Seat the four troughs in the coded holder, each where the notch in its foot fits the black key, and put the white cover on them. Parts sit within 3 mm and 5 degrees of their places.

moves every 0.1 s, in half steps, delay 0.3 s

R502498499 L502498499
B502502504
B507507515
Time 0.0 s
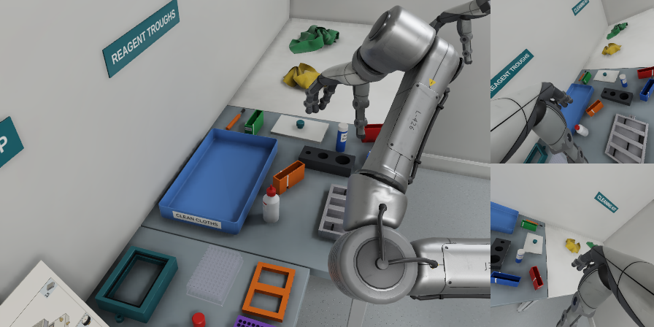C539 R627623516500600500441500581104t509490633i525612635m507613635r489613631e723601510 L544619434500600500559500419103t509510633i525388635m506387635r489387631e541621344

B515515529
R495500496 L495502496 B522523543
B527530555
R494500495 B531535565
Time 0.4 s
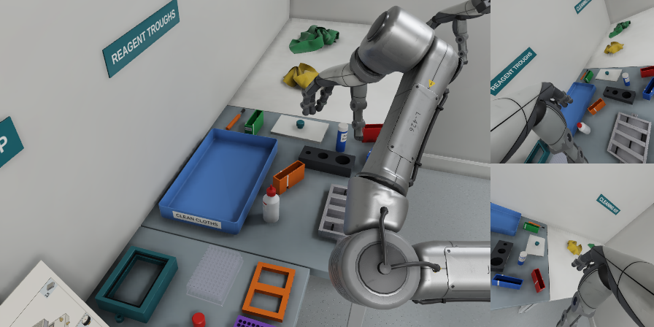C539 R618623514500600500438500578104t509490633i525612635m507613635r489613631e713601511 L539618428500600500562500422103t509510633i525388635m506387635r489387631e538621338

B534539571
B536541574
B535540574
B534538572
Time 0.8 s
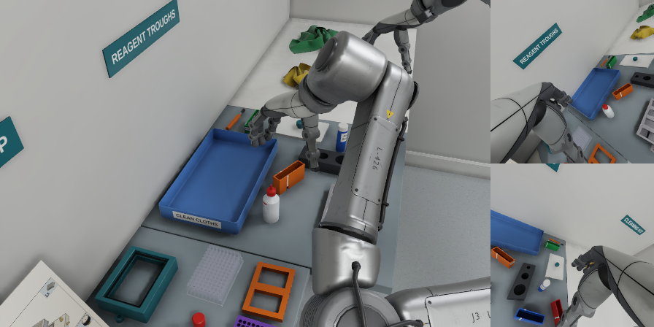C539 R571623498500600500425500566104t509490633i525612635m507613635r489613631e667601513 L509619399500600500575500434103t509510633i525388635m506387635r489387631e526621311

B531535566
B527531557
L507496502 B522524545
B516516532
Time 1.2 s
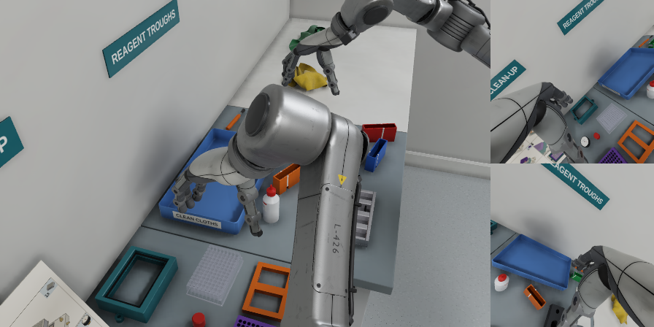C539 R524623469501600500413500549104t509490633i525612635m507613635r489613631e615601504 L484619360500600500587500451103t509510633i525388635m506387635r489387631e519621277

B508508517
hold
hold
hold
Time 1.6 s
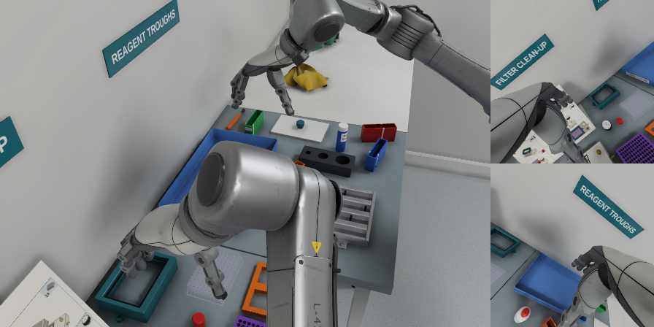C539 R504623452501600500408501540104t509490633i525612635m507613635r489613631e591601497 L475619340500600500592500460103t509510633i525388635m506387635r489387631e518621261

hold
R499500498
hold
Rr499489501
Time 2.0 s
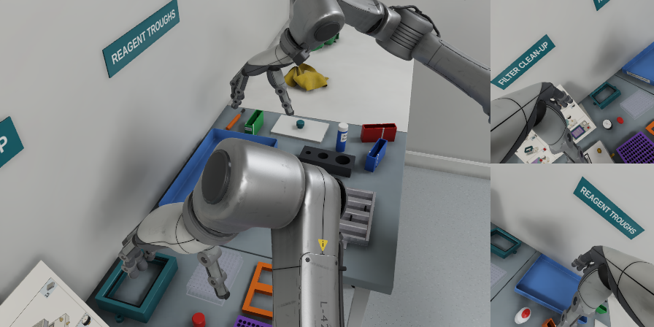C539 R505623453500600500408500540104t509490633i525612635m507613635r489613631e591601496 L476619340500600500592500460103t509510633i525388635m506387635r489387631e518621261

Rr499455493 L507496502
R503498500i501500500r500436468
Rr501445443
Rr502474449
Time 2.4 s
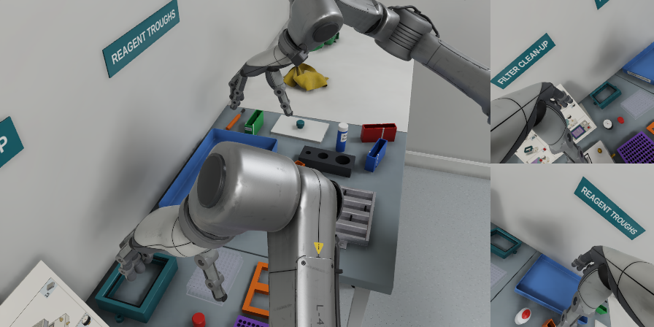C539 R505623453500600500408500540104t509490633i525612635m507613635r488597632e591601496 L476619340500600500592500460103t509510633i525388635m506387635r489387631e518621261

hold
hold
Rr500500497
R503500500
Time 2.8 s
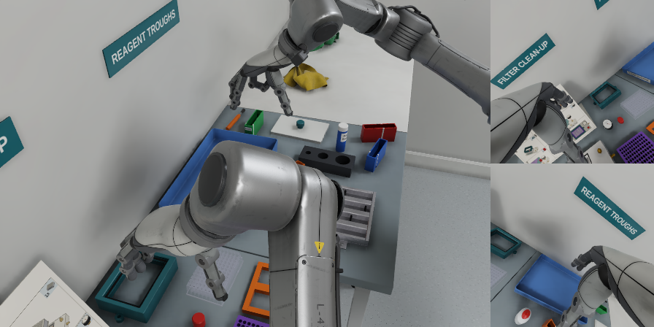C539 R505623453500600500408500540104t509490633i526612635m507613635r489543574e591601496 L476619340500600500592500460103t509510633i525388635m506387635r489387631e518621261

R503504500496504498500
R504510499490512497500
R505516496485520494500e495500496
R506522495478528491500e498494497
R509526496473536488500e494498495
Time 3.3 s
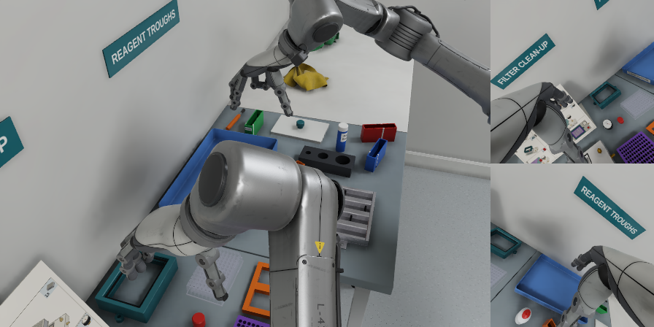C539 R505624453501600498409502542104t509490633i526612635m507613635r489543571e591602496 L476619340500600500592500460103t509510633i525388635m506387635r489387631e518621261

R509532496469544486500e495502496
R509538498468554484500e490500493
R508538501468562482500e494500495
R510540503467570477500e488500491
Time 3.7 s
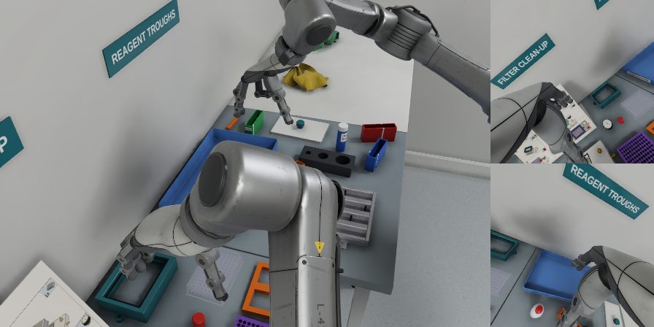C539 R506629451506598481421517559104t509490633i526612635m507613635r489543571e590601496 L476619340500600500592500460103t509510633i525388635m506387635r489387631e518621261

R512540506469578476500e488500491
R511538511471586475500e492498493
R513536517474594472500e492498493
R514536522480598470500e488498491 L503496500
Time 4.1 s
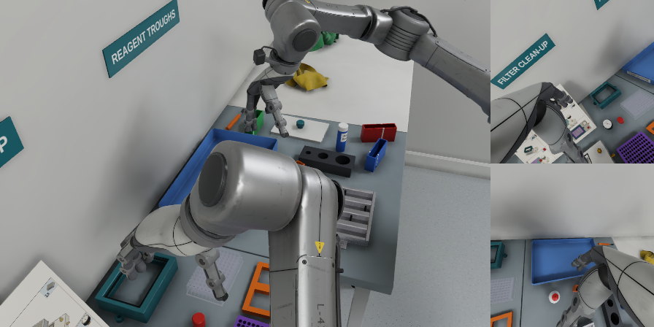C539 R507638450504589455460543581104t509490633i526612635m507613635r489543571e589601495 L476619340500600500592500460103t509510633i525388635m506387635r489387631e518621261

R515534526486600468500e488500491
R517532532490602465500e488500491
R520528535495602464500e488500491
R522522536499602463500e491500492
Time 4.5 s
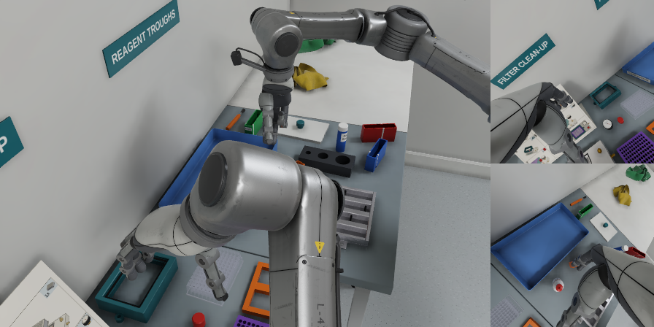C539 R509645453485581444528558576104t509490633i526612635m507613635r489543571e588600494 L476619340500600500592500460103t509510633i525388635m506387635r489387631e518621261

R525518536504598462500e491500492
R525514536506594462500e488500491
R527508535508588461500e488500491
R527504532509582463500e490500493
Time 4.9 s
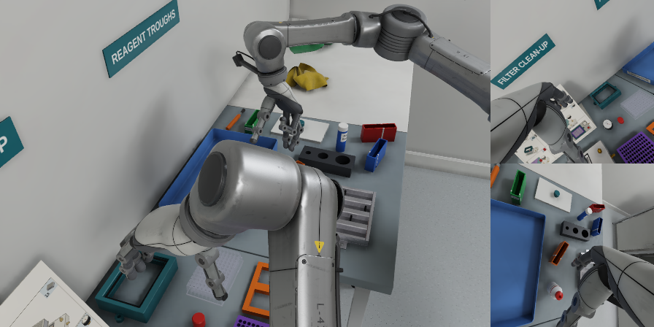C539 R512651461470586459585544530104t509490633i526612635m506613635r489543571e587599493 L476619340500600500592500460103t509510633i525388635m506387635r489387631e518621261

R525500529512574466500e490502493
R522498526511568469500e491504494
R520496520510558470500e488502491
R518494517509550473500
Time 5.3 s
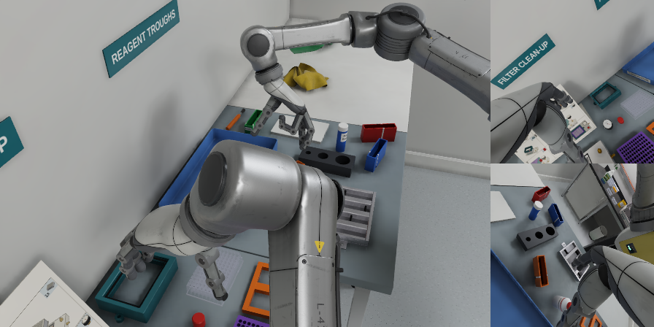C539 R517653469476596483594519473104t509490633i526612635m506613635r489543571e587599493 L476619340500600500592500460103t509510633i525388635m506387635r489387631e518621261

R515492513509540478500
R513492510506532485500
R510494507504522489500
R508498504502512493500
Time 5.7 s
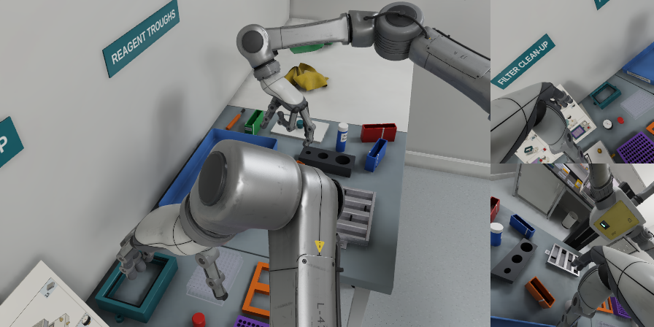C539 R521653474493600497578503437104t509490633i526612635m506613635r489543571e586599492 L476619340500600500592500460103t509510633i525388635m506387635r489387631e518621261

hold
hold
hold
hold
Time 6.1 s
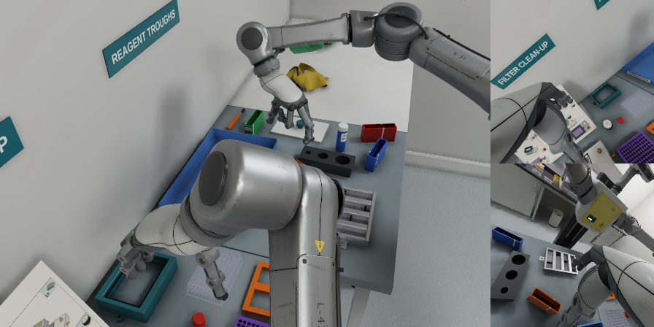C539 R523652475500600500569500427104t509490633i526612635m507613635r489543571e586599492 L476619340500600500592500460103t509510633i525388635m506387635r489387631e518621261

hold
R504496499
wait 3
R504510499t501505501i500496501m500497500
R504524499t501509501i500493501m500493500
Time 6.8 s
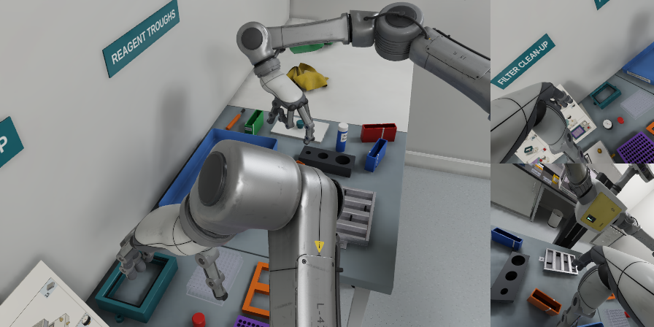C539 R523652475500600500569500427104t509490633i526612635m506613635r489543571e587599492 L476619340500600500592500460103t509510633i525388635m506387635r489387631e518621261

R503544500t502511500i500490500m500490500
R503562500t502510500i500490500m500489500e490530500
R504576499t502509500i500491499m500489500e490532500
R504580499t502510500i500491500m500489500
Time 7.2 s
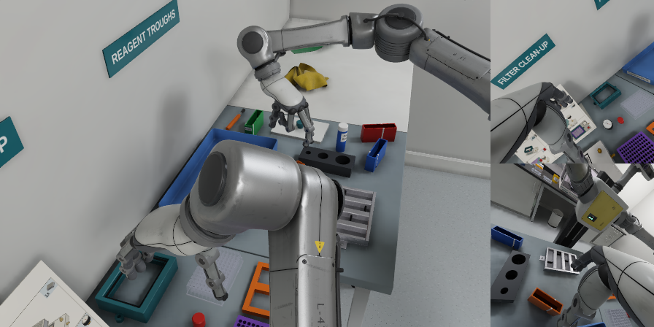C539 R523657475500600500569500427091t510498634i526605636m506606635r489543571e587601493 L476619340500600500592500460103t509510633i525388635m506387635r489387631e518621261

R503570500t502511500i500490500m500489500
R503556500t502511500i500489500m500489500
R502538499t502510500i500489500m500489500
R503524498t502509500i500489500m500489500
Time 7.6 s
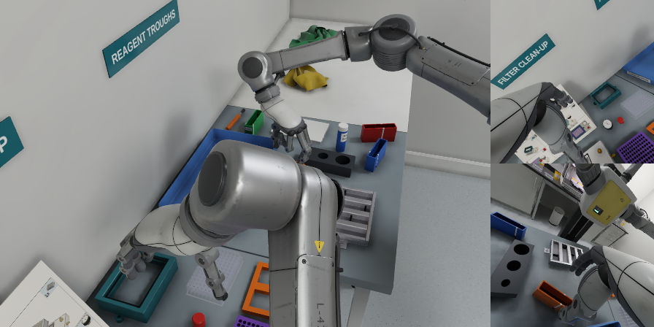C539 R524673475500600500569500427066t512511634i526593636m506592635r489543571e586608494 L476619340500600500592500460103t509510633i525388635m506387635r489387631e518621261

R503510500t500501500i500499500m500499500
R503502500t500509499i499494499m500495499r500501499
Rt500499500i500498500m500498500r500501500
Rt500502500i500495500m500495500
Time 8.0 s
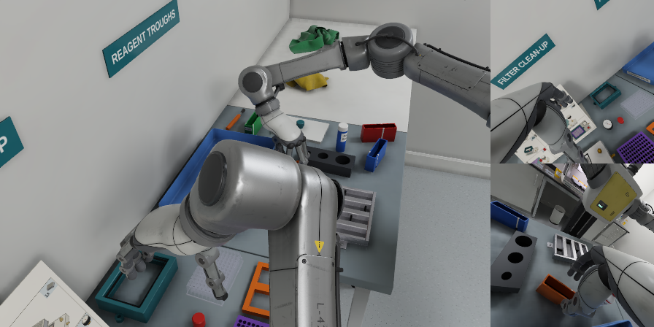C539 R524679475500600500569500427043t514521634i526580636m506580635r489543571e585611494 L476619340500600500592500460103t509510633i525388635m506387635r489387631e518621261

Rt500501500i500499500m500499500r500500501
Rt501518496i499492498m500492497r500500498
Rt500499500i500499500m501500500r500499500
R503502500t500499501m500500501
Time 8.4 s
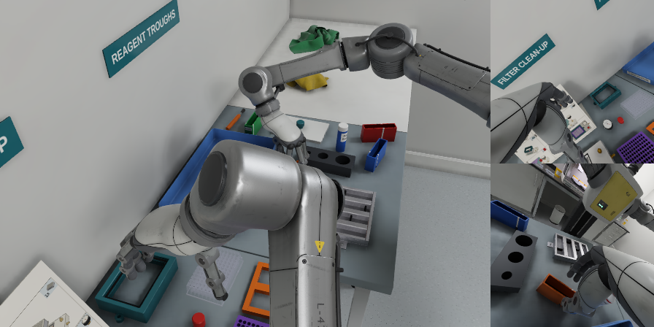C539 R524679475500600500569500427038t514523634i525577635m506577635r489544571e585611494 L476619340500600500592500460103t509510633i525388635m506387635r489387631e518621261

R503510500m500503502
R504518499
R504524499
R503522500
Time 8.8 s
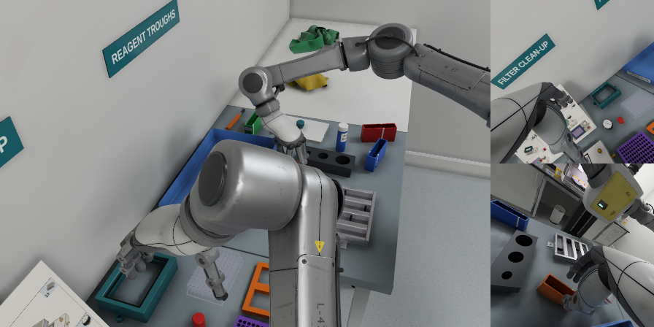C539 R524680475500600500569500427034t514526634i525576635m507576635r489543571e585612494 L476619340500600500592500460103t509510633i525388635m506387635r489387631e518621261

R503516500
R502508499
hold
hold
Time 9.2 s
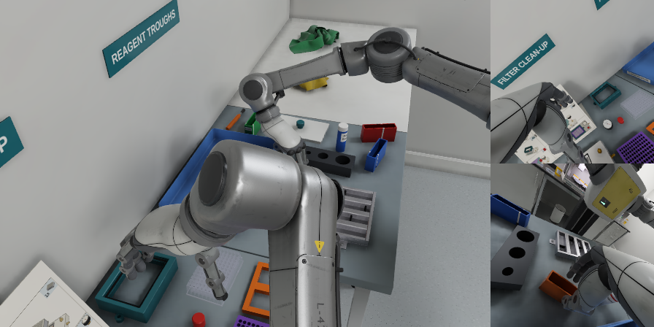C539 R524685475500600500569500427035t514526634i525576635m507577635r489543571e585614494 L476619340500600500592500460103t509510633i525388635m506387635r489387631e518621261

Rt500502500m500499500
R504500499t501505500i500496500m500496500
Rt501506500i500495500m500495500
R503500500t501505500i500495500m500495500
Rt501504500i500495500m500495500
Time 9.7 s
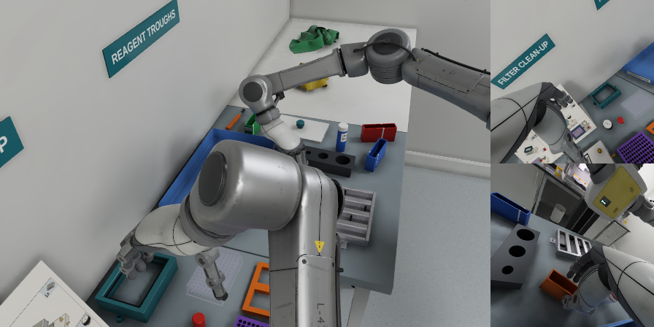C539 R524686475500600500569500427032t515527634i525575635m507575635r489543571e585615494 L476619340500600500592500460103t509510633i525388635m506387635r489387631e518621261

Rt500499500i500495500m500495500
Rt500502499i500499499m500499499
Rt501509497i500498499m500497498r500501498
R503498500t502516496i499497499m500496498r500500497
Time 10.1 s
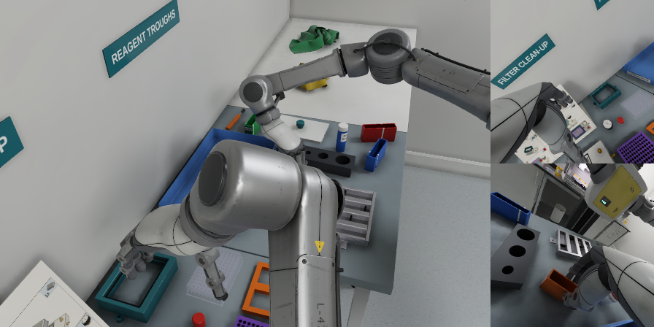C539 R524686475500600500569500427024t515530635i526570636m507570636r489543571e585615494 L476619340500600500592500460103t509510633i525388635m506387635r489387631e518621261

R503484500t501515496i499494499m500494498r500500497
R504464499t501513497i499493498r500500497
R506438498t501512497i499492498m500493497r500500497
R514416495500506500500t501512497r500500497
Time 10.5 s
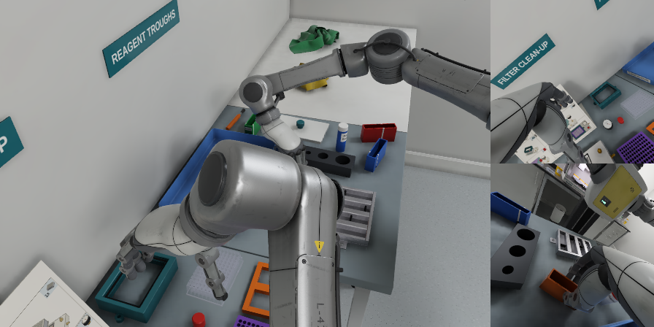C539 R524685475500600500569500427022t516533634i525571636m507571635r489543568e585614494 L476619340500600500592500460103t509510633i525388635m506387635r489387631e518621261

R532416486498524501500t501513496r500501497
R551428481497546502500t501513496r500501497
R569454478496558505500t501513496r500501497e605464555
R576476474496562505500t501513497r500501497e619470553
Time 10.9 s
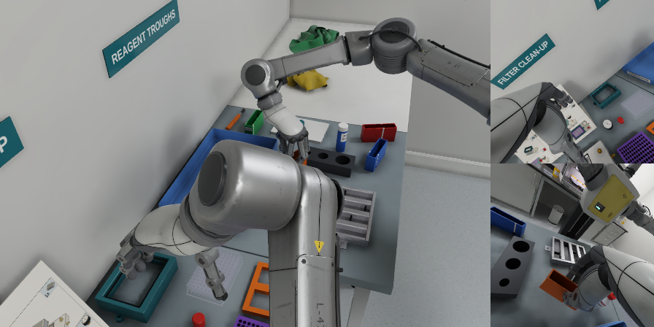C539 R526670474499600500563501423021t516532634i525570635m507570635r489544565e590606497 L476619340500600500592500460103t509510633i525388635m506387635r489387631e518621261

R578492470496564505500t501513497
R578498470496564505500t501513497r500501498
R580500469496564505500t501513496r500502499
R580502469496564505500t501513496
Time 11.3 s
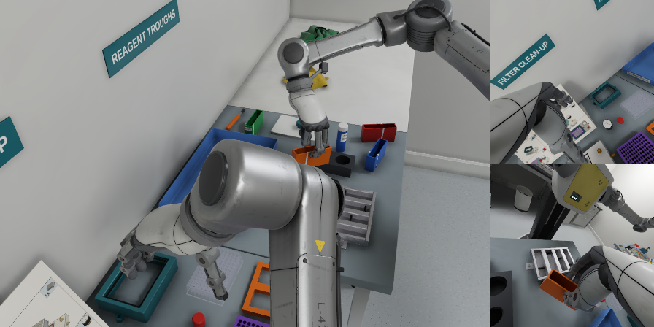C539 R541664468495600500525502403021t516532634i525570635m507570635r489545561e615599508 L476618341500600500592500460103t509510633i525388635m506387635r489387631e518621261

R580514469498558507500t501513496r500501500
R577530469499548506500t501513496
R557546476498530504500t501513496
R532556486t501513496
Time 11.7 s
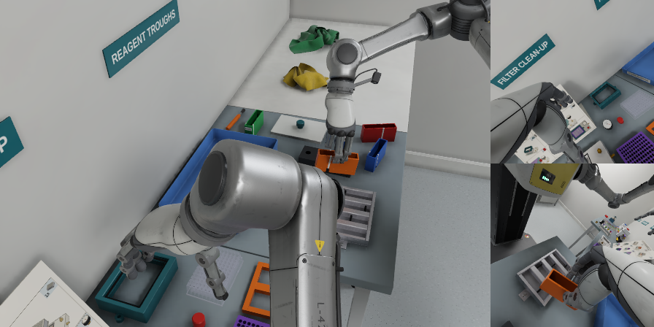C539 R557665462491600503480501402021t516532634i525570635m507570635r489547560e641596512 L476618341500600500592500460103t509510633i525388635m506387635r489387631e518621261

R514550495t501513496m499494498
R503534498t501513497
R503516498t501513497
Rt501513497
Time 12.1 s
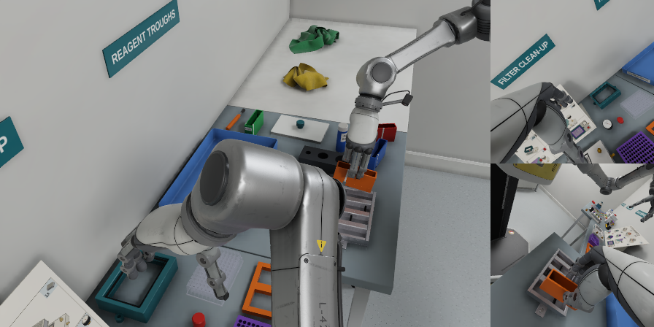C539 R565675459490599504467500405021t516532634i525570635m507570635r489547560e649598513 L476619341500600500592500460103t509510633i525388635m506387635r489387631e518621261

Rt501513496
Rt501513496
Rt501513496
Rt501513496
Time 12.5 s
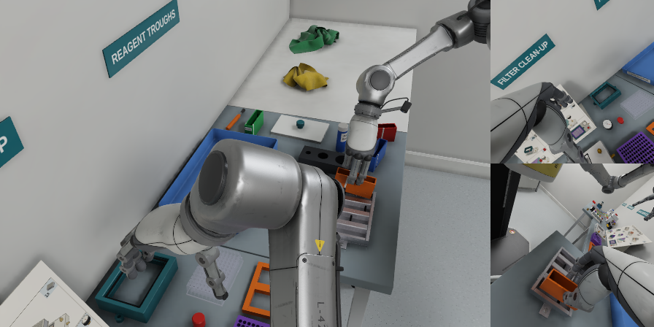C539 R565678459490599503468500405021t516532634i525570635m506570635r489547560e649599513 L476618341500600500592500460103t509510633i525388635m506387635r489387631e518621261

R500498500t501513496
Rt501513497
Rt501513497
Rt501513497
Rt501513496
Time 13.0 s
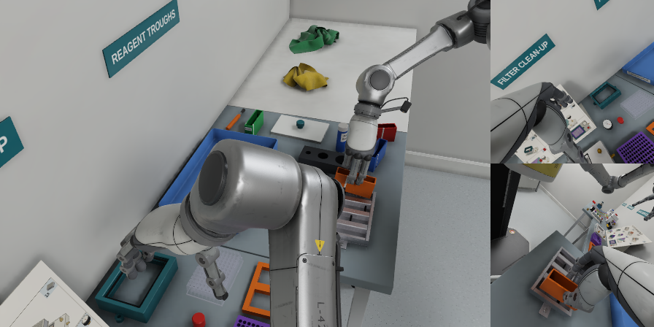C539 R565678459490599503468500405021t516532634i525570635m506570635r489547560e649599513 L476619341500600500592500460103t509510633i525388635m506387635r489387631e518621261

Rt501513496
R502500499t500513496
R502504499497498500500t500513496
R503508500t500513496
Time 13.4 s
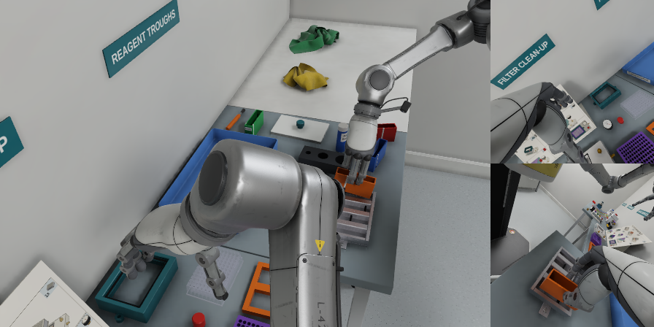C539 R565678459490599503468500405021t516532634i525570635m506570635r489547560e649599513 L476618341500600500592500460103t509510633i525388635m506387635r489387631e518621261

R503508500t500513496
R504506499t500513497
R506506498500500500500t500513497
R508506497t500513497
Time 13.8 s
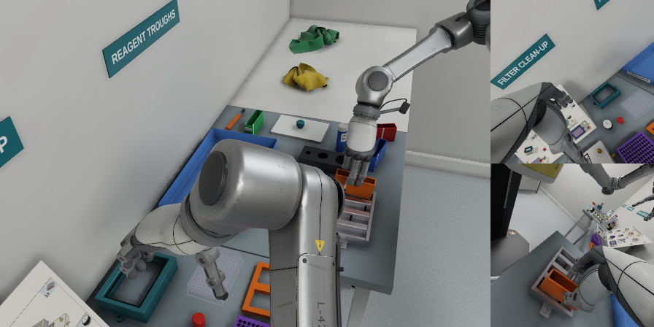C539 R565679459490600502469499405021t516532634i525570635m506570635r489547560e648600513 L476619341500600500592500460103t509510633i525388635m506387635r489387631e518621261

R508506497t500513496
R506506498499500498500t500513496m500494498
R502506499499500496500t500513496
R497506500498500494500t500513496
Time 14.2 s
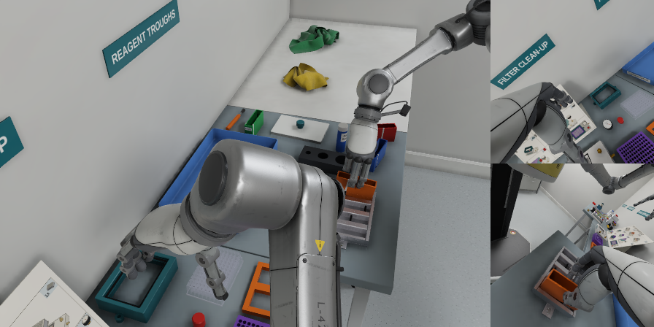C539 R566681459490600502469499405021t516532634i525570635m506570635r489547560e649601514 L476618341500600500592500460103t509510633i525388635m506387635r489387631e518621261

R496506501497500492500t500513496
R496508501497500492500t500513496e474500499
R496506501497500492500t500513496
R496506501498500494500t500513497
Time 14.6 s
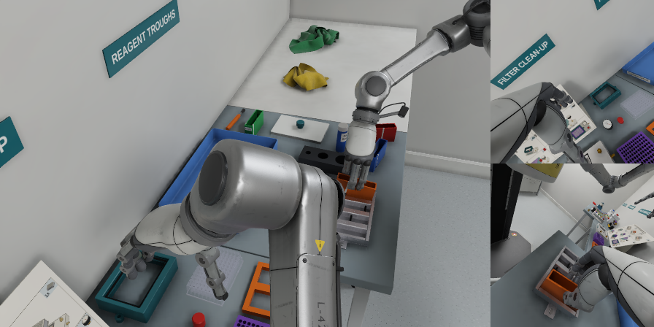C539 R565683459494600500469498405021t516532634i525570635m507570635r489547560e646601514 L476619341500600500592500460103t509510633i525388635m506387635r489387631e518621261

R497506500499500496500t500513497
R498504501500500497500t500513497
Rt500513496
Rt500513496
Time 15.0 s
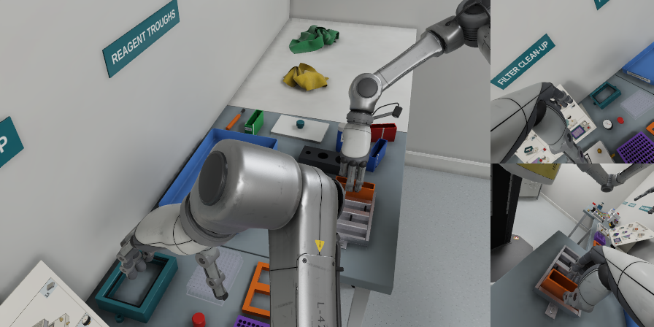C539 R564684459499600498469498405021t516532634i525570635m507570635r489547560e642602514 L476619341500600500592500460103t509510633i525388635m506387635r489387631e518621261

Rt500513496
Rt500513496
Rt500506498i500496499m500497499
R502498499t500500501i500499500m500499500
Rt500499500i500501500m500501500
R502496499
R502490499t500500499i500502500m500502500
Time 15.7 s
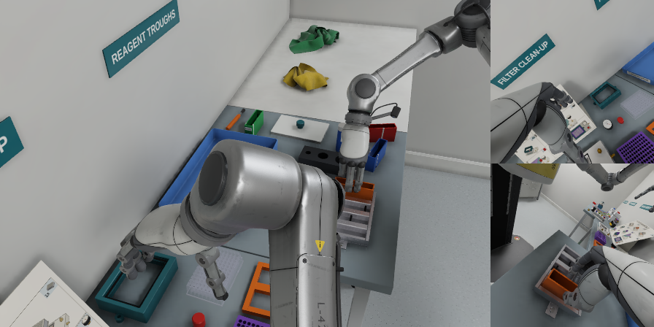C539 R564684459500600498469499405022t516532634i526570635m507570635r489547560e642602514 L476619341500600500592500460103t509510633i525388635m506387635r489387631e518621261

R502476499t500499500
R498454504500502500500i500502500m500502500
R491432512500504500500t500498500m500501500r500499502
R477428533500514500500r500498505
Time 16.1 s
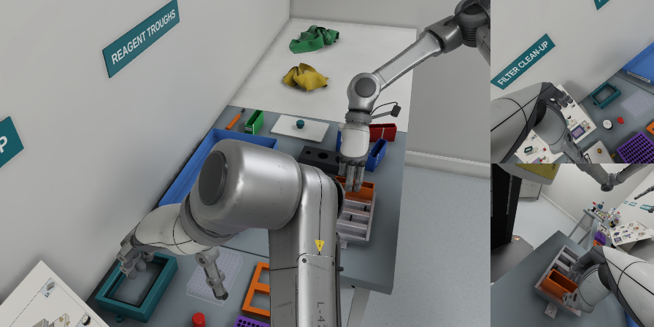C539 R564682459500600498469499405026t515530634i526572636m507572635r489547560e643601514 L476619341500600500592500460103t509510633i525388635m506387635r489387631e518621261

R455442560500530500500r500499506
R439464582500544500500r500499506
R431484591502554499500r500499505
R429496592502558499500r500498504
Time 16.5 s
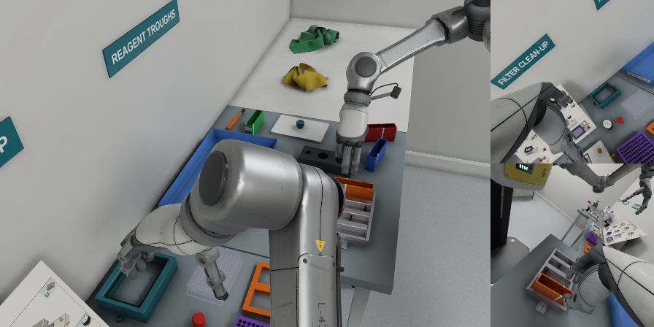C539 R559669466500600498458498409029t515529634i526574636m507573635r489545565e646597513 L476618340500600500592500460103t509510633i525388635m506387635r489387631e518621261

R429500592501560502500r500499503
R431500594501560502500e470494498
R431500594503560500500
R428498593504560502500
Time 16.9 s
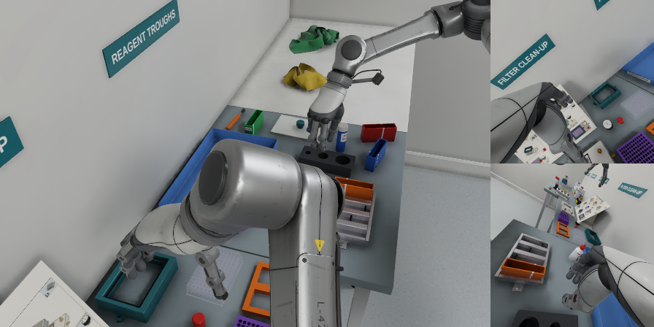C539 R544667485500600498426499433029t515529634i526574636m507573635r489544570e643596513 L476619341500600500592500460103t509510633i525388635m506387635r489387631e518621261

R428500593504560502500
R428500593503560500500
R428500593503560500500
R428500593503560500500
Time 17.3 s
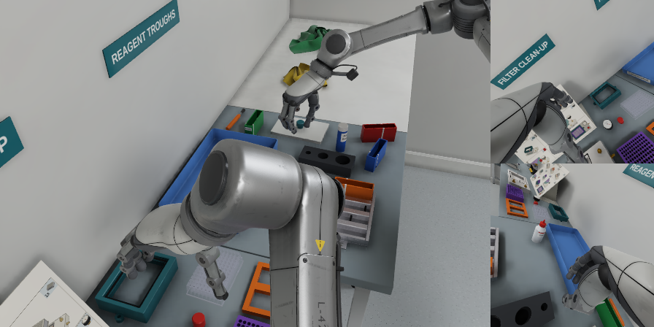C539 R529667505500600499405500470029t515529634i526574636m507573635r489544571e635595511 L476618341500600500592500460103t509510633i525388635m506387635r489387631e518621261

R429500592504558502500
R433508590506554501500
R436520584504546499500
R447534569503534500500
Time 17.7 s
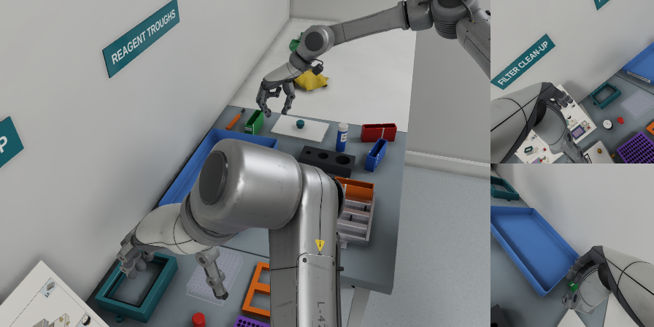C539 R513668525500600498401501512029t515529634i526574636m507573635r489544571e620593508 L476618341500600500592500460103t509510633i525388635m506387635r489387631e518621261

R462546549504518502500
R478546530504508502500
R489536516
R496522505
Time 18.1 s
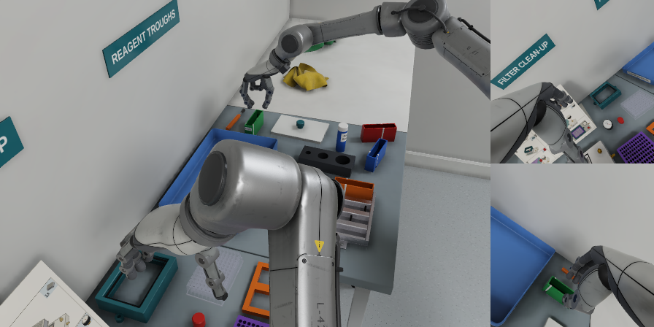C539 R502674540501600499407501537029t515529634i526574636m507573635r489544571e605601504 L476619341500600500592500460103t509510633i525388635m506387635r489387631e518621261

hold
hold
hold
R502506499t499497500i500503500m500503500
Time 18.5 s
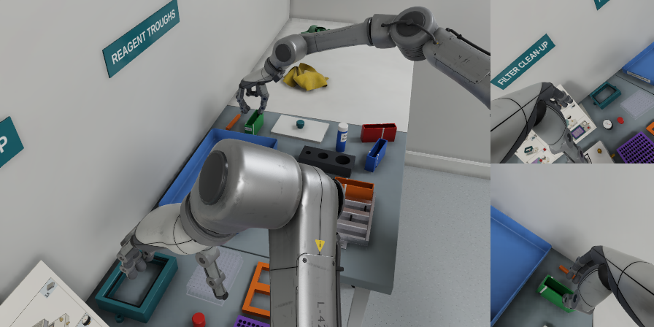C539 R500679542500600500407500538029t515529634i526574636m507573635r489544571e602605504 L476618341500600500592500460103t509510633i525388635m506387635r489387631e518621261

R502514499
R503524498i500502500
R503526498
R503522498
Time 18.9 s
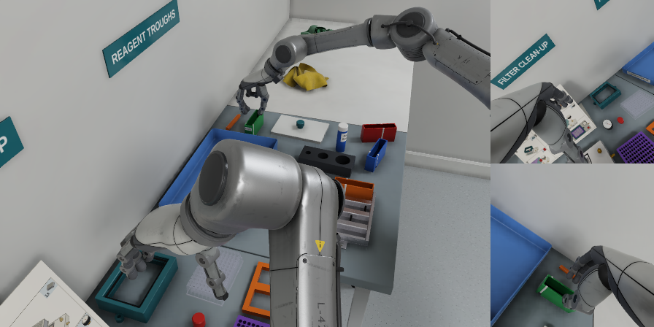C539 R500681542500600500407500538033t515526634i526576636m507575635r489544571e602606504 L476618341500600500592500460103t509510633i525388635m506387635r489387631e518621261

R502512499
hold
R502500499
hold
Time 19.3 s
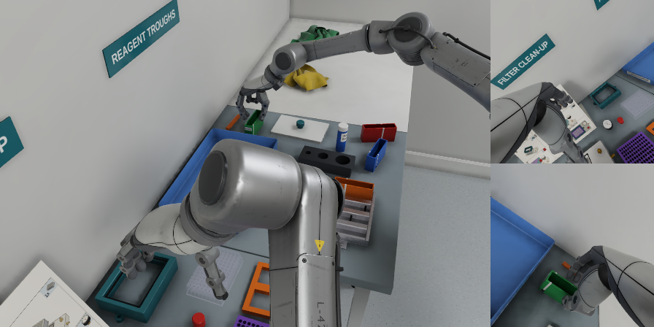C539 R500686542500600500407500538034t514526634i526576636m507576635r489544571e601609504 L476619341500600500592500460103t509510633i525388635m506387635r489387631e518621261

hold
hold
hold
R503496498
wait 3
R503498498t500503500i500496500m500496500
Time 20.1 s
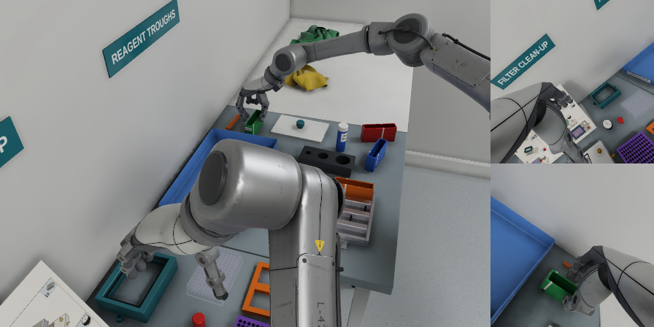C539 R500686542500600500407500538034t514526634i526576636m507576635r489544571e601609504 L476619341500600500592500460103t509510633i525388635m506387635r489387631e518621261

R503500498t501505501i500494500m500495500
Ri500494500m500495500
Rt501504500i500494500m500495500
Rt501505500i500494500m500495500
Rt500501500i500499500m500494500
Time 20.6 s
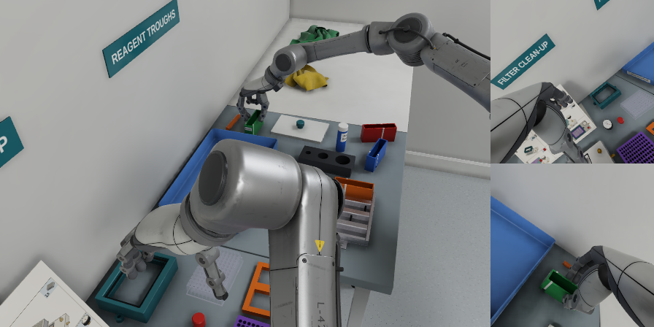C539 R500686542500600500407500538026t515529635i526571636m507572635r489544571e601609504 L476618341500600500592500460103t509510633i525388635m506387635r489387631e518621261

Rt501506499i499498499m500499499
R503496498t501512497i499495498m500497498r500500498
R502484499t502517495i499492498m500495497r500500497
R502464499t502516495i499492498m500493497r500500497
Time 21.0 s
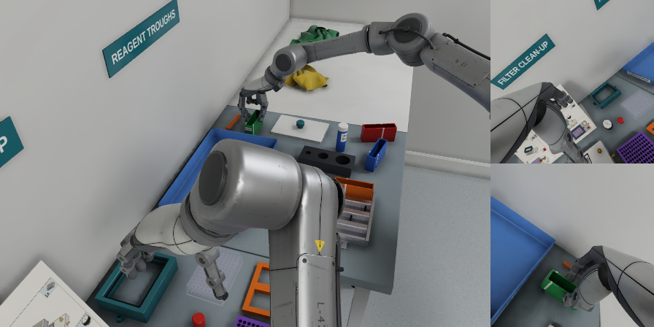C539 R500686542500600500407500538023t515529635i526569636m507569636r489544571e601609504 L476618341500600500592500460103t509510633i525388635m506387635r489387631e518621261

R505436496t501516495i499491497m499492497r500500497
R510416487500498500500t501515496r500500497
R525412463500490500500t501515496r500500497
R541422438498478501500t501516496r500501497
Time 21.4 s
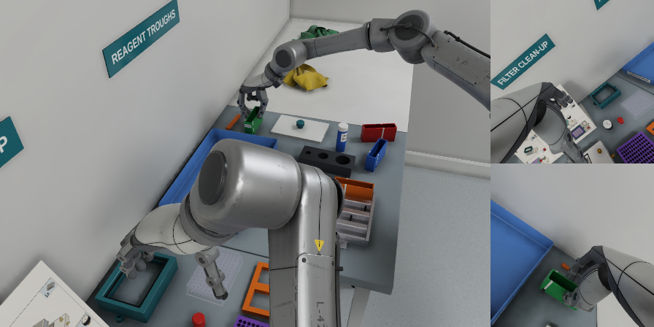C539 R500679542500600500407500538021t515532634i526569636m507569635r489544568e602605504 L476619341500600500592500460103t509510633i525388635m506387635r489387631e518621261

R557450416497462500500t501516496r500501497
R564478403496450498500t501516496r500501497
R566496399494442499500t501516495r500501497
R565500397494440499500t501516495e559510518
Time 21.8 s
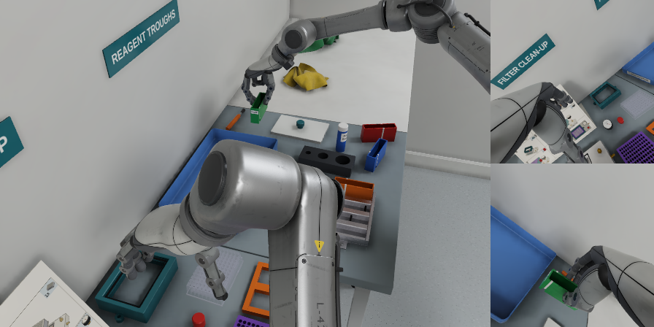C539 R508664531499600500403499523021t515531634i526568635m506569635r489545564e614593506 L476618340500600500592500460103t509510633i525388635m506387635r489387631e518621261

R566500396494440499500t501516495r500501498
R565498394493440498500t501516496r500501499
R566498396493442498500t501516496
R566500396495442496500t501516496
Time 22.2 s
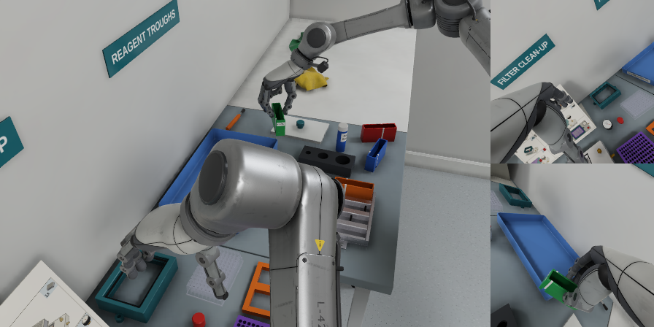C539 R521664510500600498402500482021t515531634i526568635m506569635r489546561e629593510 L476619341500600500592500460103t509510633i525388635m506387635r489387631e518621261

R566500396495440496500t501516495
R565500397495440496500t501516495
R565500397495440496500t501516495
R566500396495442494500t501516496
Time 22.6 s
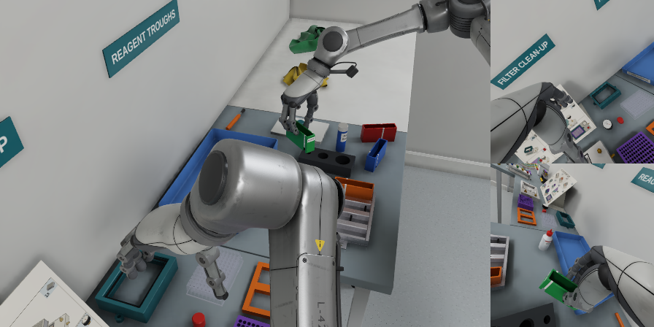C539 R535664488503600497418501443021t515531634i526568635m506569635r489546560e636595512 L476618341500600500592500460103t509510633i525388635m506387635r489387631e518621261

R565500394495442494500t501516496
R564502396496446495500t501516496e479500499
R561516403498460497500t501516496e478500497
R554530413498474497500t501516496e483504501
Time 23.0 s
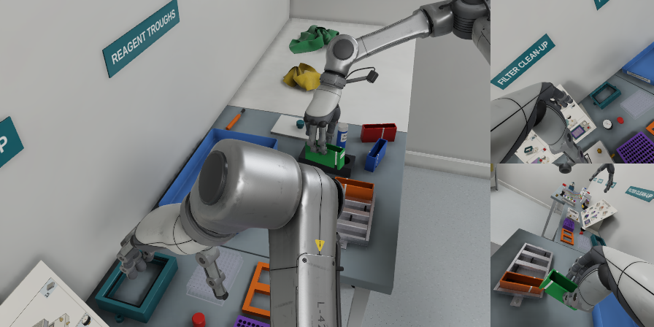C539 R549664467507600497448501414021t515531634i526568635m506569635r489546560e636595512 L476618341500600500592500460103t509510633i525388635m506387635r489387631e518621261

R538546441t501516495e481516502
R521556469497496500500t501516495e482522503
R509548488t501516495
R505534496t501516496m500493497
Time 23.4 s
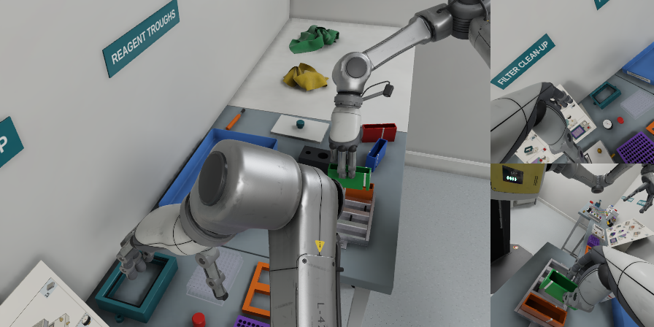C539 R559670450509600498467501406021t515531634i526568635m506569635r489546560e633596512 L476618340500600500592500460103t509510633i525388635m506387635r489387631e518621261

R503516498t501516496
R502504499t501516496
Rt501516496
Rt501516495
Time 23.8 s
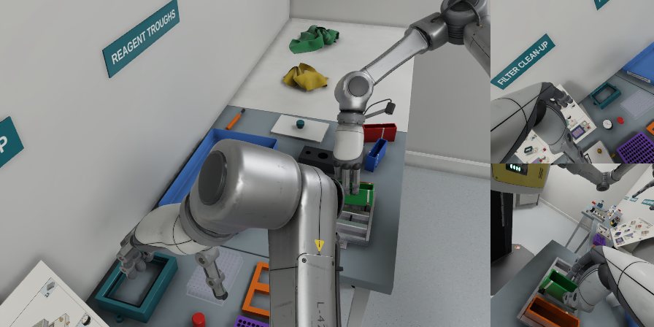C539 R560678448509600497467500405021t515531634i526568635m507569635r489546560e631599512 L476619341500600500592500460103t509510633i525388635m506387635r489387631e518621261

Rt501516495
Rt501516495i499492498
Rt500516496
Rt500516496
R501500502t500516496i498492498
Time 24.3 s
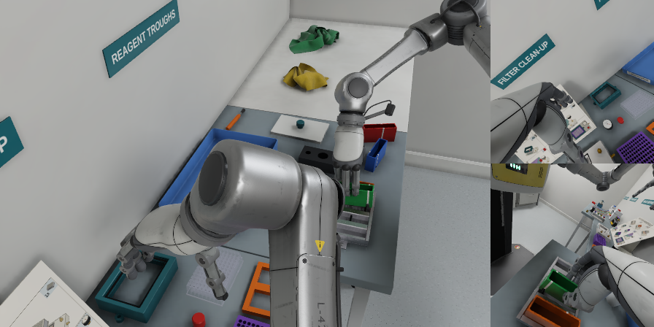C539 R560678448509600497467500405021t515531634i526568635m507569635r489546560e631599512 L476619341500600500592500460103t509510633i525388635m506387635r489387631e518621261

Rt501516496
R502498499t500516496
Rt500516496
R503500500t500516496
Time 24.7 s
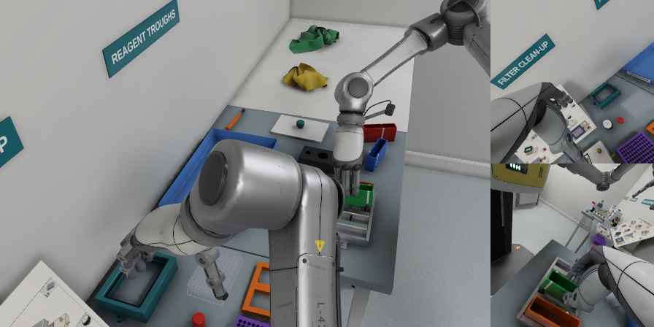C539 R560678449509600497467500405021t515531634i526568636m507569635r489546560e631599512 L476619341500600500592500460103t509510633i525388635m506387635r489387631e518621261

R502504503499502498500t500516496
R500508503497504500500t500516496
R500508500497502500500t500516496
R500508500t500516496
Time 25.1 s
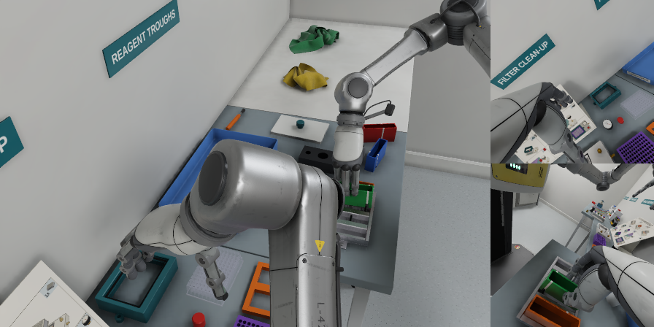C539 R560678449509600497467500406021t515531635i525568636m507569635r489546560e632599512 L476619340500600500592500460103t509510633i525388635m506387635r489387631e518621261

R498506501t500516496
R497506502t500516496
R496506501t500516495
R498506501501500502500t500516495
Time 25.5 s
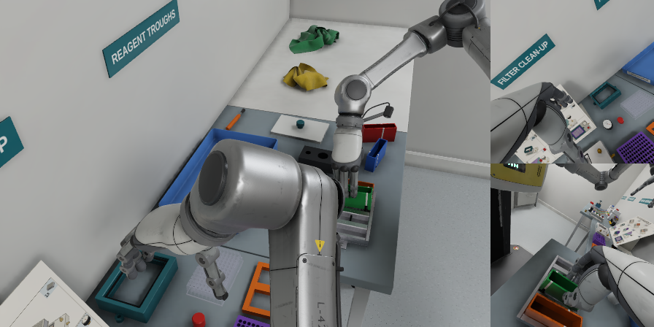C539 R560680449510599495466499406021t515531635i525568636m507569635r489546560e631601513 L476619341500600500592500460103t509510633i525388635m506387635r489387631e518621261

R500506500502500503500t500516495
R504506499502500506500t500516496
R508506497502500509500t500516496
R509506498503500510500t500516496
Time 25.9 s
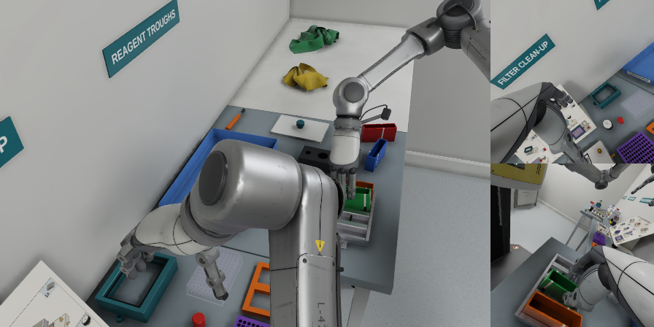C539 R559682449510599496466499406021t515531634i525568636m507569635r489546560e630602513 L476619341500600500592500460103t509510633i525388635m506387635r489387631e518621261

R509506498504500509500t500516496
R508506497503500508500t500516496
R506506498t500516495
R504506499500500503500t500516495
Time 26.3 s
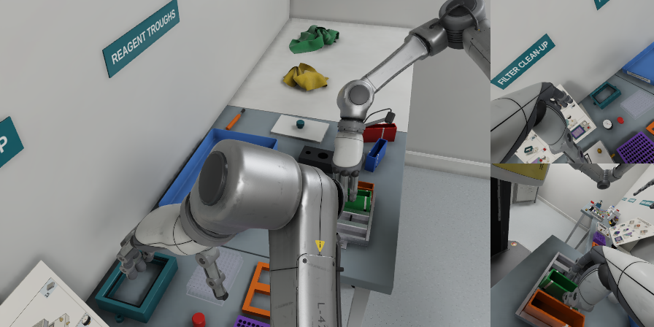C539 R560684449504600497466499406021t515531635i526568636m507569635r489546560e633602513 L476618341500600500592500460103t509510633i525388635m506387635r489387631e518621261

Rt500516495
Rt500515496
Rt499516496
Rt499516496
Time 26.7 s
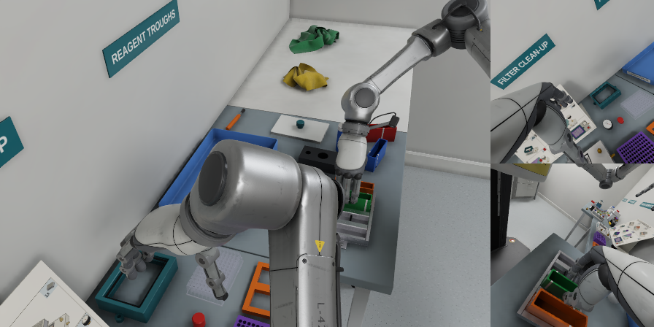C539 R560685449501600498466499406021t515532634i525568636m507569635r489546560e634602513 L476619340500600500592500460103t509510633i525388635m506387635r489387631e518621261

Rt500508498i500496499m500496499
R502500499t500500499i500499500m500499500
Rt500499500i500501500m500501500
R502498499
R502488499t500499500i500501500m500501500
R502474499i500502500m500502500
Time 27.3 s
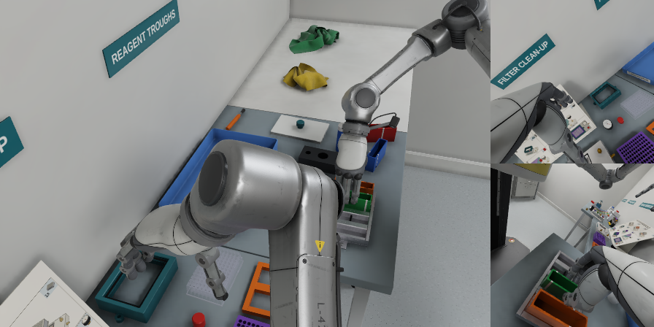C539 R560685449501600498466499406024t515530634i526569636m507569636r489546560e634602513 L476619340500600500592500460103t509510633i525388635m506387635r489387631e518621261

R506452505t500497500i500503500m500504500
R511430517i500503500m500503500
R522428541500494500500t500499500r500498505
R537444575500488500500r500497507
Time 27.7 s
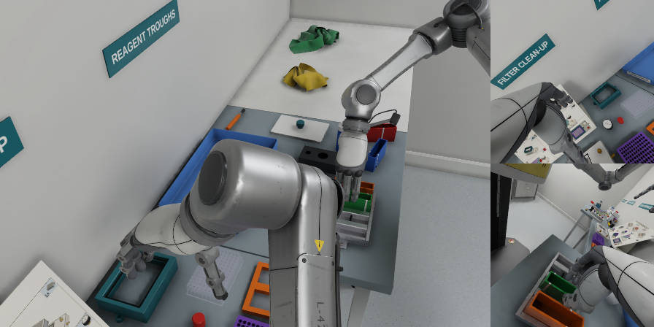C539 R561680449500600498466498406027t515528634i526571636m507572635r489546560e636600513 L476619341500600500592500460103t509510633i525388635m506387635r489387631e518621261

R549468601502486499500t500501500r500497507
R554488610502484499500r500499506
R555498614502484499500r500500504
R555500614502482499500r500500503
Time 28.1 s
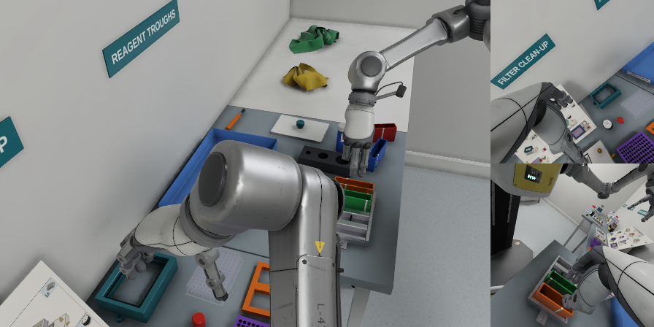C539 R567668463500600499473499404030t515527634i526573636m507574635r489543566e650597513 L476618340500600500592500460103t509510633i525388635m506387635r489387631e518621261

R554500613502482499500r500500502
R555500611502482499500e524494495
R556500613502484499500e515496496
R554500613503482498500
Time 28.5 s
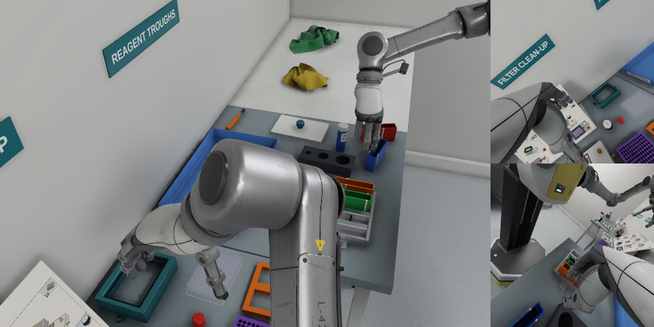C539 R578667487500600499485499401030t515528634i526573636m507574635r489543571e661597512 L476618341500600500592500460103t509510633i525388635m506387635r489387631e518621261

R554508610503484498500
R550520605504484499500
R544534587504488499500
R530546562
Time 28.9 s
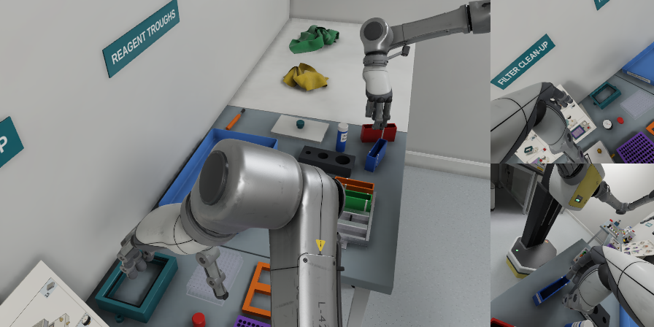C539 R589668510500600499497499400030t515528634i526573636m507574635r489543571e664597511 L476618341500600500592500460103t509510633i525388635m506387635r489387631e518621261

R519546538502496499500
R513538520502498499500
R506524508
hold
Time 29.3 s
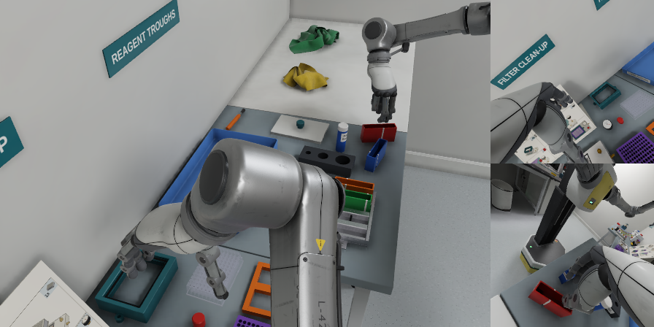C539 R596676525499600499502499400030t515528634i526573636m507574635r489543571e662601512 L476618341500600500592500460103t509510633i525388635m506387635r489387631e518621261

R502500499
hold
hold
R500504497t500497500i500503500m500502500
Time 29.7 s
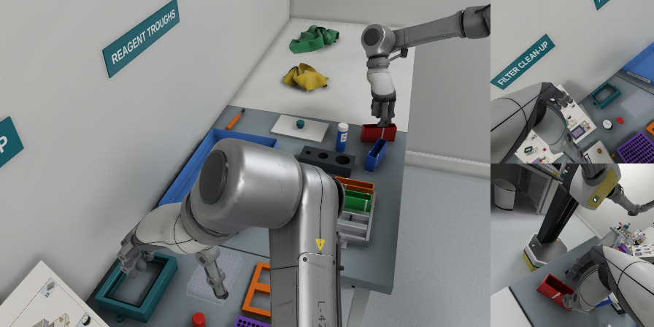C539 R597680526500600500502500400030t515528634i526573636m507574635r489543571e661602513 L476618341500600500592500460103t509510633i525388635m506387635r489387631e518621261

R500512497
R500522497m500502500
R500526497
R500520497
R502512499
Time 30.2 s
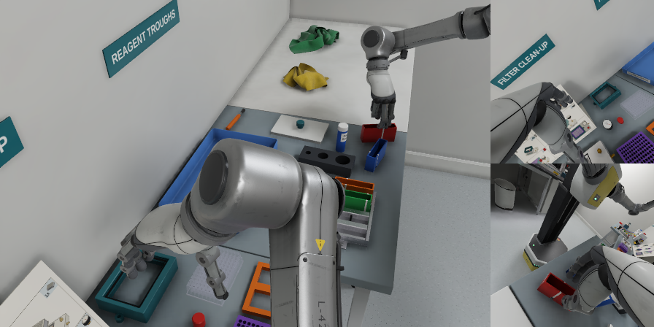C539 R597682526500600500502500400034t514525634i526576636m507576636r489543571e661602513 L476618341500600500592500460103t509510633i525388635m506387635r489387631e518621261

R503504498
hold
hold
hold
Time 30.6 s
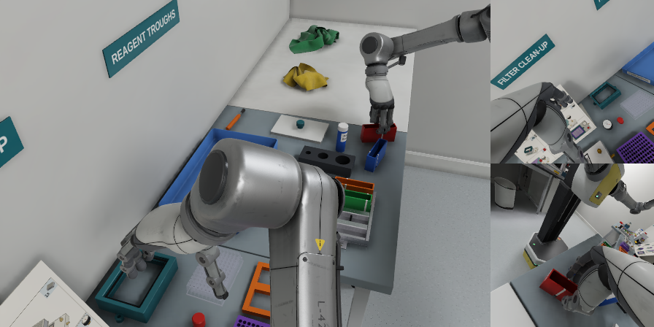C539 R597686526500600500502500400035t514525634i526576636m507576636r489543571e660604513 L476618341500600500592500460103t509510633i525388635m506387635r489387631e518621261

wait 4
R500498497t501505500i500494500m500496500
Rt501506500i500493500m500494500
R500500497t501506500i500493500
Rt501505500i500493499m500494500
Rt500499500i500497499m500494500
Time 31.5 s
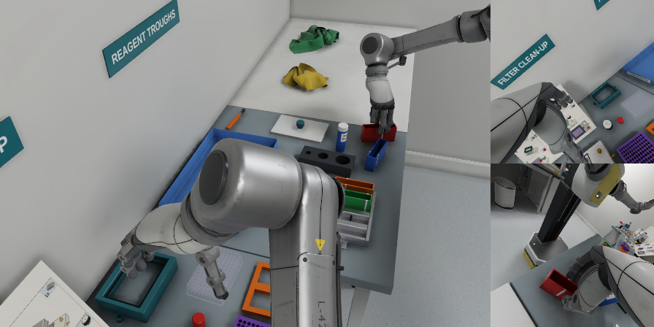C539 R597686526500600500502500400028t515528634i526572636m507573636r489543571e660604513 L476618341500600500592500460103t509510633i525388635m506387635r489387631e518621261

Rt500502499i499497499m500499499
Rt501509497i499495498m500498498r500500498
R502496499t502516496i499494499m500497498r500500497
R502482499t502516496i499493498m499494498r500500497
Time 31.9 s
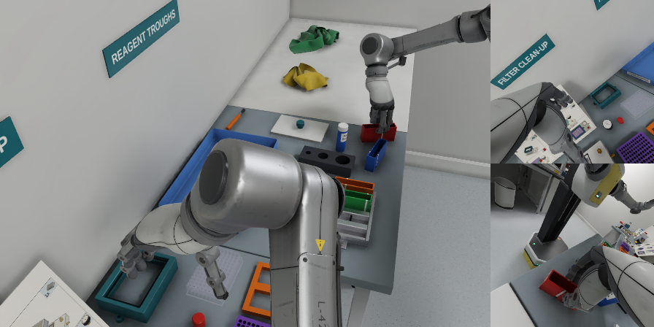C539 R597686526500600500502500400024t515528635i526568636m507568636r489543571e660604513 L476618341500600500592500460103t509510633i525388635m506387635r489387631e518621261

R500464497t501515496i499492498r500500497
R500440493t501514496i499491497m499493497r500500497
R497422487t501514496r500500497
R485414464499502498500t501514496r500501497
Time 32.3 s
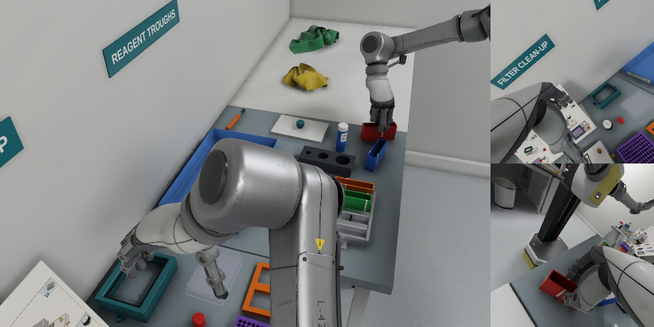C539 R597683526500600500502500400021t515531634i526568636m507569635r489543568e661603513 L476618341500600500592500460103t509510633i525388635m506387635r489387631e518621261

R471422436500506497500t501514496m500494498r500501497
R460450412500510497500t501514496r500501497e501480494
R455476398499512496500t501515496r500501497
R452492391498514497500t501515496
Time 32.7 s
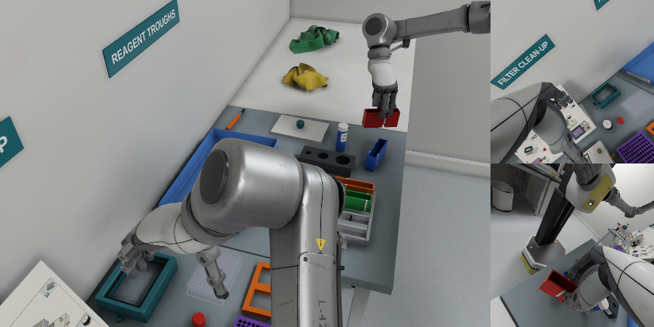C539 R593667519501600501501501400021t515531634i526568635m506569635r489544564e664598511 L476618341500600500592500460103t509510633i525388635m506387635r489387631e518621261

R450498389498516497500t501515496r500501498
R452500388498516497500t501515496r500502499
R452500388498514497500t501515496
R450500389498514497500t501515496e451496505
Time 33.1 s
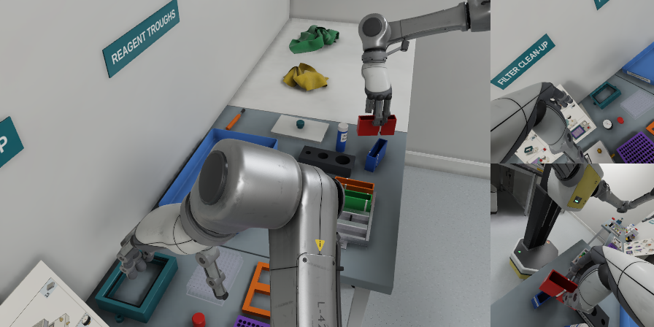C539 R583664497504600501491501400021t515531634i526568635m507569635r489545561e662596511 L476618341500600500592500460103t509510633i525388635m506387635r489387631e518621261

R450500389498514497500t501515496e445494504
R450498389499514498500t501515496e440496503
R450500389497514500500t501515496e431498502
R450500389496514498500t501515496e424496500
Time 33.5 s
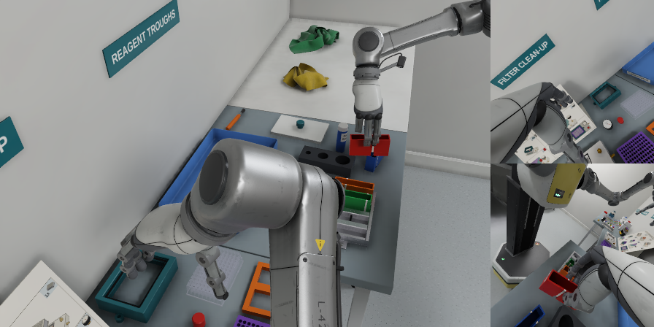C539 R573664475507600500481501402021t515531634i526568635m507569635r489547560e653595512 L476619341500600500592500460103t509510633i525388635m506387635r489387631e518621261

R452504391496514498500t501515496
R455516398499512498500t501515496i498492498
R462532411t501515496
R474548439498504501500t501515496
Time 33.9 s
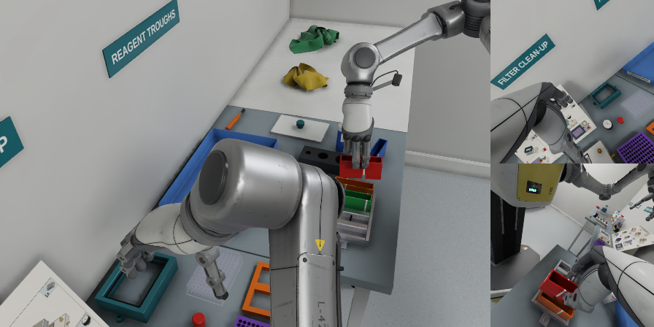C539 R563664452510600498471501404021t515531634i526568635m507569635r489547560e637594512 L476618341500600500592500460103t509510633i525388635m506387635r489387631e518621261

R488556469t501514497
R499548488t501514497
R503534498t501514496
R502516499t501514496
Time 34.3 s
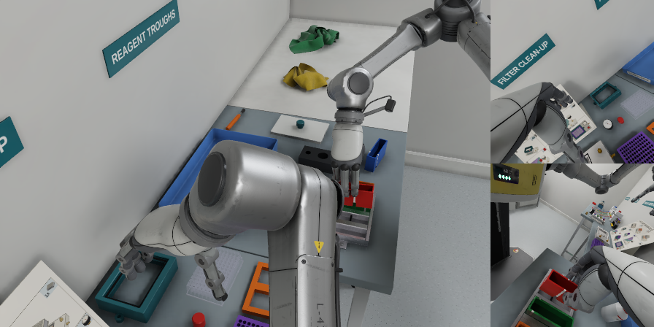C539 R557673439510599498468501405021t515531634i525568636m507569635r489547560e624597510 L476619340500600500592500460103t509510633i525388635m506387635r489387631e518621261

Rt500514496
Rt500514496
Rt500514496
Rt500514496
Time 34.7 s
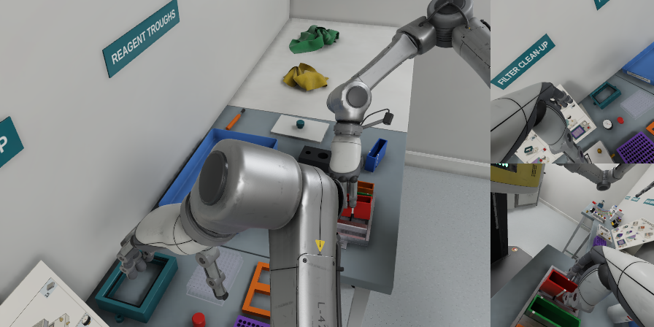C539 R557678438510599497468501405021t515531634i525568636m507569635r489547560e623600511 L476618341500600500592500460103t509510633i525388635m506387635r489387631e518621261

Rt500514496
R503500500t500514496
Rt500514496
Rt500514496
R501498502t500514496
Rt500514496
Rt500514496
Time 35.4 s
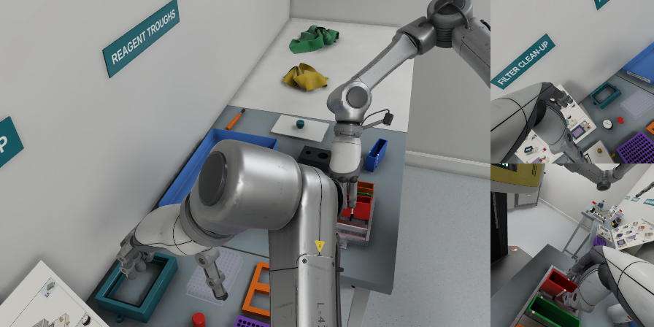C539 R557678438510599497468501405021t515531634i525568636m507569635r489547560e623600511 L476619340500600500592500460103t509510633i525388635m506387635r489387631e518621261

R502500499t500514496
R502504499499502498500t500514496
R500506500496504498500t500514496
R501508502t500514496
R501508502t500514496
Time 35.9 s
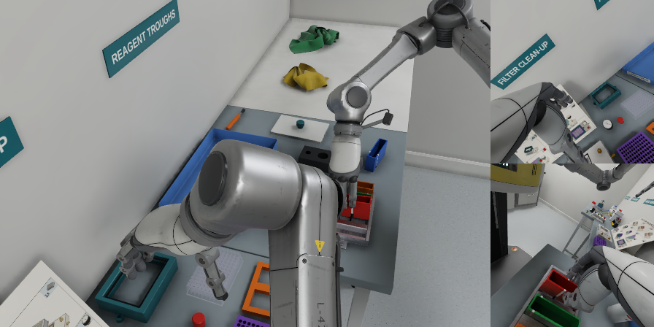C539 R557678438510599497468500405021t515531634i525568636m507569635r489547560e623600511 L476619340500600500592500460103t509510633i525388635m506387635r489387631e518621261

R498506501t499514496
R496506501t499514496
R496506501t499514496
R498506501501500502500t499514496
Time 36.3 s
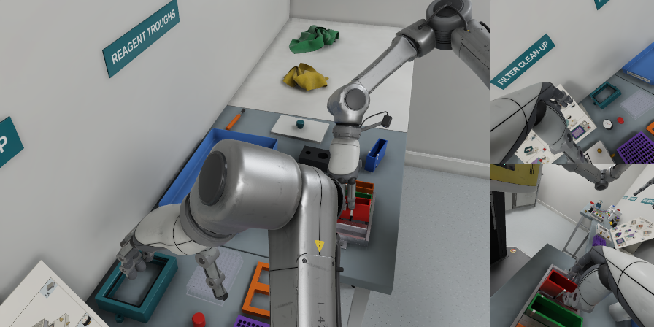C539 R556680439511599495466499406021t515531634i525568636m507569635r489547560e622602511 L476618341500600500592500460103t509510633i525388635m506387635r489387631e518621261

R503506500502500503500t499514496
R506506498502500506500t499514496
R506506498503500508500t499514496
R509506498502500509500t499514496
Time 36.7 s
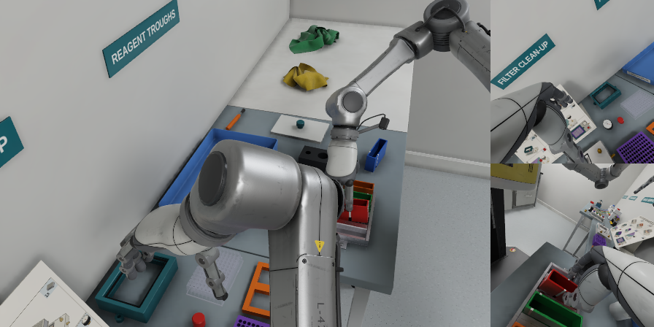C539 R555682439510599496466499406021t515531634i526568636m507569635r489547560e622602511 L476619341500600500592500460103t509510633i525388635m506387635r489387631e518621261

R509506498502500509500t499514496
R508506497503500508500t499514496
R506506498502500506500t499514496
R506504498t499514496
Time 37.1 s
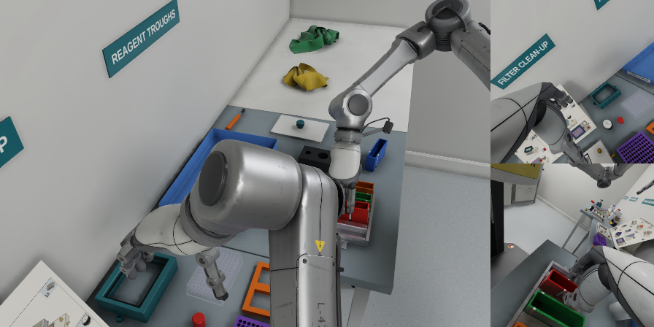C539 R557683438505600497466499406021t515531634i526568636m507569635r489547560e624603512 L476619340500600500592500460103t509510633i525388635m506387635r489387631e518621261

R504502499501500502500t499514496
Rt499514496
Rt499514496
Rt499514496
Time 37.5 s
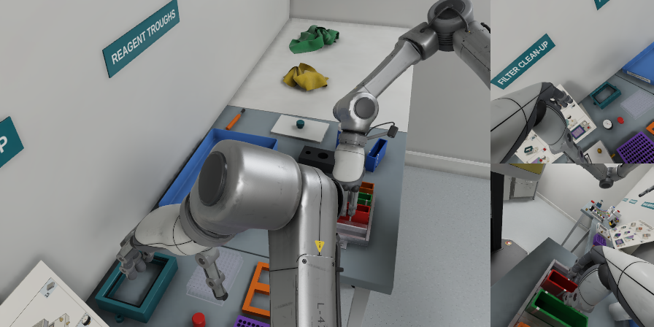C539 R557685438501600498466499406021t515531634i525568636m507569635r489547560e625602512 L476619340500600500592500460103t509510633i525388635m506387635r489387631e518621261

Rt499507498i500496499m500497499
R502500499t500499500i500499500m500499500
R500498497i500501500m500501500
hold
R502490499t500500499i500502500m500502500
R503476500t500499500
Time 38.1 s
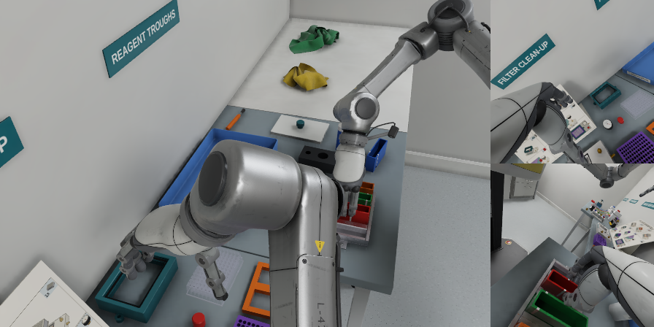C539 R557685438501600499466499406023t515530634i526569636m507569635r489547560e624602512 L476619340500600500592500460103t509510633i525388635m506387635r489387631e518621261

R505456504500498500500t500497500i500503500m500503500
R509434511500494500500t500498501i500503500r500499502
R519430531500480500500t500499500r500498505e533476500
R532442558500460500500t500501500r500499506e537486502
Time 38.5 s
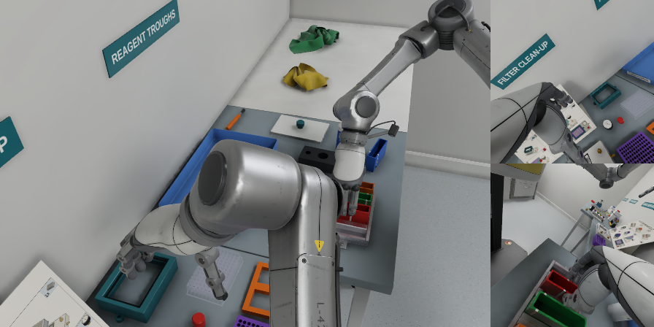C539 R557682438501600499466499406026t515529634i526571636m507571635r489547560e626600512 L476619341500600500592500460103t509510633i525388635m506387635r489387631e518621261

R541462577500446500500r500499506
R546482586500440500500i500500499r500499505
R548496589502440499500r500498504
R550500588502440499500r500499503
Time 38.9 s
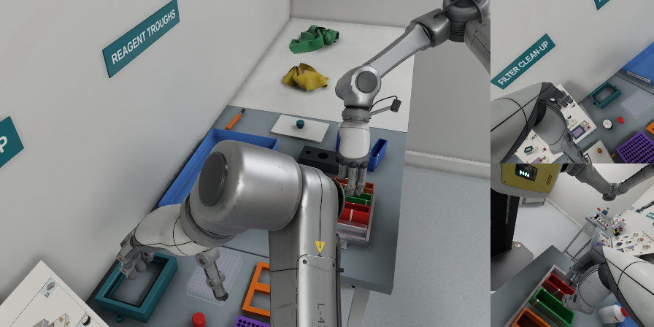C539 R562669447501600499486499401030t515527634i526573636m507573635r489545566e635597512 L476619340500600500592500460103t509510633i525388635m506387635r489387631e518621261

R549500586502440499500
R549500586502438499500
R548502589502438499500
R548504589502438499500e499496498
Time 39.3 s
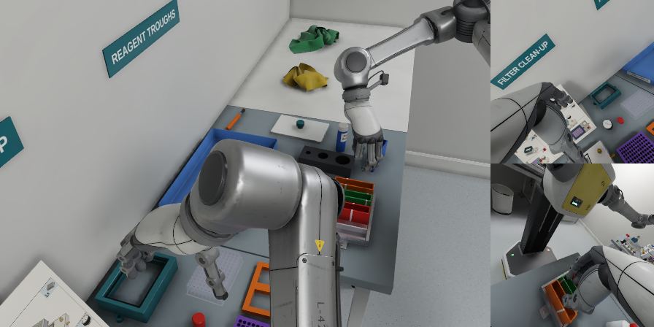C539 R571667465500600499529499404029t515528634i526573635m507573635r489544571e640598513 L476619341500600500592500460103t509510633i525388635m506387635r489387631e518621261

R547510585503442498500
R544522580503446498500
R537536568503458498500
R529546551502474499500
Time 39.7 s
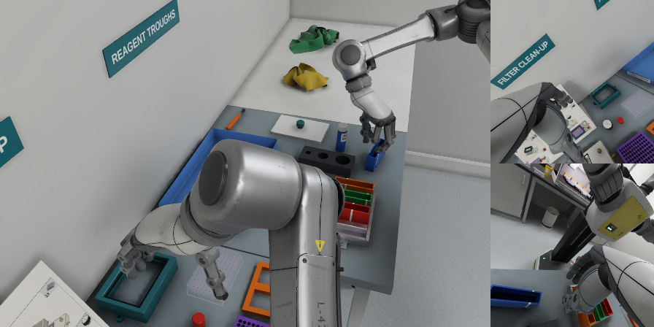C539 R581668484499600499567500426029t515528634i526573635m507573635r489544571e642598513 L476618341500600500592500460103t509510633i525388635m506387635r489387631e518621261

R520544533502488499500
R513534517
R506520508
hold
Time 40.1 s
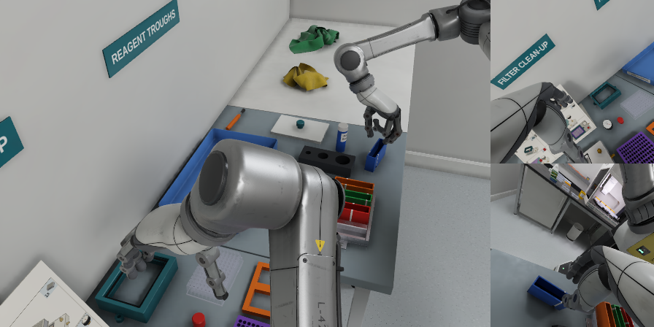C539 R588676497500600499583500445029t515528634i526573635m507573635r489544571e644601514 L476618341500600500592500460103t509510633i525388635m506387635r489387631e518621261

hold
hold
hold
R502506499t500498500i500502500m500502500
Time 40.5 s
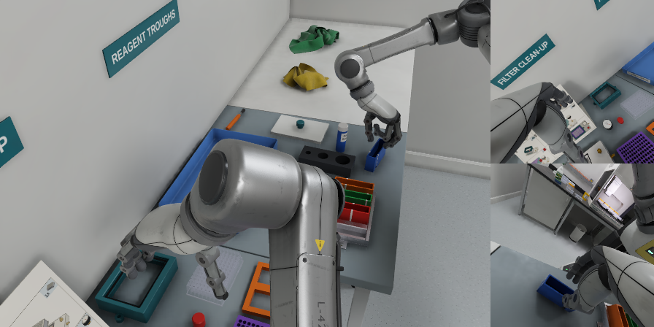C539 R589680498500600500584500445029t515528634i526573635m507573635r489544571e643602514 L476618341500600500592500460103t509510633i525388635m506387635r489387631e518621261

R500514497t500497500i500503500m500503500
R502522496
R502524499
R502520499
R502514499
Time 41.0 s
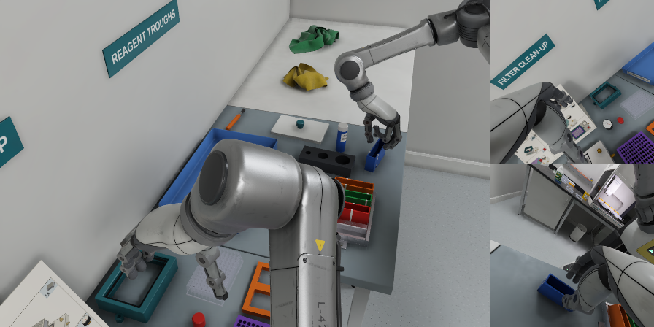C539 R589682498500600500584500445033t515526634i526575635m507576635r489544571e643603514 L476618341500600500592500460103t509510633i525388635m506387635r489387631e518621261

hold
hold
hold
hold
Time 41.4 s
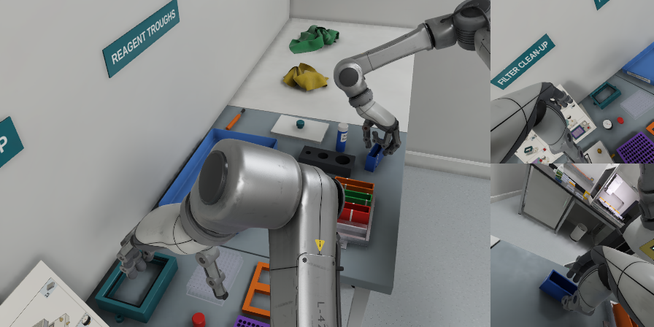C539 R589686498500600500584499445035t514525634i526576635m507576636r489544571e642604514 L476618341500600500592500460103t509510633i525388635m506387635r489387631e518621261

R502500499t500502500i500499500m500498500
Rt501505500i500496500m500495500
Rt501505500m500495500
Rt501505500i500496500m500495500
Rt501504500i500496500m500494500
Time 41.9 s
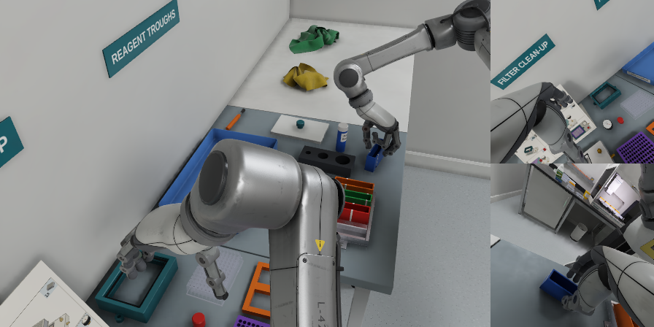C539 R589686498500600500584500445032t515527634i526575635m507575636r489544571e642604514 L476618341500600500592500460103t509510633i525388635m506387635r489387631e518621261

Ri500496500
Rt500499500i500496500m500500499
R502496499t500502499i499500500m500498499
R502486499t501508498i499499499m500495498r500500499
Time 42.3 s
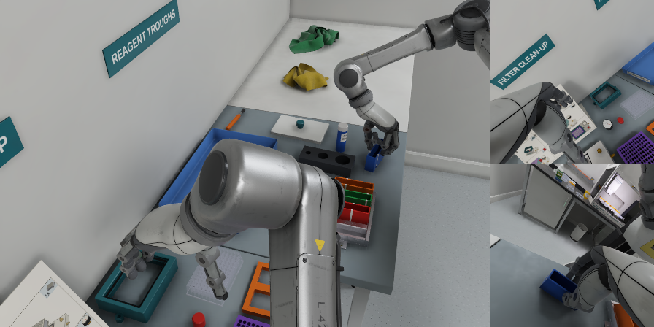C539 R589686498500600500584500445024t515530634i526570635m507569636r489544571e642604514 L476618341500600500592500460103t509510633i525388635m506387635r489387631e518621261

R502468499t501514497i499497499m500493498r500500497
R501442494t501516496i499494498m499492497
R497422487500502500500t501514496r500500497
R486414465500514500500t501514496r500500497e500470493
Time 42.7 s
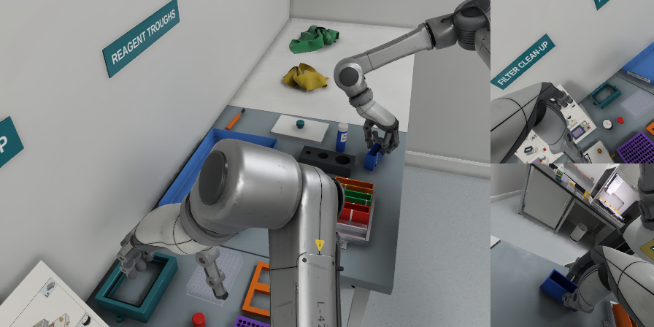C539 R589683498500600500584500445022t515531634i525570635m507569636r489544570e643603514 L476619341500600500592500460103t509510633i525388635m506387635r489387631e518621261

R472422441498530501500t501513496r500500497
R461450419497544502500t501513496r500501497
R457478407497554502500t501513496r500501497
R455494401495560504500t500513496m500492497r500501497
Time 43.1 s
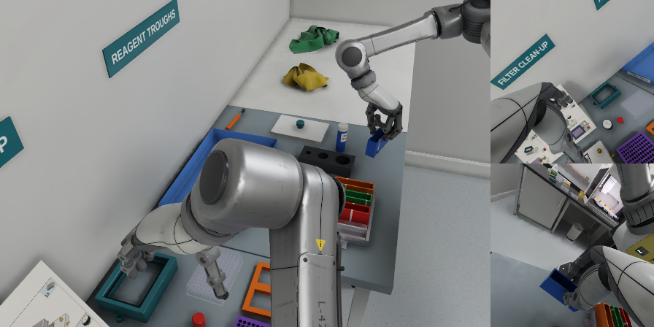C539 R586667492499600500578500437021t516532634i525570635m506569635r489544566e644597513 L476618341500600500592500460103t509510633i525388635m506387635r489387631e518621261

R453498400496562505500t500513496r500501497
R455500398496562505500t500513496e489494499
R454500397495562506500t500514497r500501498
R452500398496562508500t500514497i500494499
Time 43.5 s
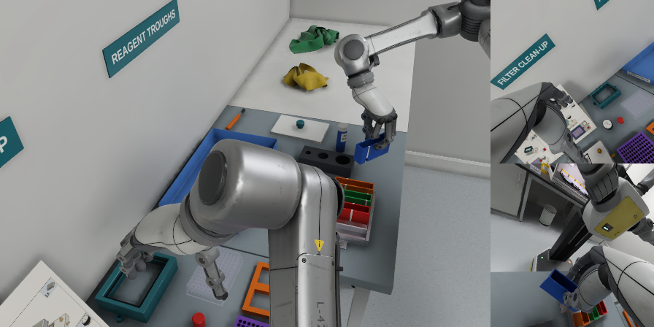C539 R576664472497600500546501411021t515532634i525570635m507569635r489545562e642597513 L476619341500600500592500460103t509510633i525388635m506387635r489387631e518621261

R452500398496562508500t500514497r500501499
R455498398498560507500t500514496
R455502398498558507500t500514496
R456516403498546507500t500514496
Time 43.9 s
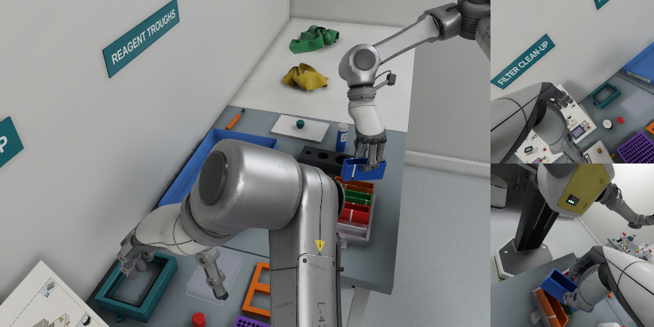C539 R565664451494600501504501400021t515532634i525570635m507569635r489546560e638596512 L476618341500600500592500460103t509510633i525388635m506387635r489387631e518621261

R461532414498532507500t500514496e423484481
R473548442498516504500t500514496
R487554470t500514496
R497548490t499514496
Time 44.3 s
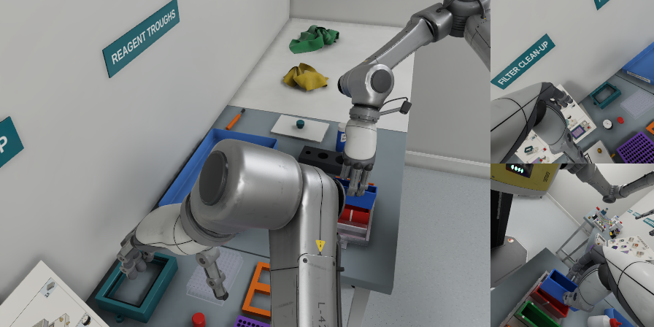C539 R556668431491600503470501404021t515532634i526570635m507569635r489547560e625592509 L476619340500600500592500460103t509510633i525388635m506387635r489387631e518621261

R503532498t499514496
R504516499t499514496
Rt499514496
Rt499514496
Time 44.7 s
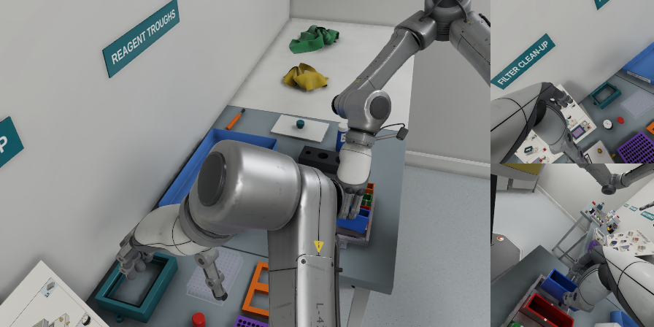C539 R554677427491600503468500405021t515532634i526570635m507569635r489547560e618595508 L476619341500600500592500460103t509510633i525388635m506387635r489387631e518621261

Rt499514496
Rt499514496
R503502500500498503500t499514496
R503506500498496504500t499514496
R503508500498496501500t499514496
R504508499t499514496
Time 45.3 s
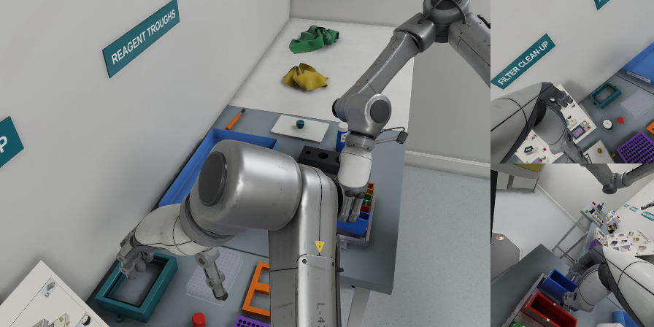C539 R554678427490599503469500405021t515532634i526570635m507569635r489547560e618596508 L476619340500600500592500460103t509510633i525388635m506387635r489387631e518621261

R506508498t499514496i499494498
R508506497t499514496m500493498
R508506497t499514496
R508506497t499514496
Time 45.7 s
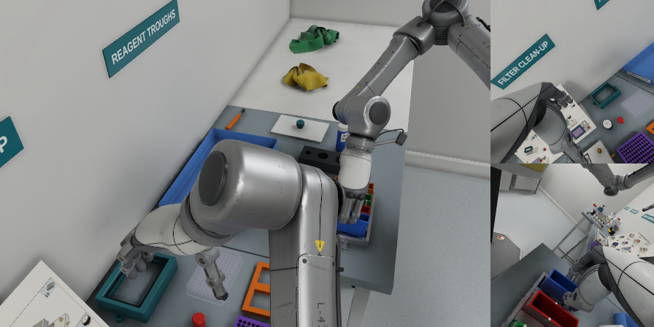C539 R555680427490599502471499404021t515532634i526570635m507569635r489547560e618597509 L476619341500600500592500460103t509510633i525388635m506387635r489387631e518621261

R504506499499500498500t499513496
R501506502499500496500t499513496
R498506501497500492500t499514496
R496508501497500492500t498514496
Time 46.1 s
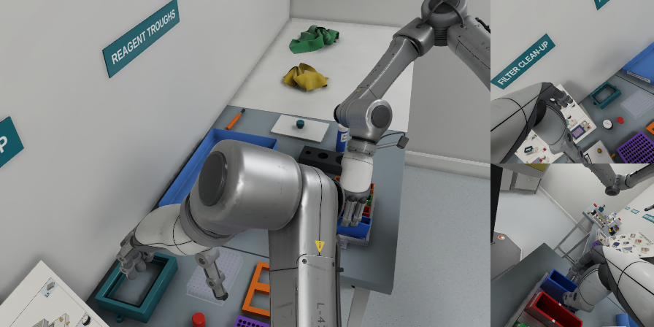C539 R556682427489599502471499404021t515532634i525570635m507569636r489547560e618598509 L476619340500600500592500460103t509510633i525388635m506387635r489387631e518621261

R496508501497500492500t498514496
R496506501497500492500t498514496
R497506502498500494500t498514496
R498506501499500496500t498514496
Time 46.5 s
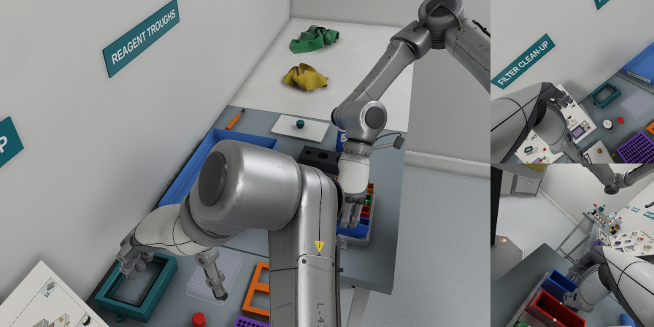C539 R555684427494600500470498404021t515532634i525569635m507569636r489547560e616601509 L476619340500600500592500460103t509510633i525388635m506387635r489387631e518621261

R500502500t498514496
Rt498514496
Rt498514496
Rt498514496
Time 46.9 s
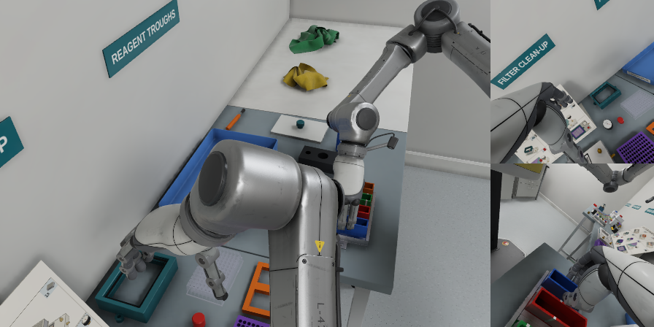C539 R554685427499600498471498404021t515532634i525569635m507569636r489547560e615602509 L476618340500600500592500460103t509510633i525388635m506387635r489387631e518621261

Rt498510497i500496499m500494498
R502502499t499503499i500499499m500498499
Rt500499500i500501500m500501500
R502500499
R502494499i500501500m500501500
R502480499t500499500i500501500m500501500
R501462502t500498500i500502500m500503500
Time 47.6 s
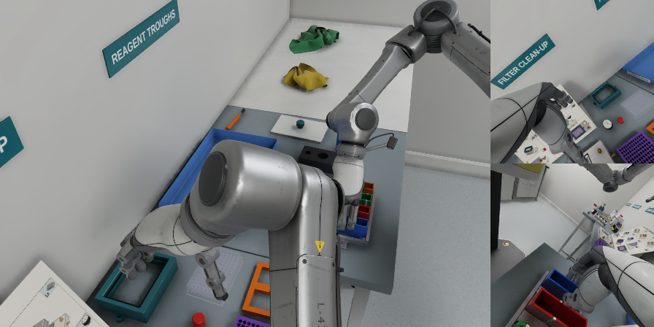C539 R554685427499600499471498404024t515530634i525570635m507570636r489547560e615602509 L476619340500600500592500460103t509510633i525388635m506387635r489387631e518621261

R501438514500502500500i500502500m500502500
R498422534500508500500t500499500m500503500r500499503
R492434569500520500500r500498506
R488458603500532500500r500497507
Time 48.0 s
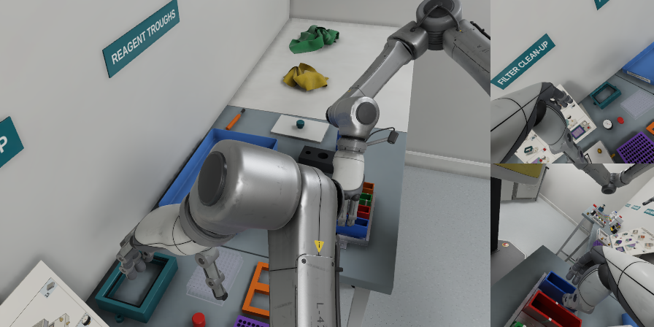C539 R554677428499600499470498405028t515528634i526572635m507572636r489547560e618599509 L476619340500600500592500460103t509510633i525388635m506387635r489387631e518621261

R487482624500540500500r500498507
R486494627502544499500r500499505
R485498625502544499500
R485498625502544499500r500500502
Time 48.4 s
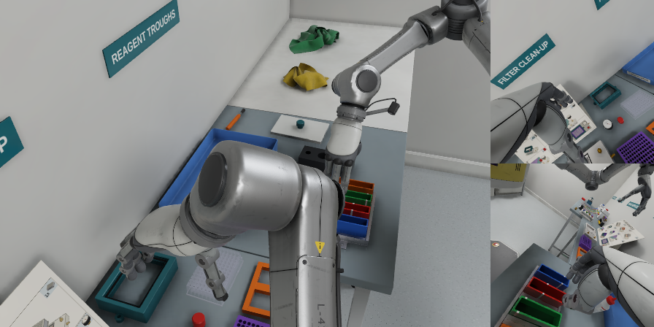C539 R551668448498600499451498413029t515528634i526573635m507574636r489544567e634595511 L476618340500600500592500460103t509510633i525388635m506387635r489387631e518621261

R485500625502546499500
R485500625502546499500e527496499
R485500625503546500500e519494498
R483498626503546500500
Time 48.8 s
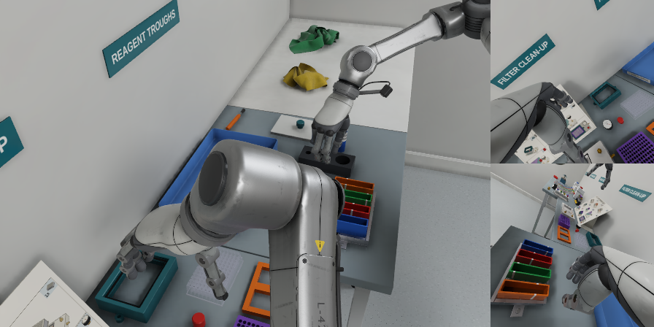C539 R548667474499600499426499433029t515528634i526573635m507574636r489543571e645596512 L476618341500600500592500460103t509510633i525388635m506387635r489387631e518621261

R485498625503546500500
R485500625503546500500
R484500623503546500500
R482500622502544499500
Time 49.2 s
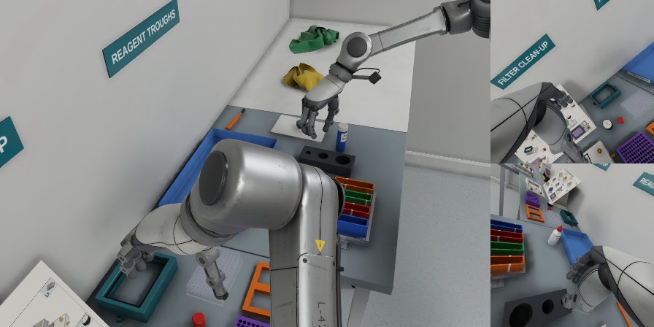C539 R544667501500600499408499461029t515528634i526573635m507574636r489543571e649595512 L476618341500600500592500460103t509510633i525388635m506387635r489387631e518621261

R483508619502540499500
R484520611503534500500
R489536587503522500500
R491544560503510500500
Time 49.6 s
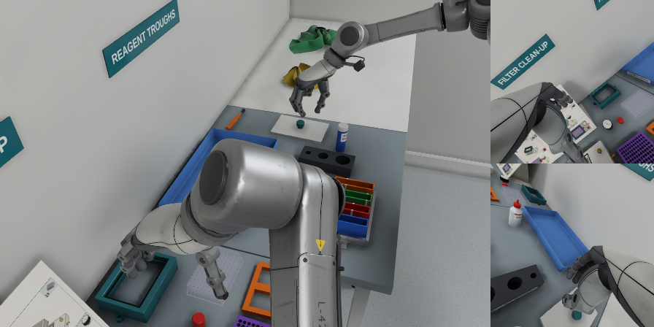C539 R541668527500600499400500492029t515528634i526573635m507574636r489543571e646597513 L476618341500600500592500460103t509510633i525388635m506387635r489387631e518621261

R494542535
R497532515
R500516503
hold
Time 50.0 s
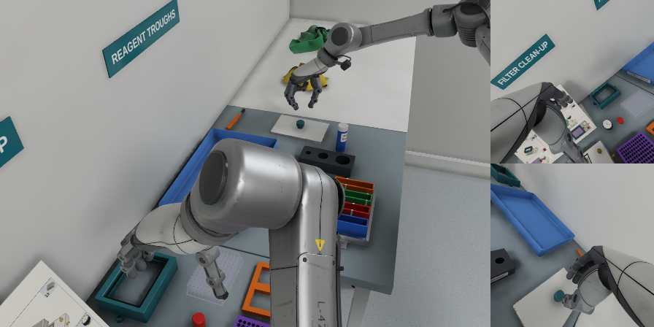C539 R539676542501600499400501502029t515528634i526573635m507574636r489543571e641603514 L476618341500600500592500460103t509510633i525388635m506387635r489387631e518621261

hold
hold
hold
R500498497
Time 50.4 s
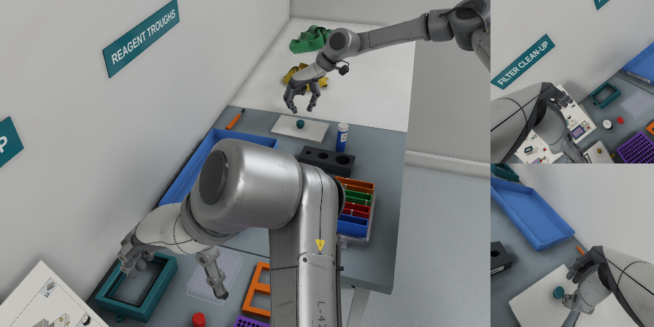C539 R539679542500600500400500502029t515528634i526573635m507574636r489543571e640604514 L476618341500600500592500460103t509510633i525388635m506387635r489387631e518621261

R499496496
hold
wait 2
R502506499t500497500i500503501m500502500
R502516499
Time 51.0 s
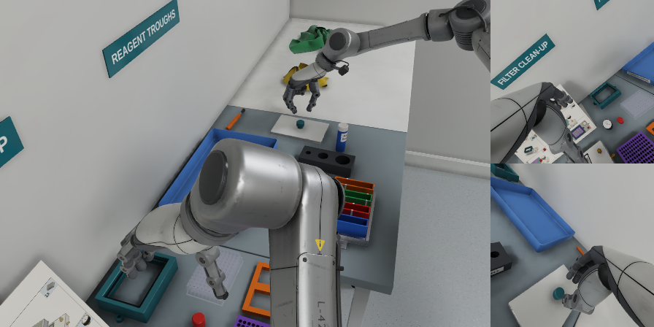C539 R538679542500600500400500502029t515528634i526573635m507574636r489543571e640604514 L476618341500600500592500460103t509510633i525388635m506387635r489387631e518621261

R502530499
R500540497i500501500
R500542497
R502536499
R502522499501502502500
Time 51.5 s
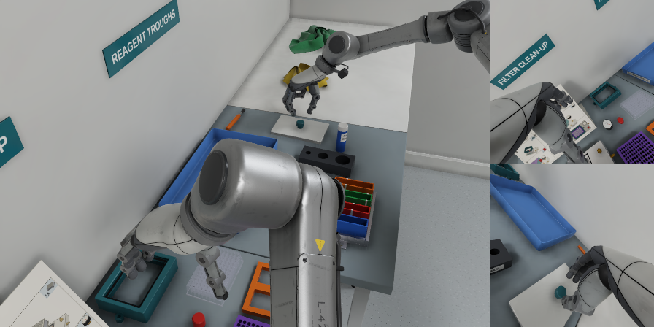C539 R538683542500600500400500502035t514525634i526576636m507576636r489543571e639607515 L476618341500600500592500460103t509510633i525388635m506387635r489387631e518621261

R503514498
hold
R500500497
hold
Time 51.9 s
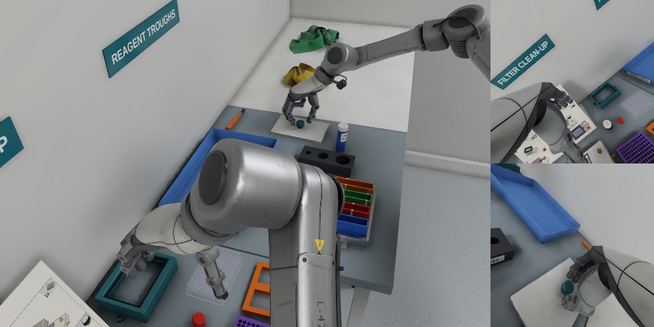C539 R538690542500600500400500503035t514525634i526576636m507576636r489543571e639610515 L476618341500600500592500460103t509510633i525388635m506387635r489387631e518621261

hold
R502498499t500502500i500497500m500497500
Rt501505500i500494499m500494499
R502500499i500494500
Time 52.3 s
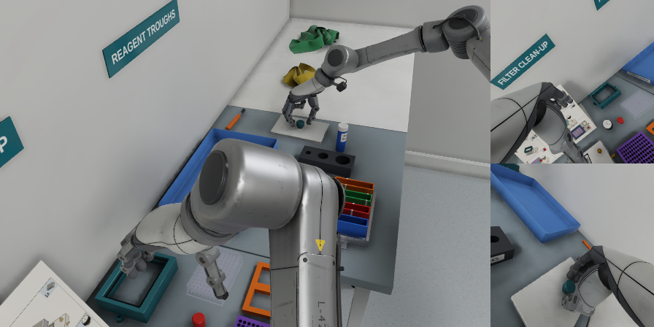C539 R538691542500600500400500503035t514525634i526576636m507576636r489543571e639610515 L476618341500600500592500460103t509510633i525388635m506387635r489387631e518621261

Rt501504500i500495500m500494500
Rt501504500i500496500m500495500
Ri500495500m500495500
Rt500499500i500497500m500497500
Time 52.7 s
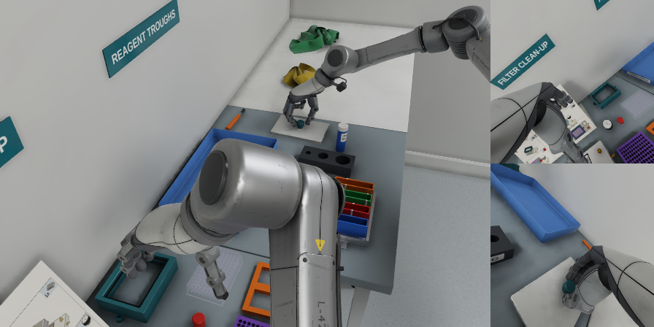C539 R538691542500600500400500503024t515530634i526570636m507570635r489543571e638610515 L476618341500600500592500460103t509510633i525388635m506387635r489387631e518621261

Rt500504499i499498499m499498499
Rt501511497i499496498m499496498r500500497
R502494499t501516496i499495498m499495497
R502480499t501514496r500500497
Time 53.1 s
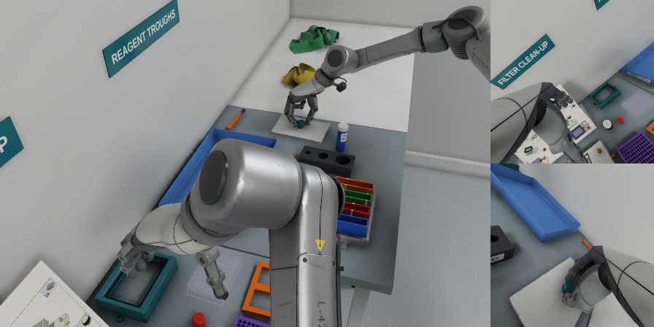C539 R538691542500600500400500503021t515529634i526567636m507566636r489543571e638610515 L476618341500600500592500460103t509510633i525388635m506387635r489387631e518621261

R502460496t501514496i499493498m500494497r500500497
R502430496t501513497m500494498r500500497
R502404493500498500500t500512497r500500497e504452492
R505392476500490500500t500513497r500501497
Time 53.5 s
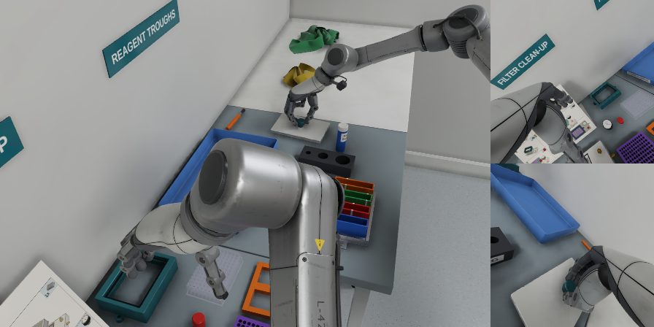C539 R538688542500600500400500503018t516533634i526568635m506566635r489543568e639608515 L476618341500600500592500460103t509510633i525388635m506387635r489387631e518621261

R511394451500480500500t500513496r500501497
R519424420502462499500t500513496r500501497
R524458393502444499500t500513496r500501497
R528486378502436499500t500513496
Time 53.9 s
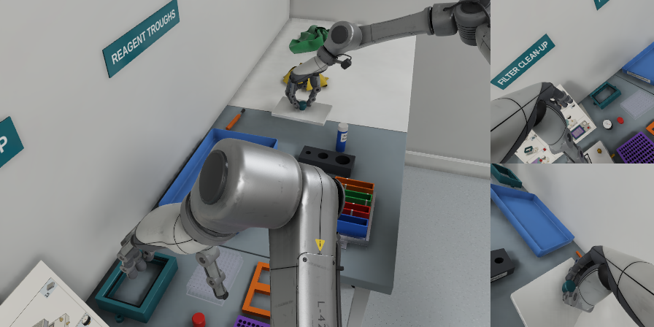C539 R539668537499600501400499496018t516532634i526568635m507566635r489544564e644598513 L476618341500600500592500460103t509510633i525388635m506387635r489387631e518621261

R528496375502434499500t500513497r500501499
R528500375502434499500t500512497r500502499
R529500374500434500500t500512497
R528500372500432500500t500513496
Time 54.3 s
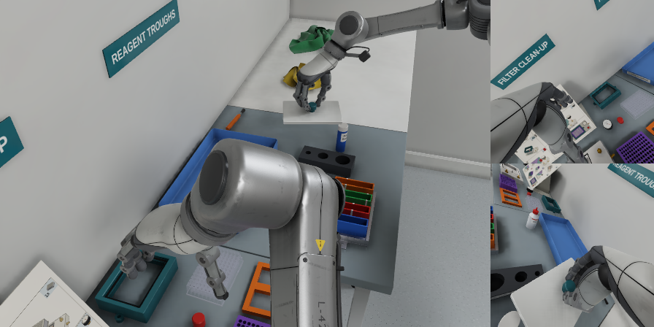C539 R544662514499600503411501455018t516533634i526568635m507566635r489545561e649596512 L476618341500600500592500460103t509510633i525388635m506387635r489387631e518621261

R528498372500432500500t500513496
R528500372500434500500t500513496e462496499
R529500374500434500500t499513496
R529500374500434500500t499513497
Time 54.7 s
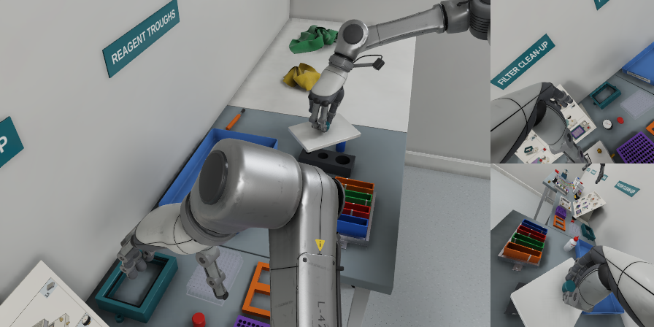C539 R550662488497600504442502419018t516533634i526568635m507566635r489547560e647597513 L476618341500600500592500460103t509510633i525388635m506387635r489387631e518621261

R528500375500436500500t499512497
R528506378500446500500t499513497
R525514385497460500500t499513496
R521532413497478500500t499513496
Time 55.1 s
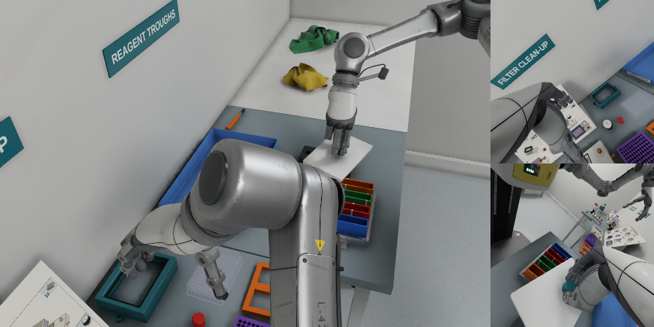C539 R556663463495600504484503401018t516532634i526568635m507566635r489547560e638596512 L476618341500600500592500460103t509510633i525388635m506387635r489387631e518621261

R515546443497490500500t499513496
R509546473t499513496
R506536491t499513496
R503518498t499513496
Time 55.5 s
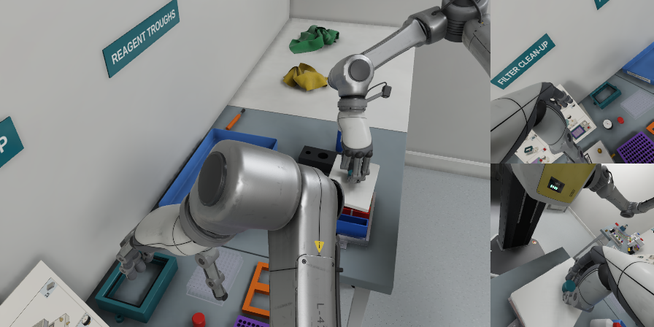C539 R560669444494600503504503400018t516533634i526568635m507566635r489547560e628598511 L476619340500600500592500460103t509510633i525388635m506387635r489387631e518621261

Rt499513496
R502498499t499513496
Rt499513496
Rt498512496
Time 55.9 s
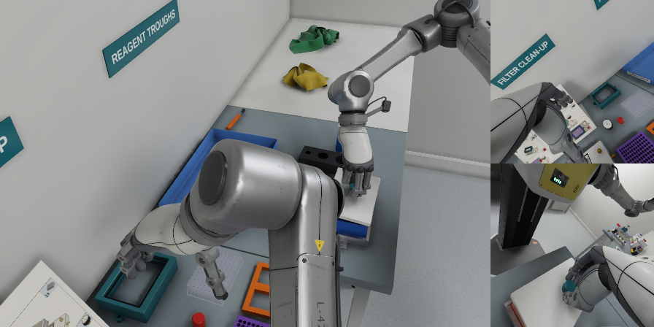C539 R560674443494600502504502400018t516533634i526568635m507566635r489547560e627600512 L476618341500600500592500460103t509510633i525388635m506387635r489387631e518621261

Rt498512496
R501498502t498513497
R502498503t498513497
Rt498513497
Rt498513496
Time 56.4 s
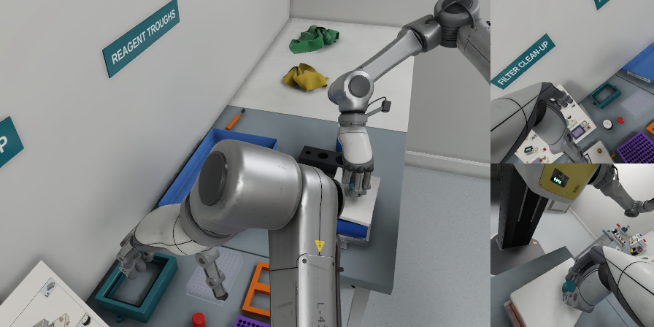C539 R560674443494600501504502400018t516532634i526568635m507566635r489547560e627600512 L476619340500600500592500460103t509510633i525388635m506387635r489387631e518621261

Rt498513496
Rt498513496
R502500499t498513496
R500504497500498500500t498513496
R500506497500496500500t498513496e488498497
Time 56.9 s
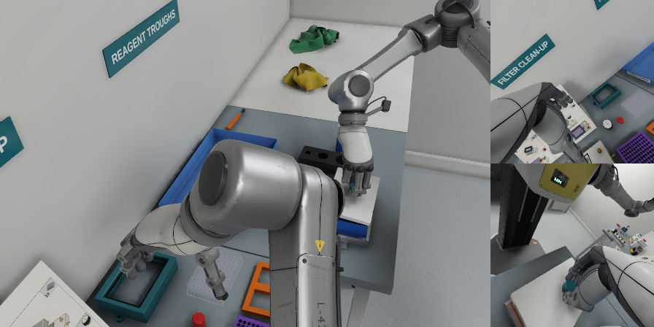C539 R560674444494600501504502400018t516532634i526568635m507566635r489547560e627600512 L476619341500600500592500460103t509510633i525388635m506387635r489387631e518621261

R500506497501494502500t498513496
R502504499t497513496
R502506499500498500500t497513496
R502506499t497513496
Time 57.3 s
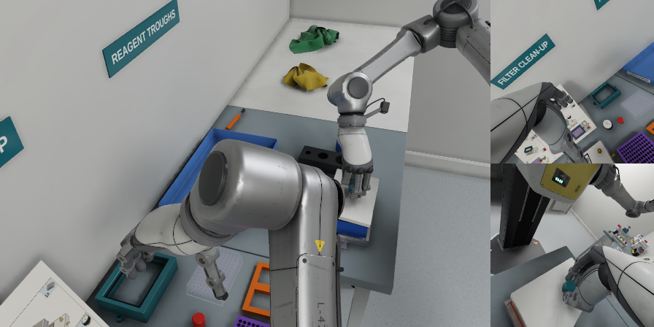C539 R560675443494600502507502400018t516532634i526568635m507566635r489547560e626600511 L476619341500600500592500460103t509510633i525388635m506387635r489387631e518621261

R502506499t497513496
R500504500t497513496
R497500502t497513496
R497500502499500498500t497513496
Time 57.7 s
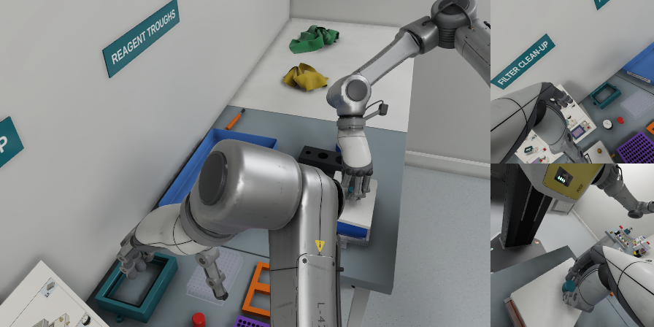C539 R560677443494600501508502400018t516532634i526568635m507566635r489547560e625601511 L476619341500600500592500460103t509510633i525388635m506387635r489387631e518621261

R498502501498500494500t497513496
R500506500497500492500t497513496
R500508500498500494500t497513496
R502506499499500496500t497513496
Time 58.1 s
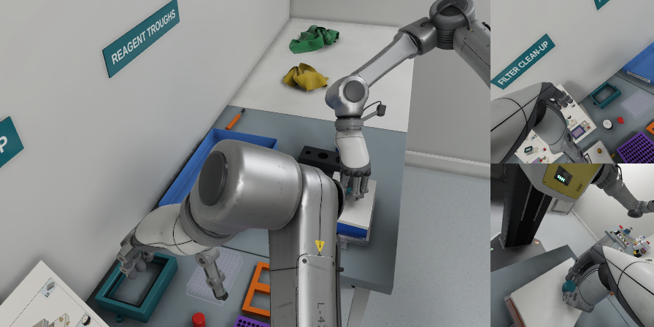C539 R559678444496600501508501400018t516532634i526568635m507566635r489547560e624602511 L476618341500600500592500460103t509510633i525388635m506387635r489387631e518621261

Rt497513496
Rt496513496
Rt496513496
Rt496513496
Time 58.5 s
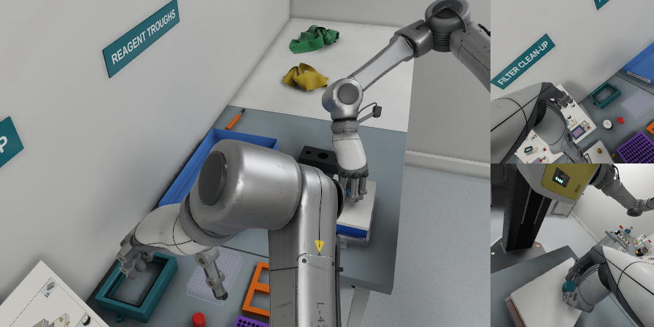C539 R559679443500600500508500400018t516532634i526567635m507566635r489547560e622603511 L476619340500600500592500460103t509510633i525388635m506387635r489387631e518621261

Rt498506498i499496499m500497499
Rt500500501i500499500m500499500
Rt500499500i500501500m500501500
Ri500501500
Rt500500499i500502500m500502500
Rt500499500m500502500
R502492499t499495500i500505500m500506500r500500501
R502482499t499492500i500508500m500510500r500498505
R503464500t498491500i500510500m500512500r500497507
R504444499t499494500m500508500r500497507
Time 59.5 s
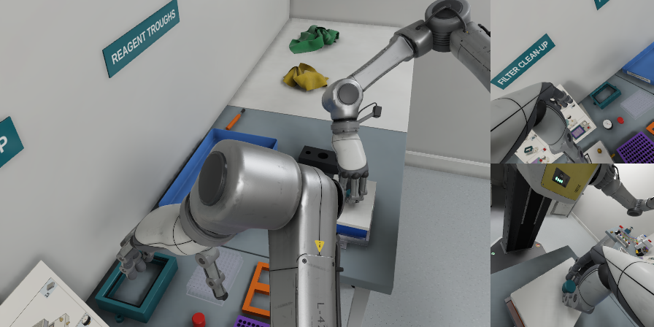C539 R559678443500600500508500400025t515529634i526571635m507570635r489547560e622603511 L476619341500600500592500460103t509510633i525388635m506387635r489387631e518621261

R512430496i500504500r500499506
R520424493r500499504
R526430491r500500503
R528442491
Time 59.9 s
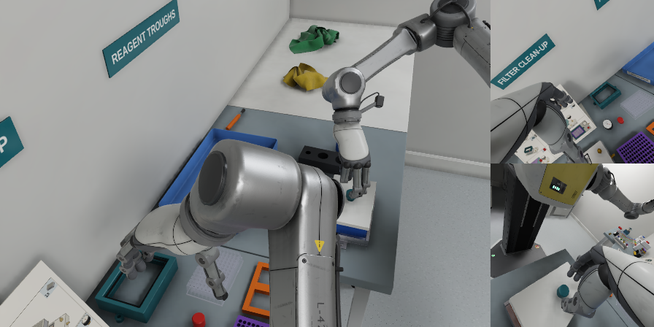C539 R560668443499600500508500400044t514521634i526580635m507581635r489544568e625598511 L476619341500600500592500460103t509510633i525388635m506387635r489387631e518621261

R524458492
R518474494
R512486496
hold
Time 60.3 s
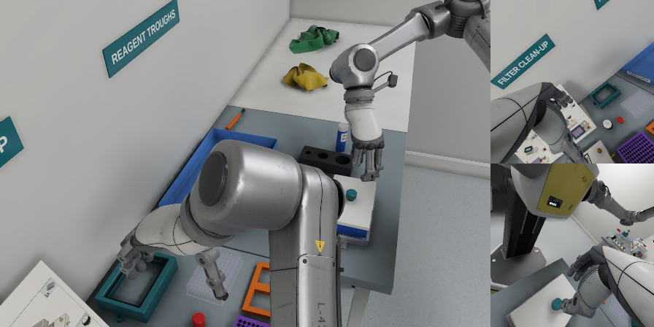C539 R565656441499600500507500400045t514520634i526581635m507581635r489544571e631593511 L476618340500600500592500460103t509510633i525388635m506387635r489387631e518621261

hold
hold
hold
hold
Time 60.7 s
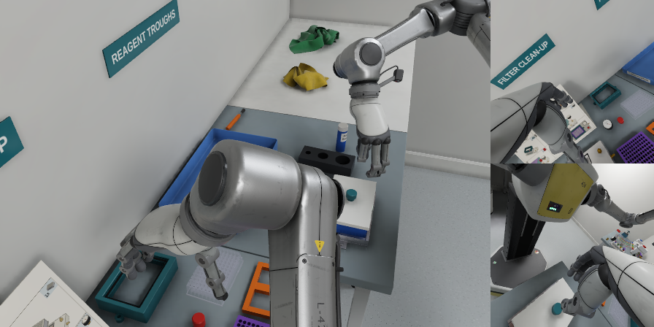C539 R566654441499600500508500400045t514520634i526581635m507581635r489544571e632592510 L476619341500600500592500460103t509510633i525388635m506387635r489387631e518621261

hold
hold
hold
hold
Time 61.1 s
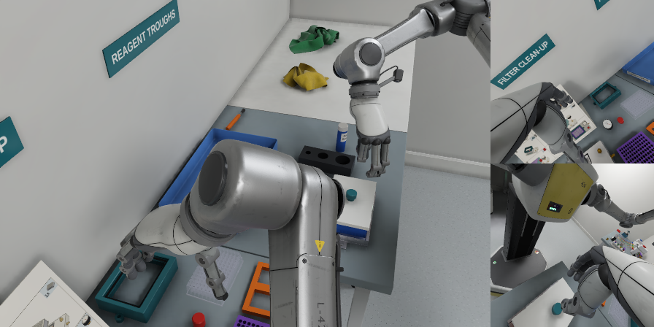C539 R566654441500600500508500400045t514520634i526581635m507581635r489544571e632592510 L476619341500600500592500460103t509510633i525388635m506387635r489387631e518621261

hold
hold
hold
hold
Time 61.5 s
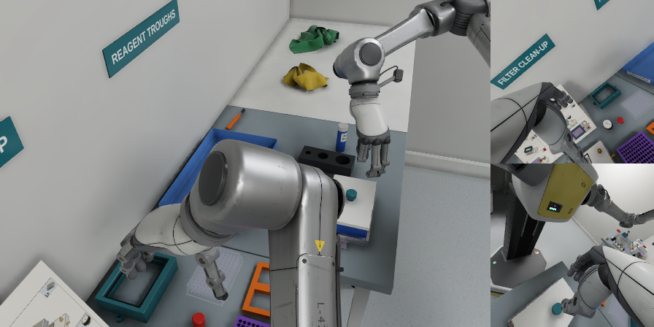C539 R566654441500600500508500400045t514520634i526581635m507581635r489544571e632592510 L476619341500600500592500460103t509510633i525388635m506387635r489387631e518621261

done
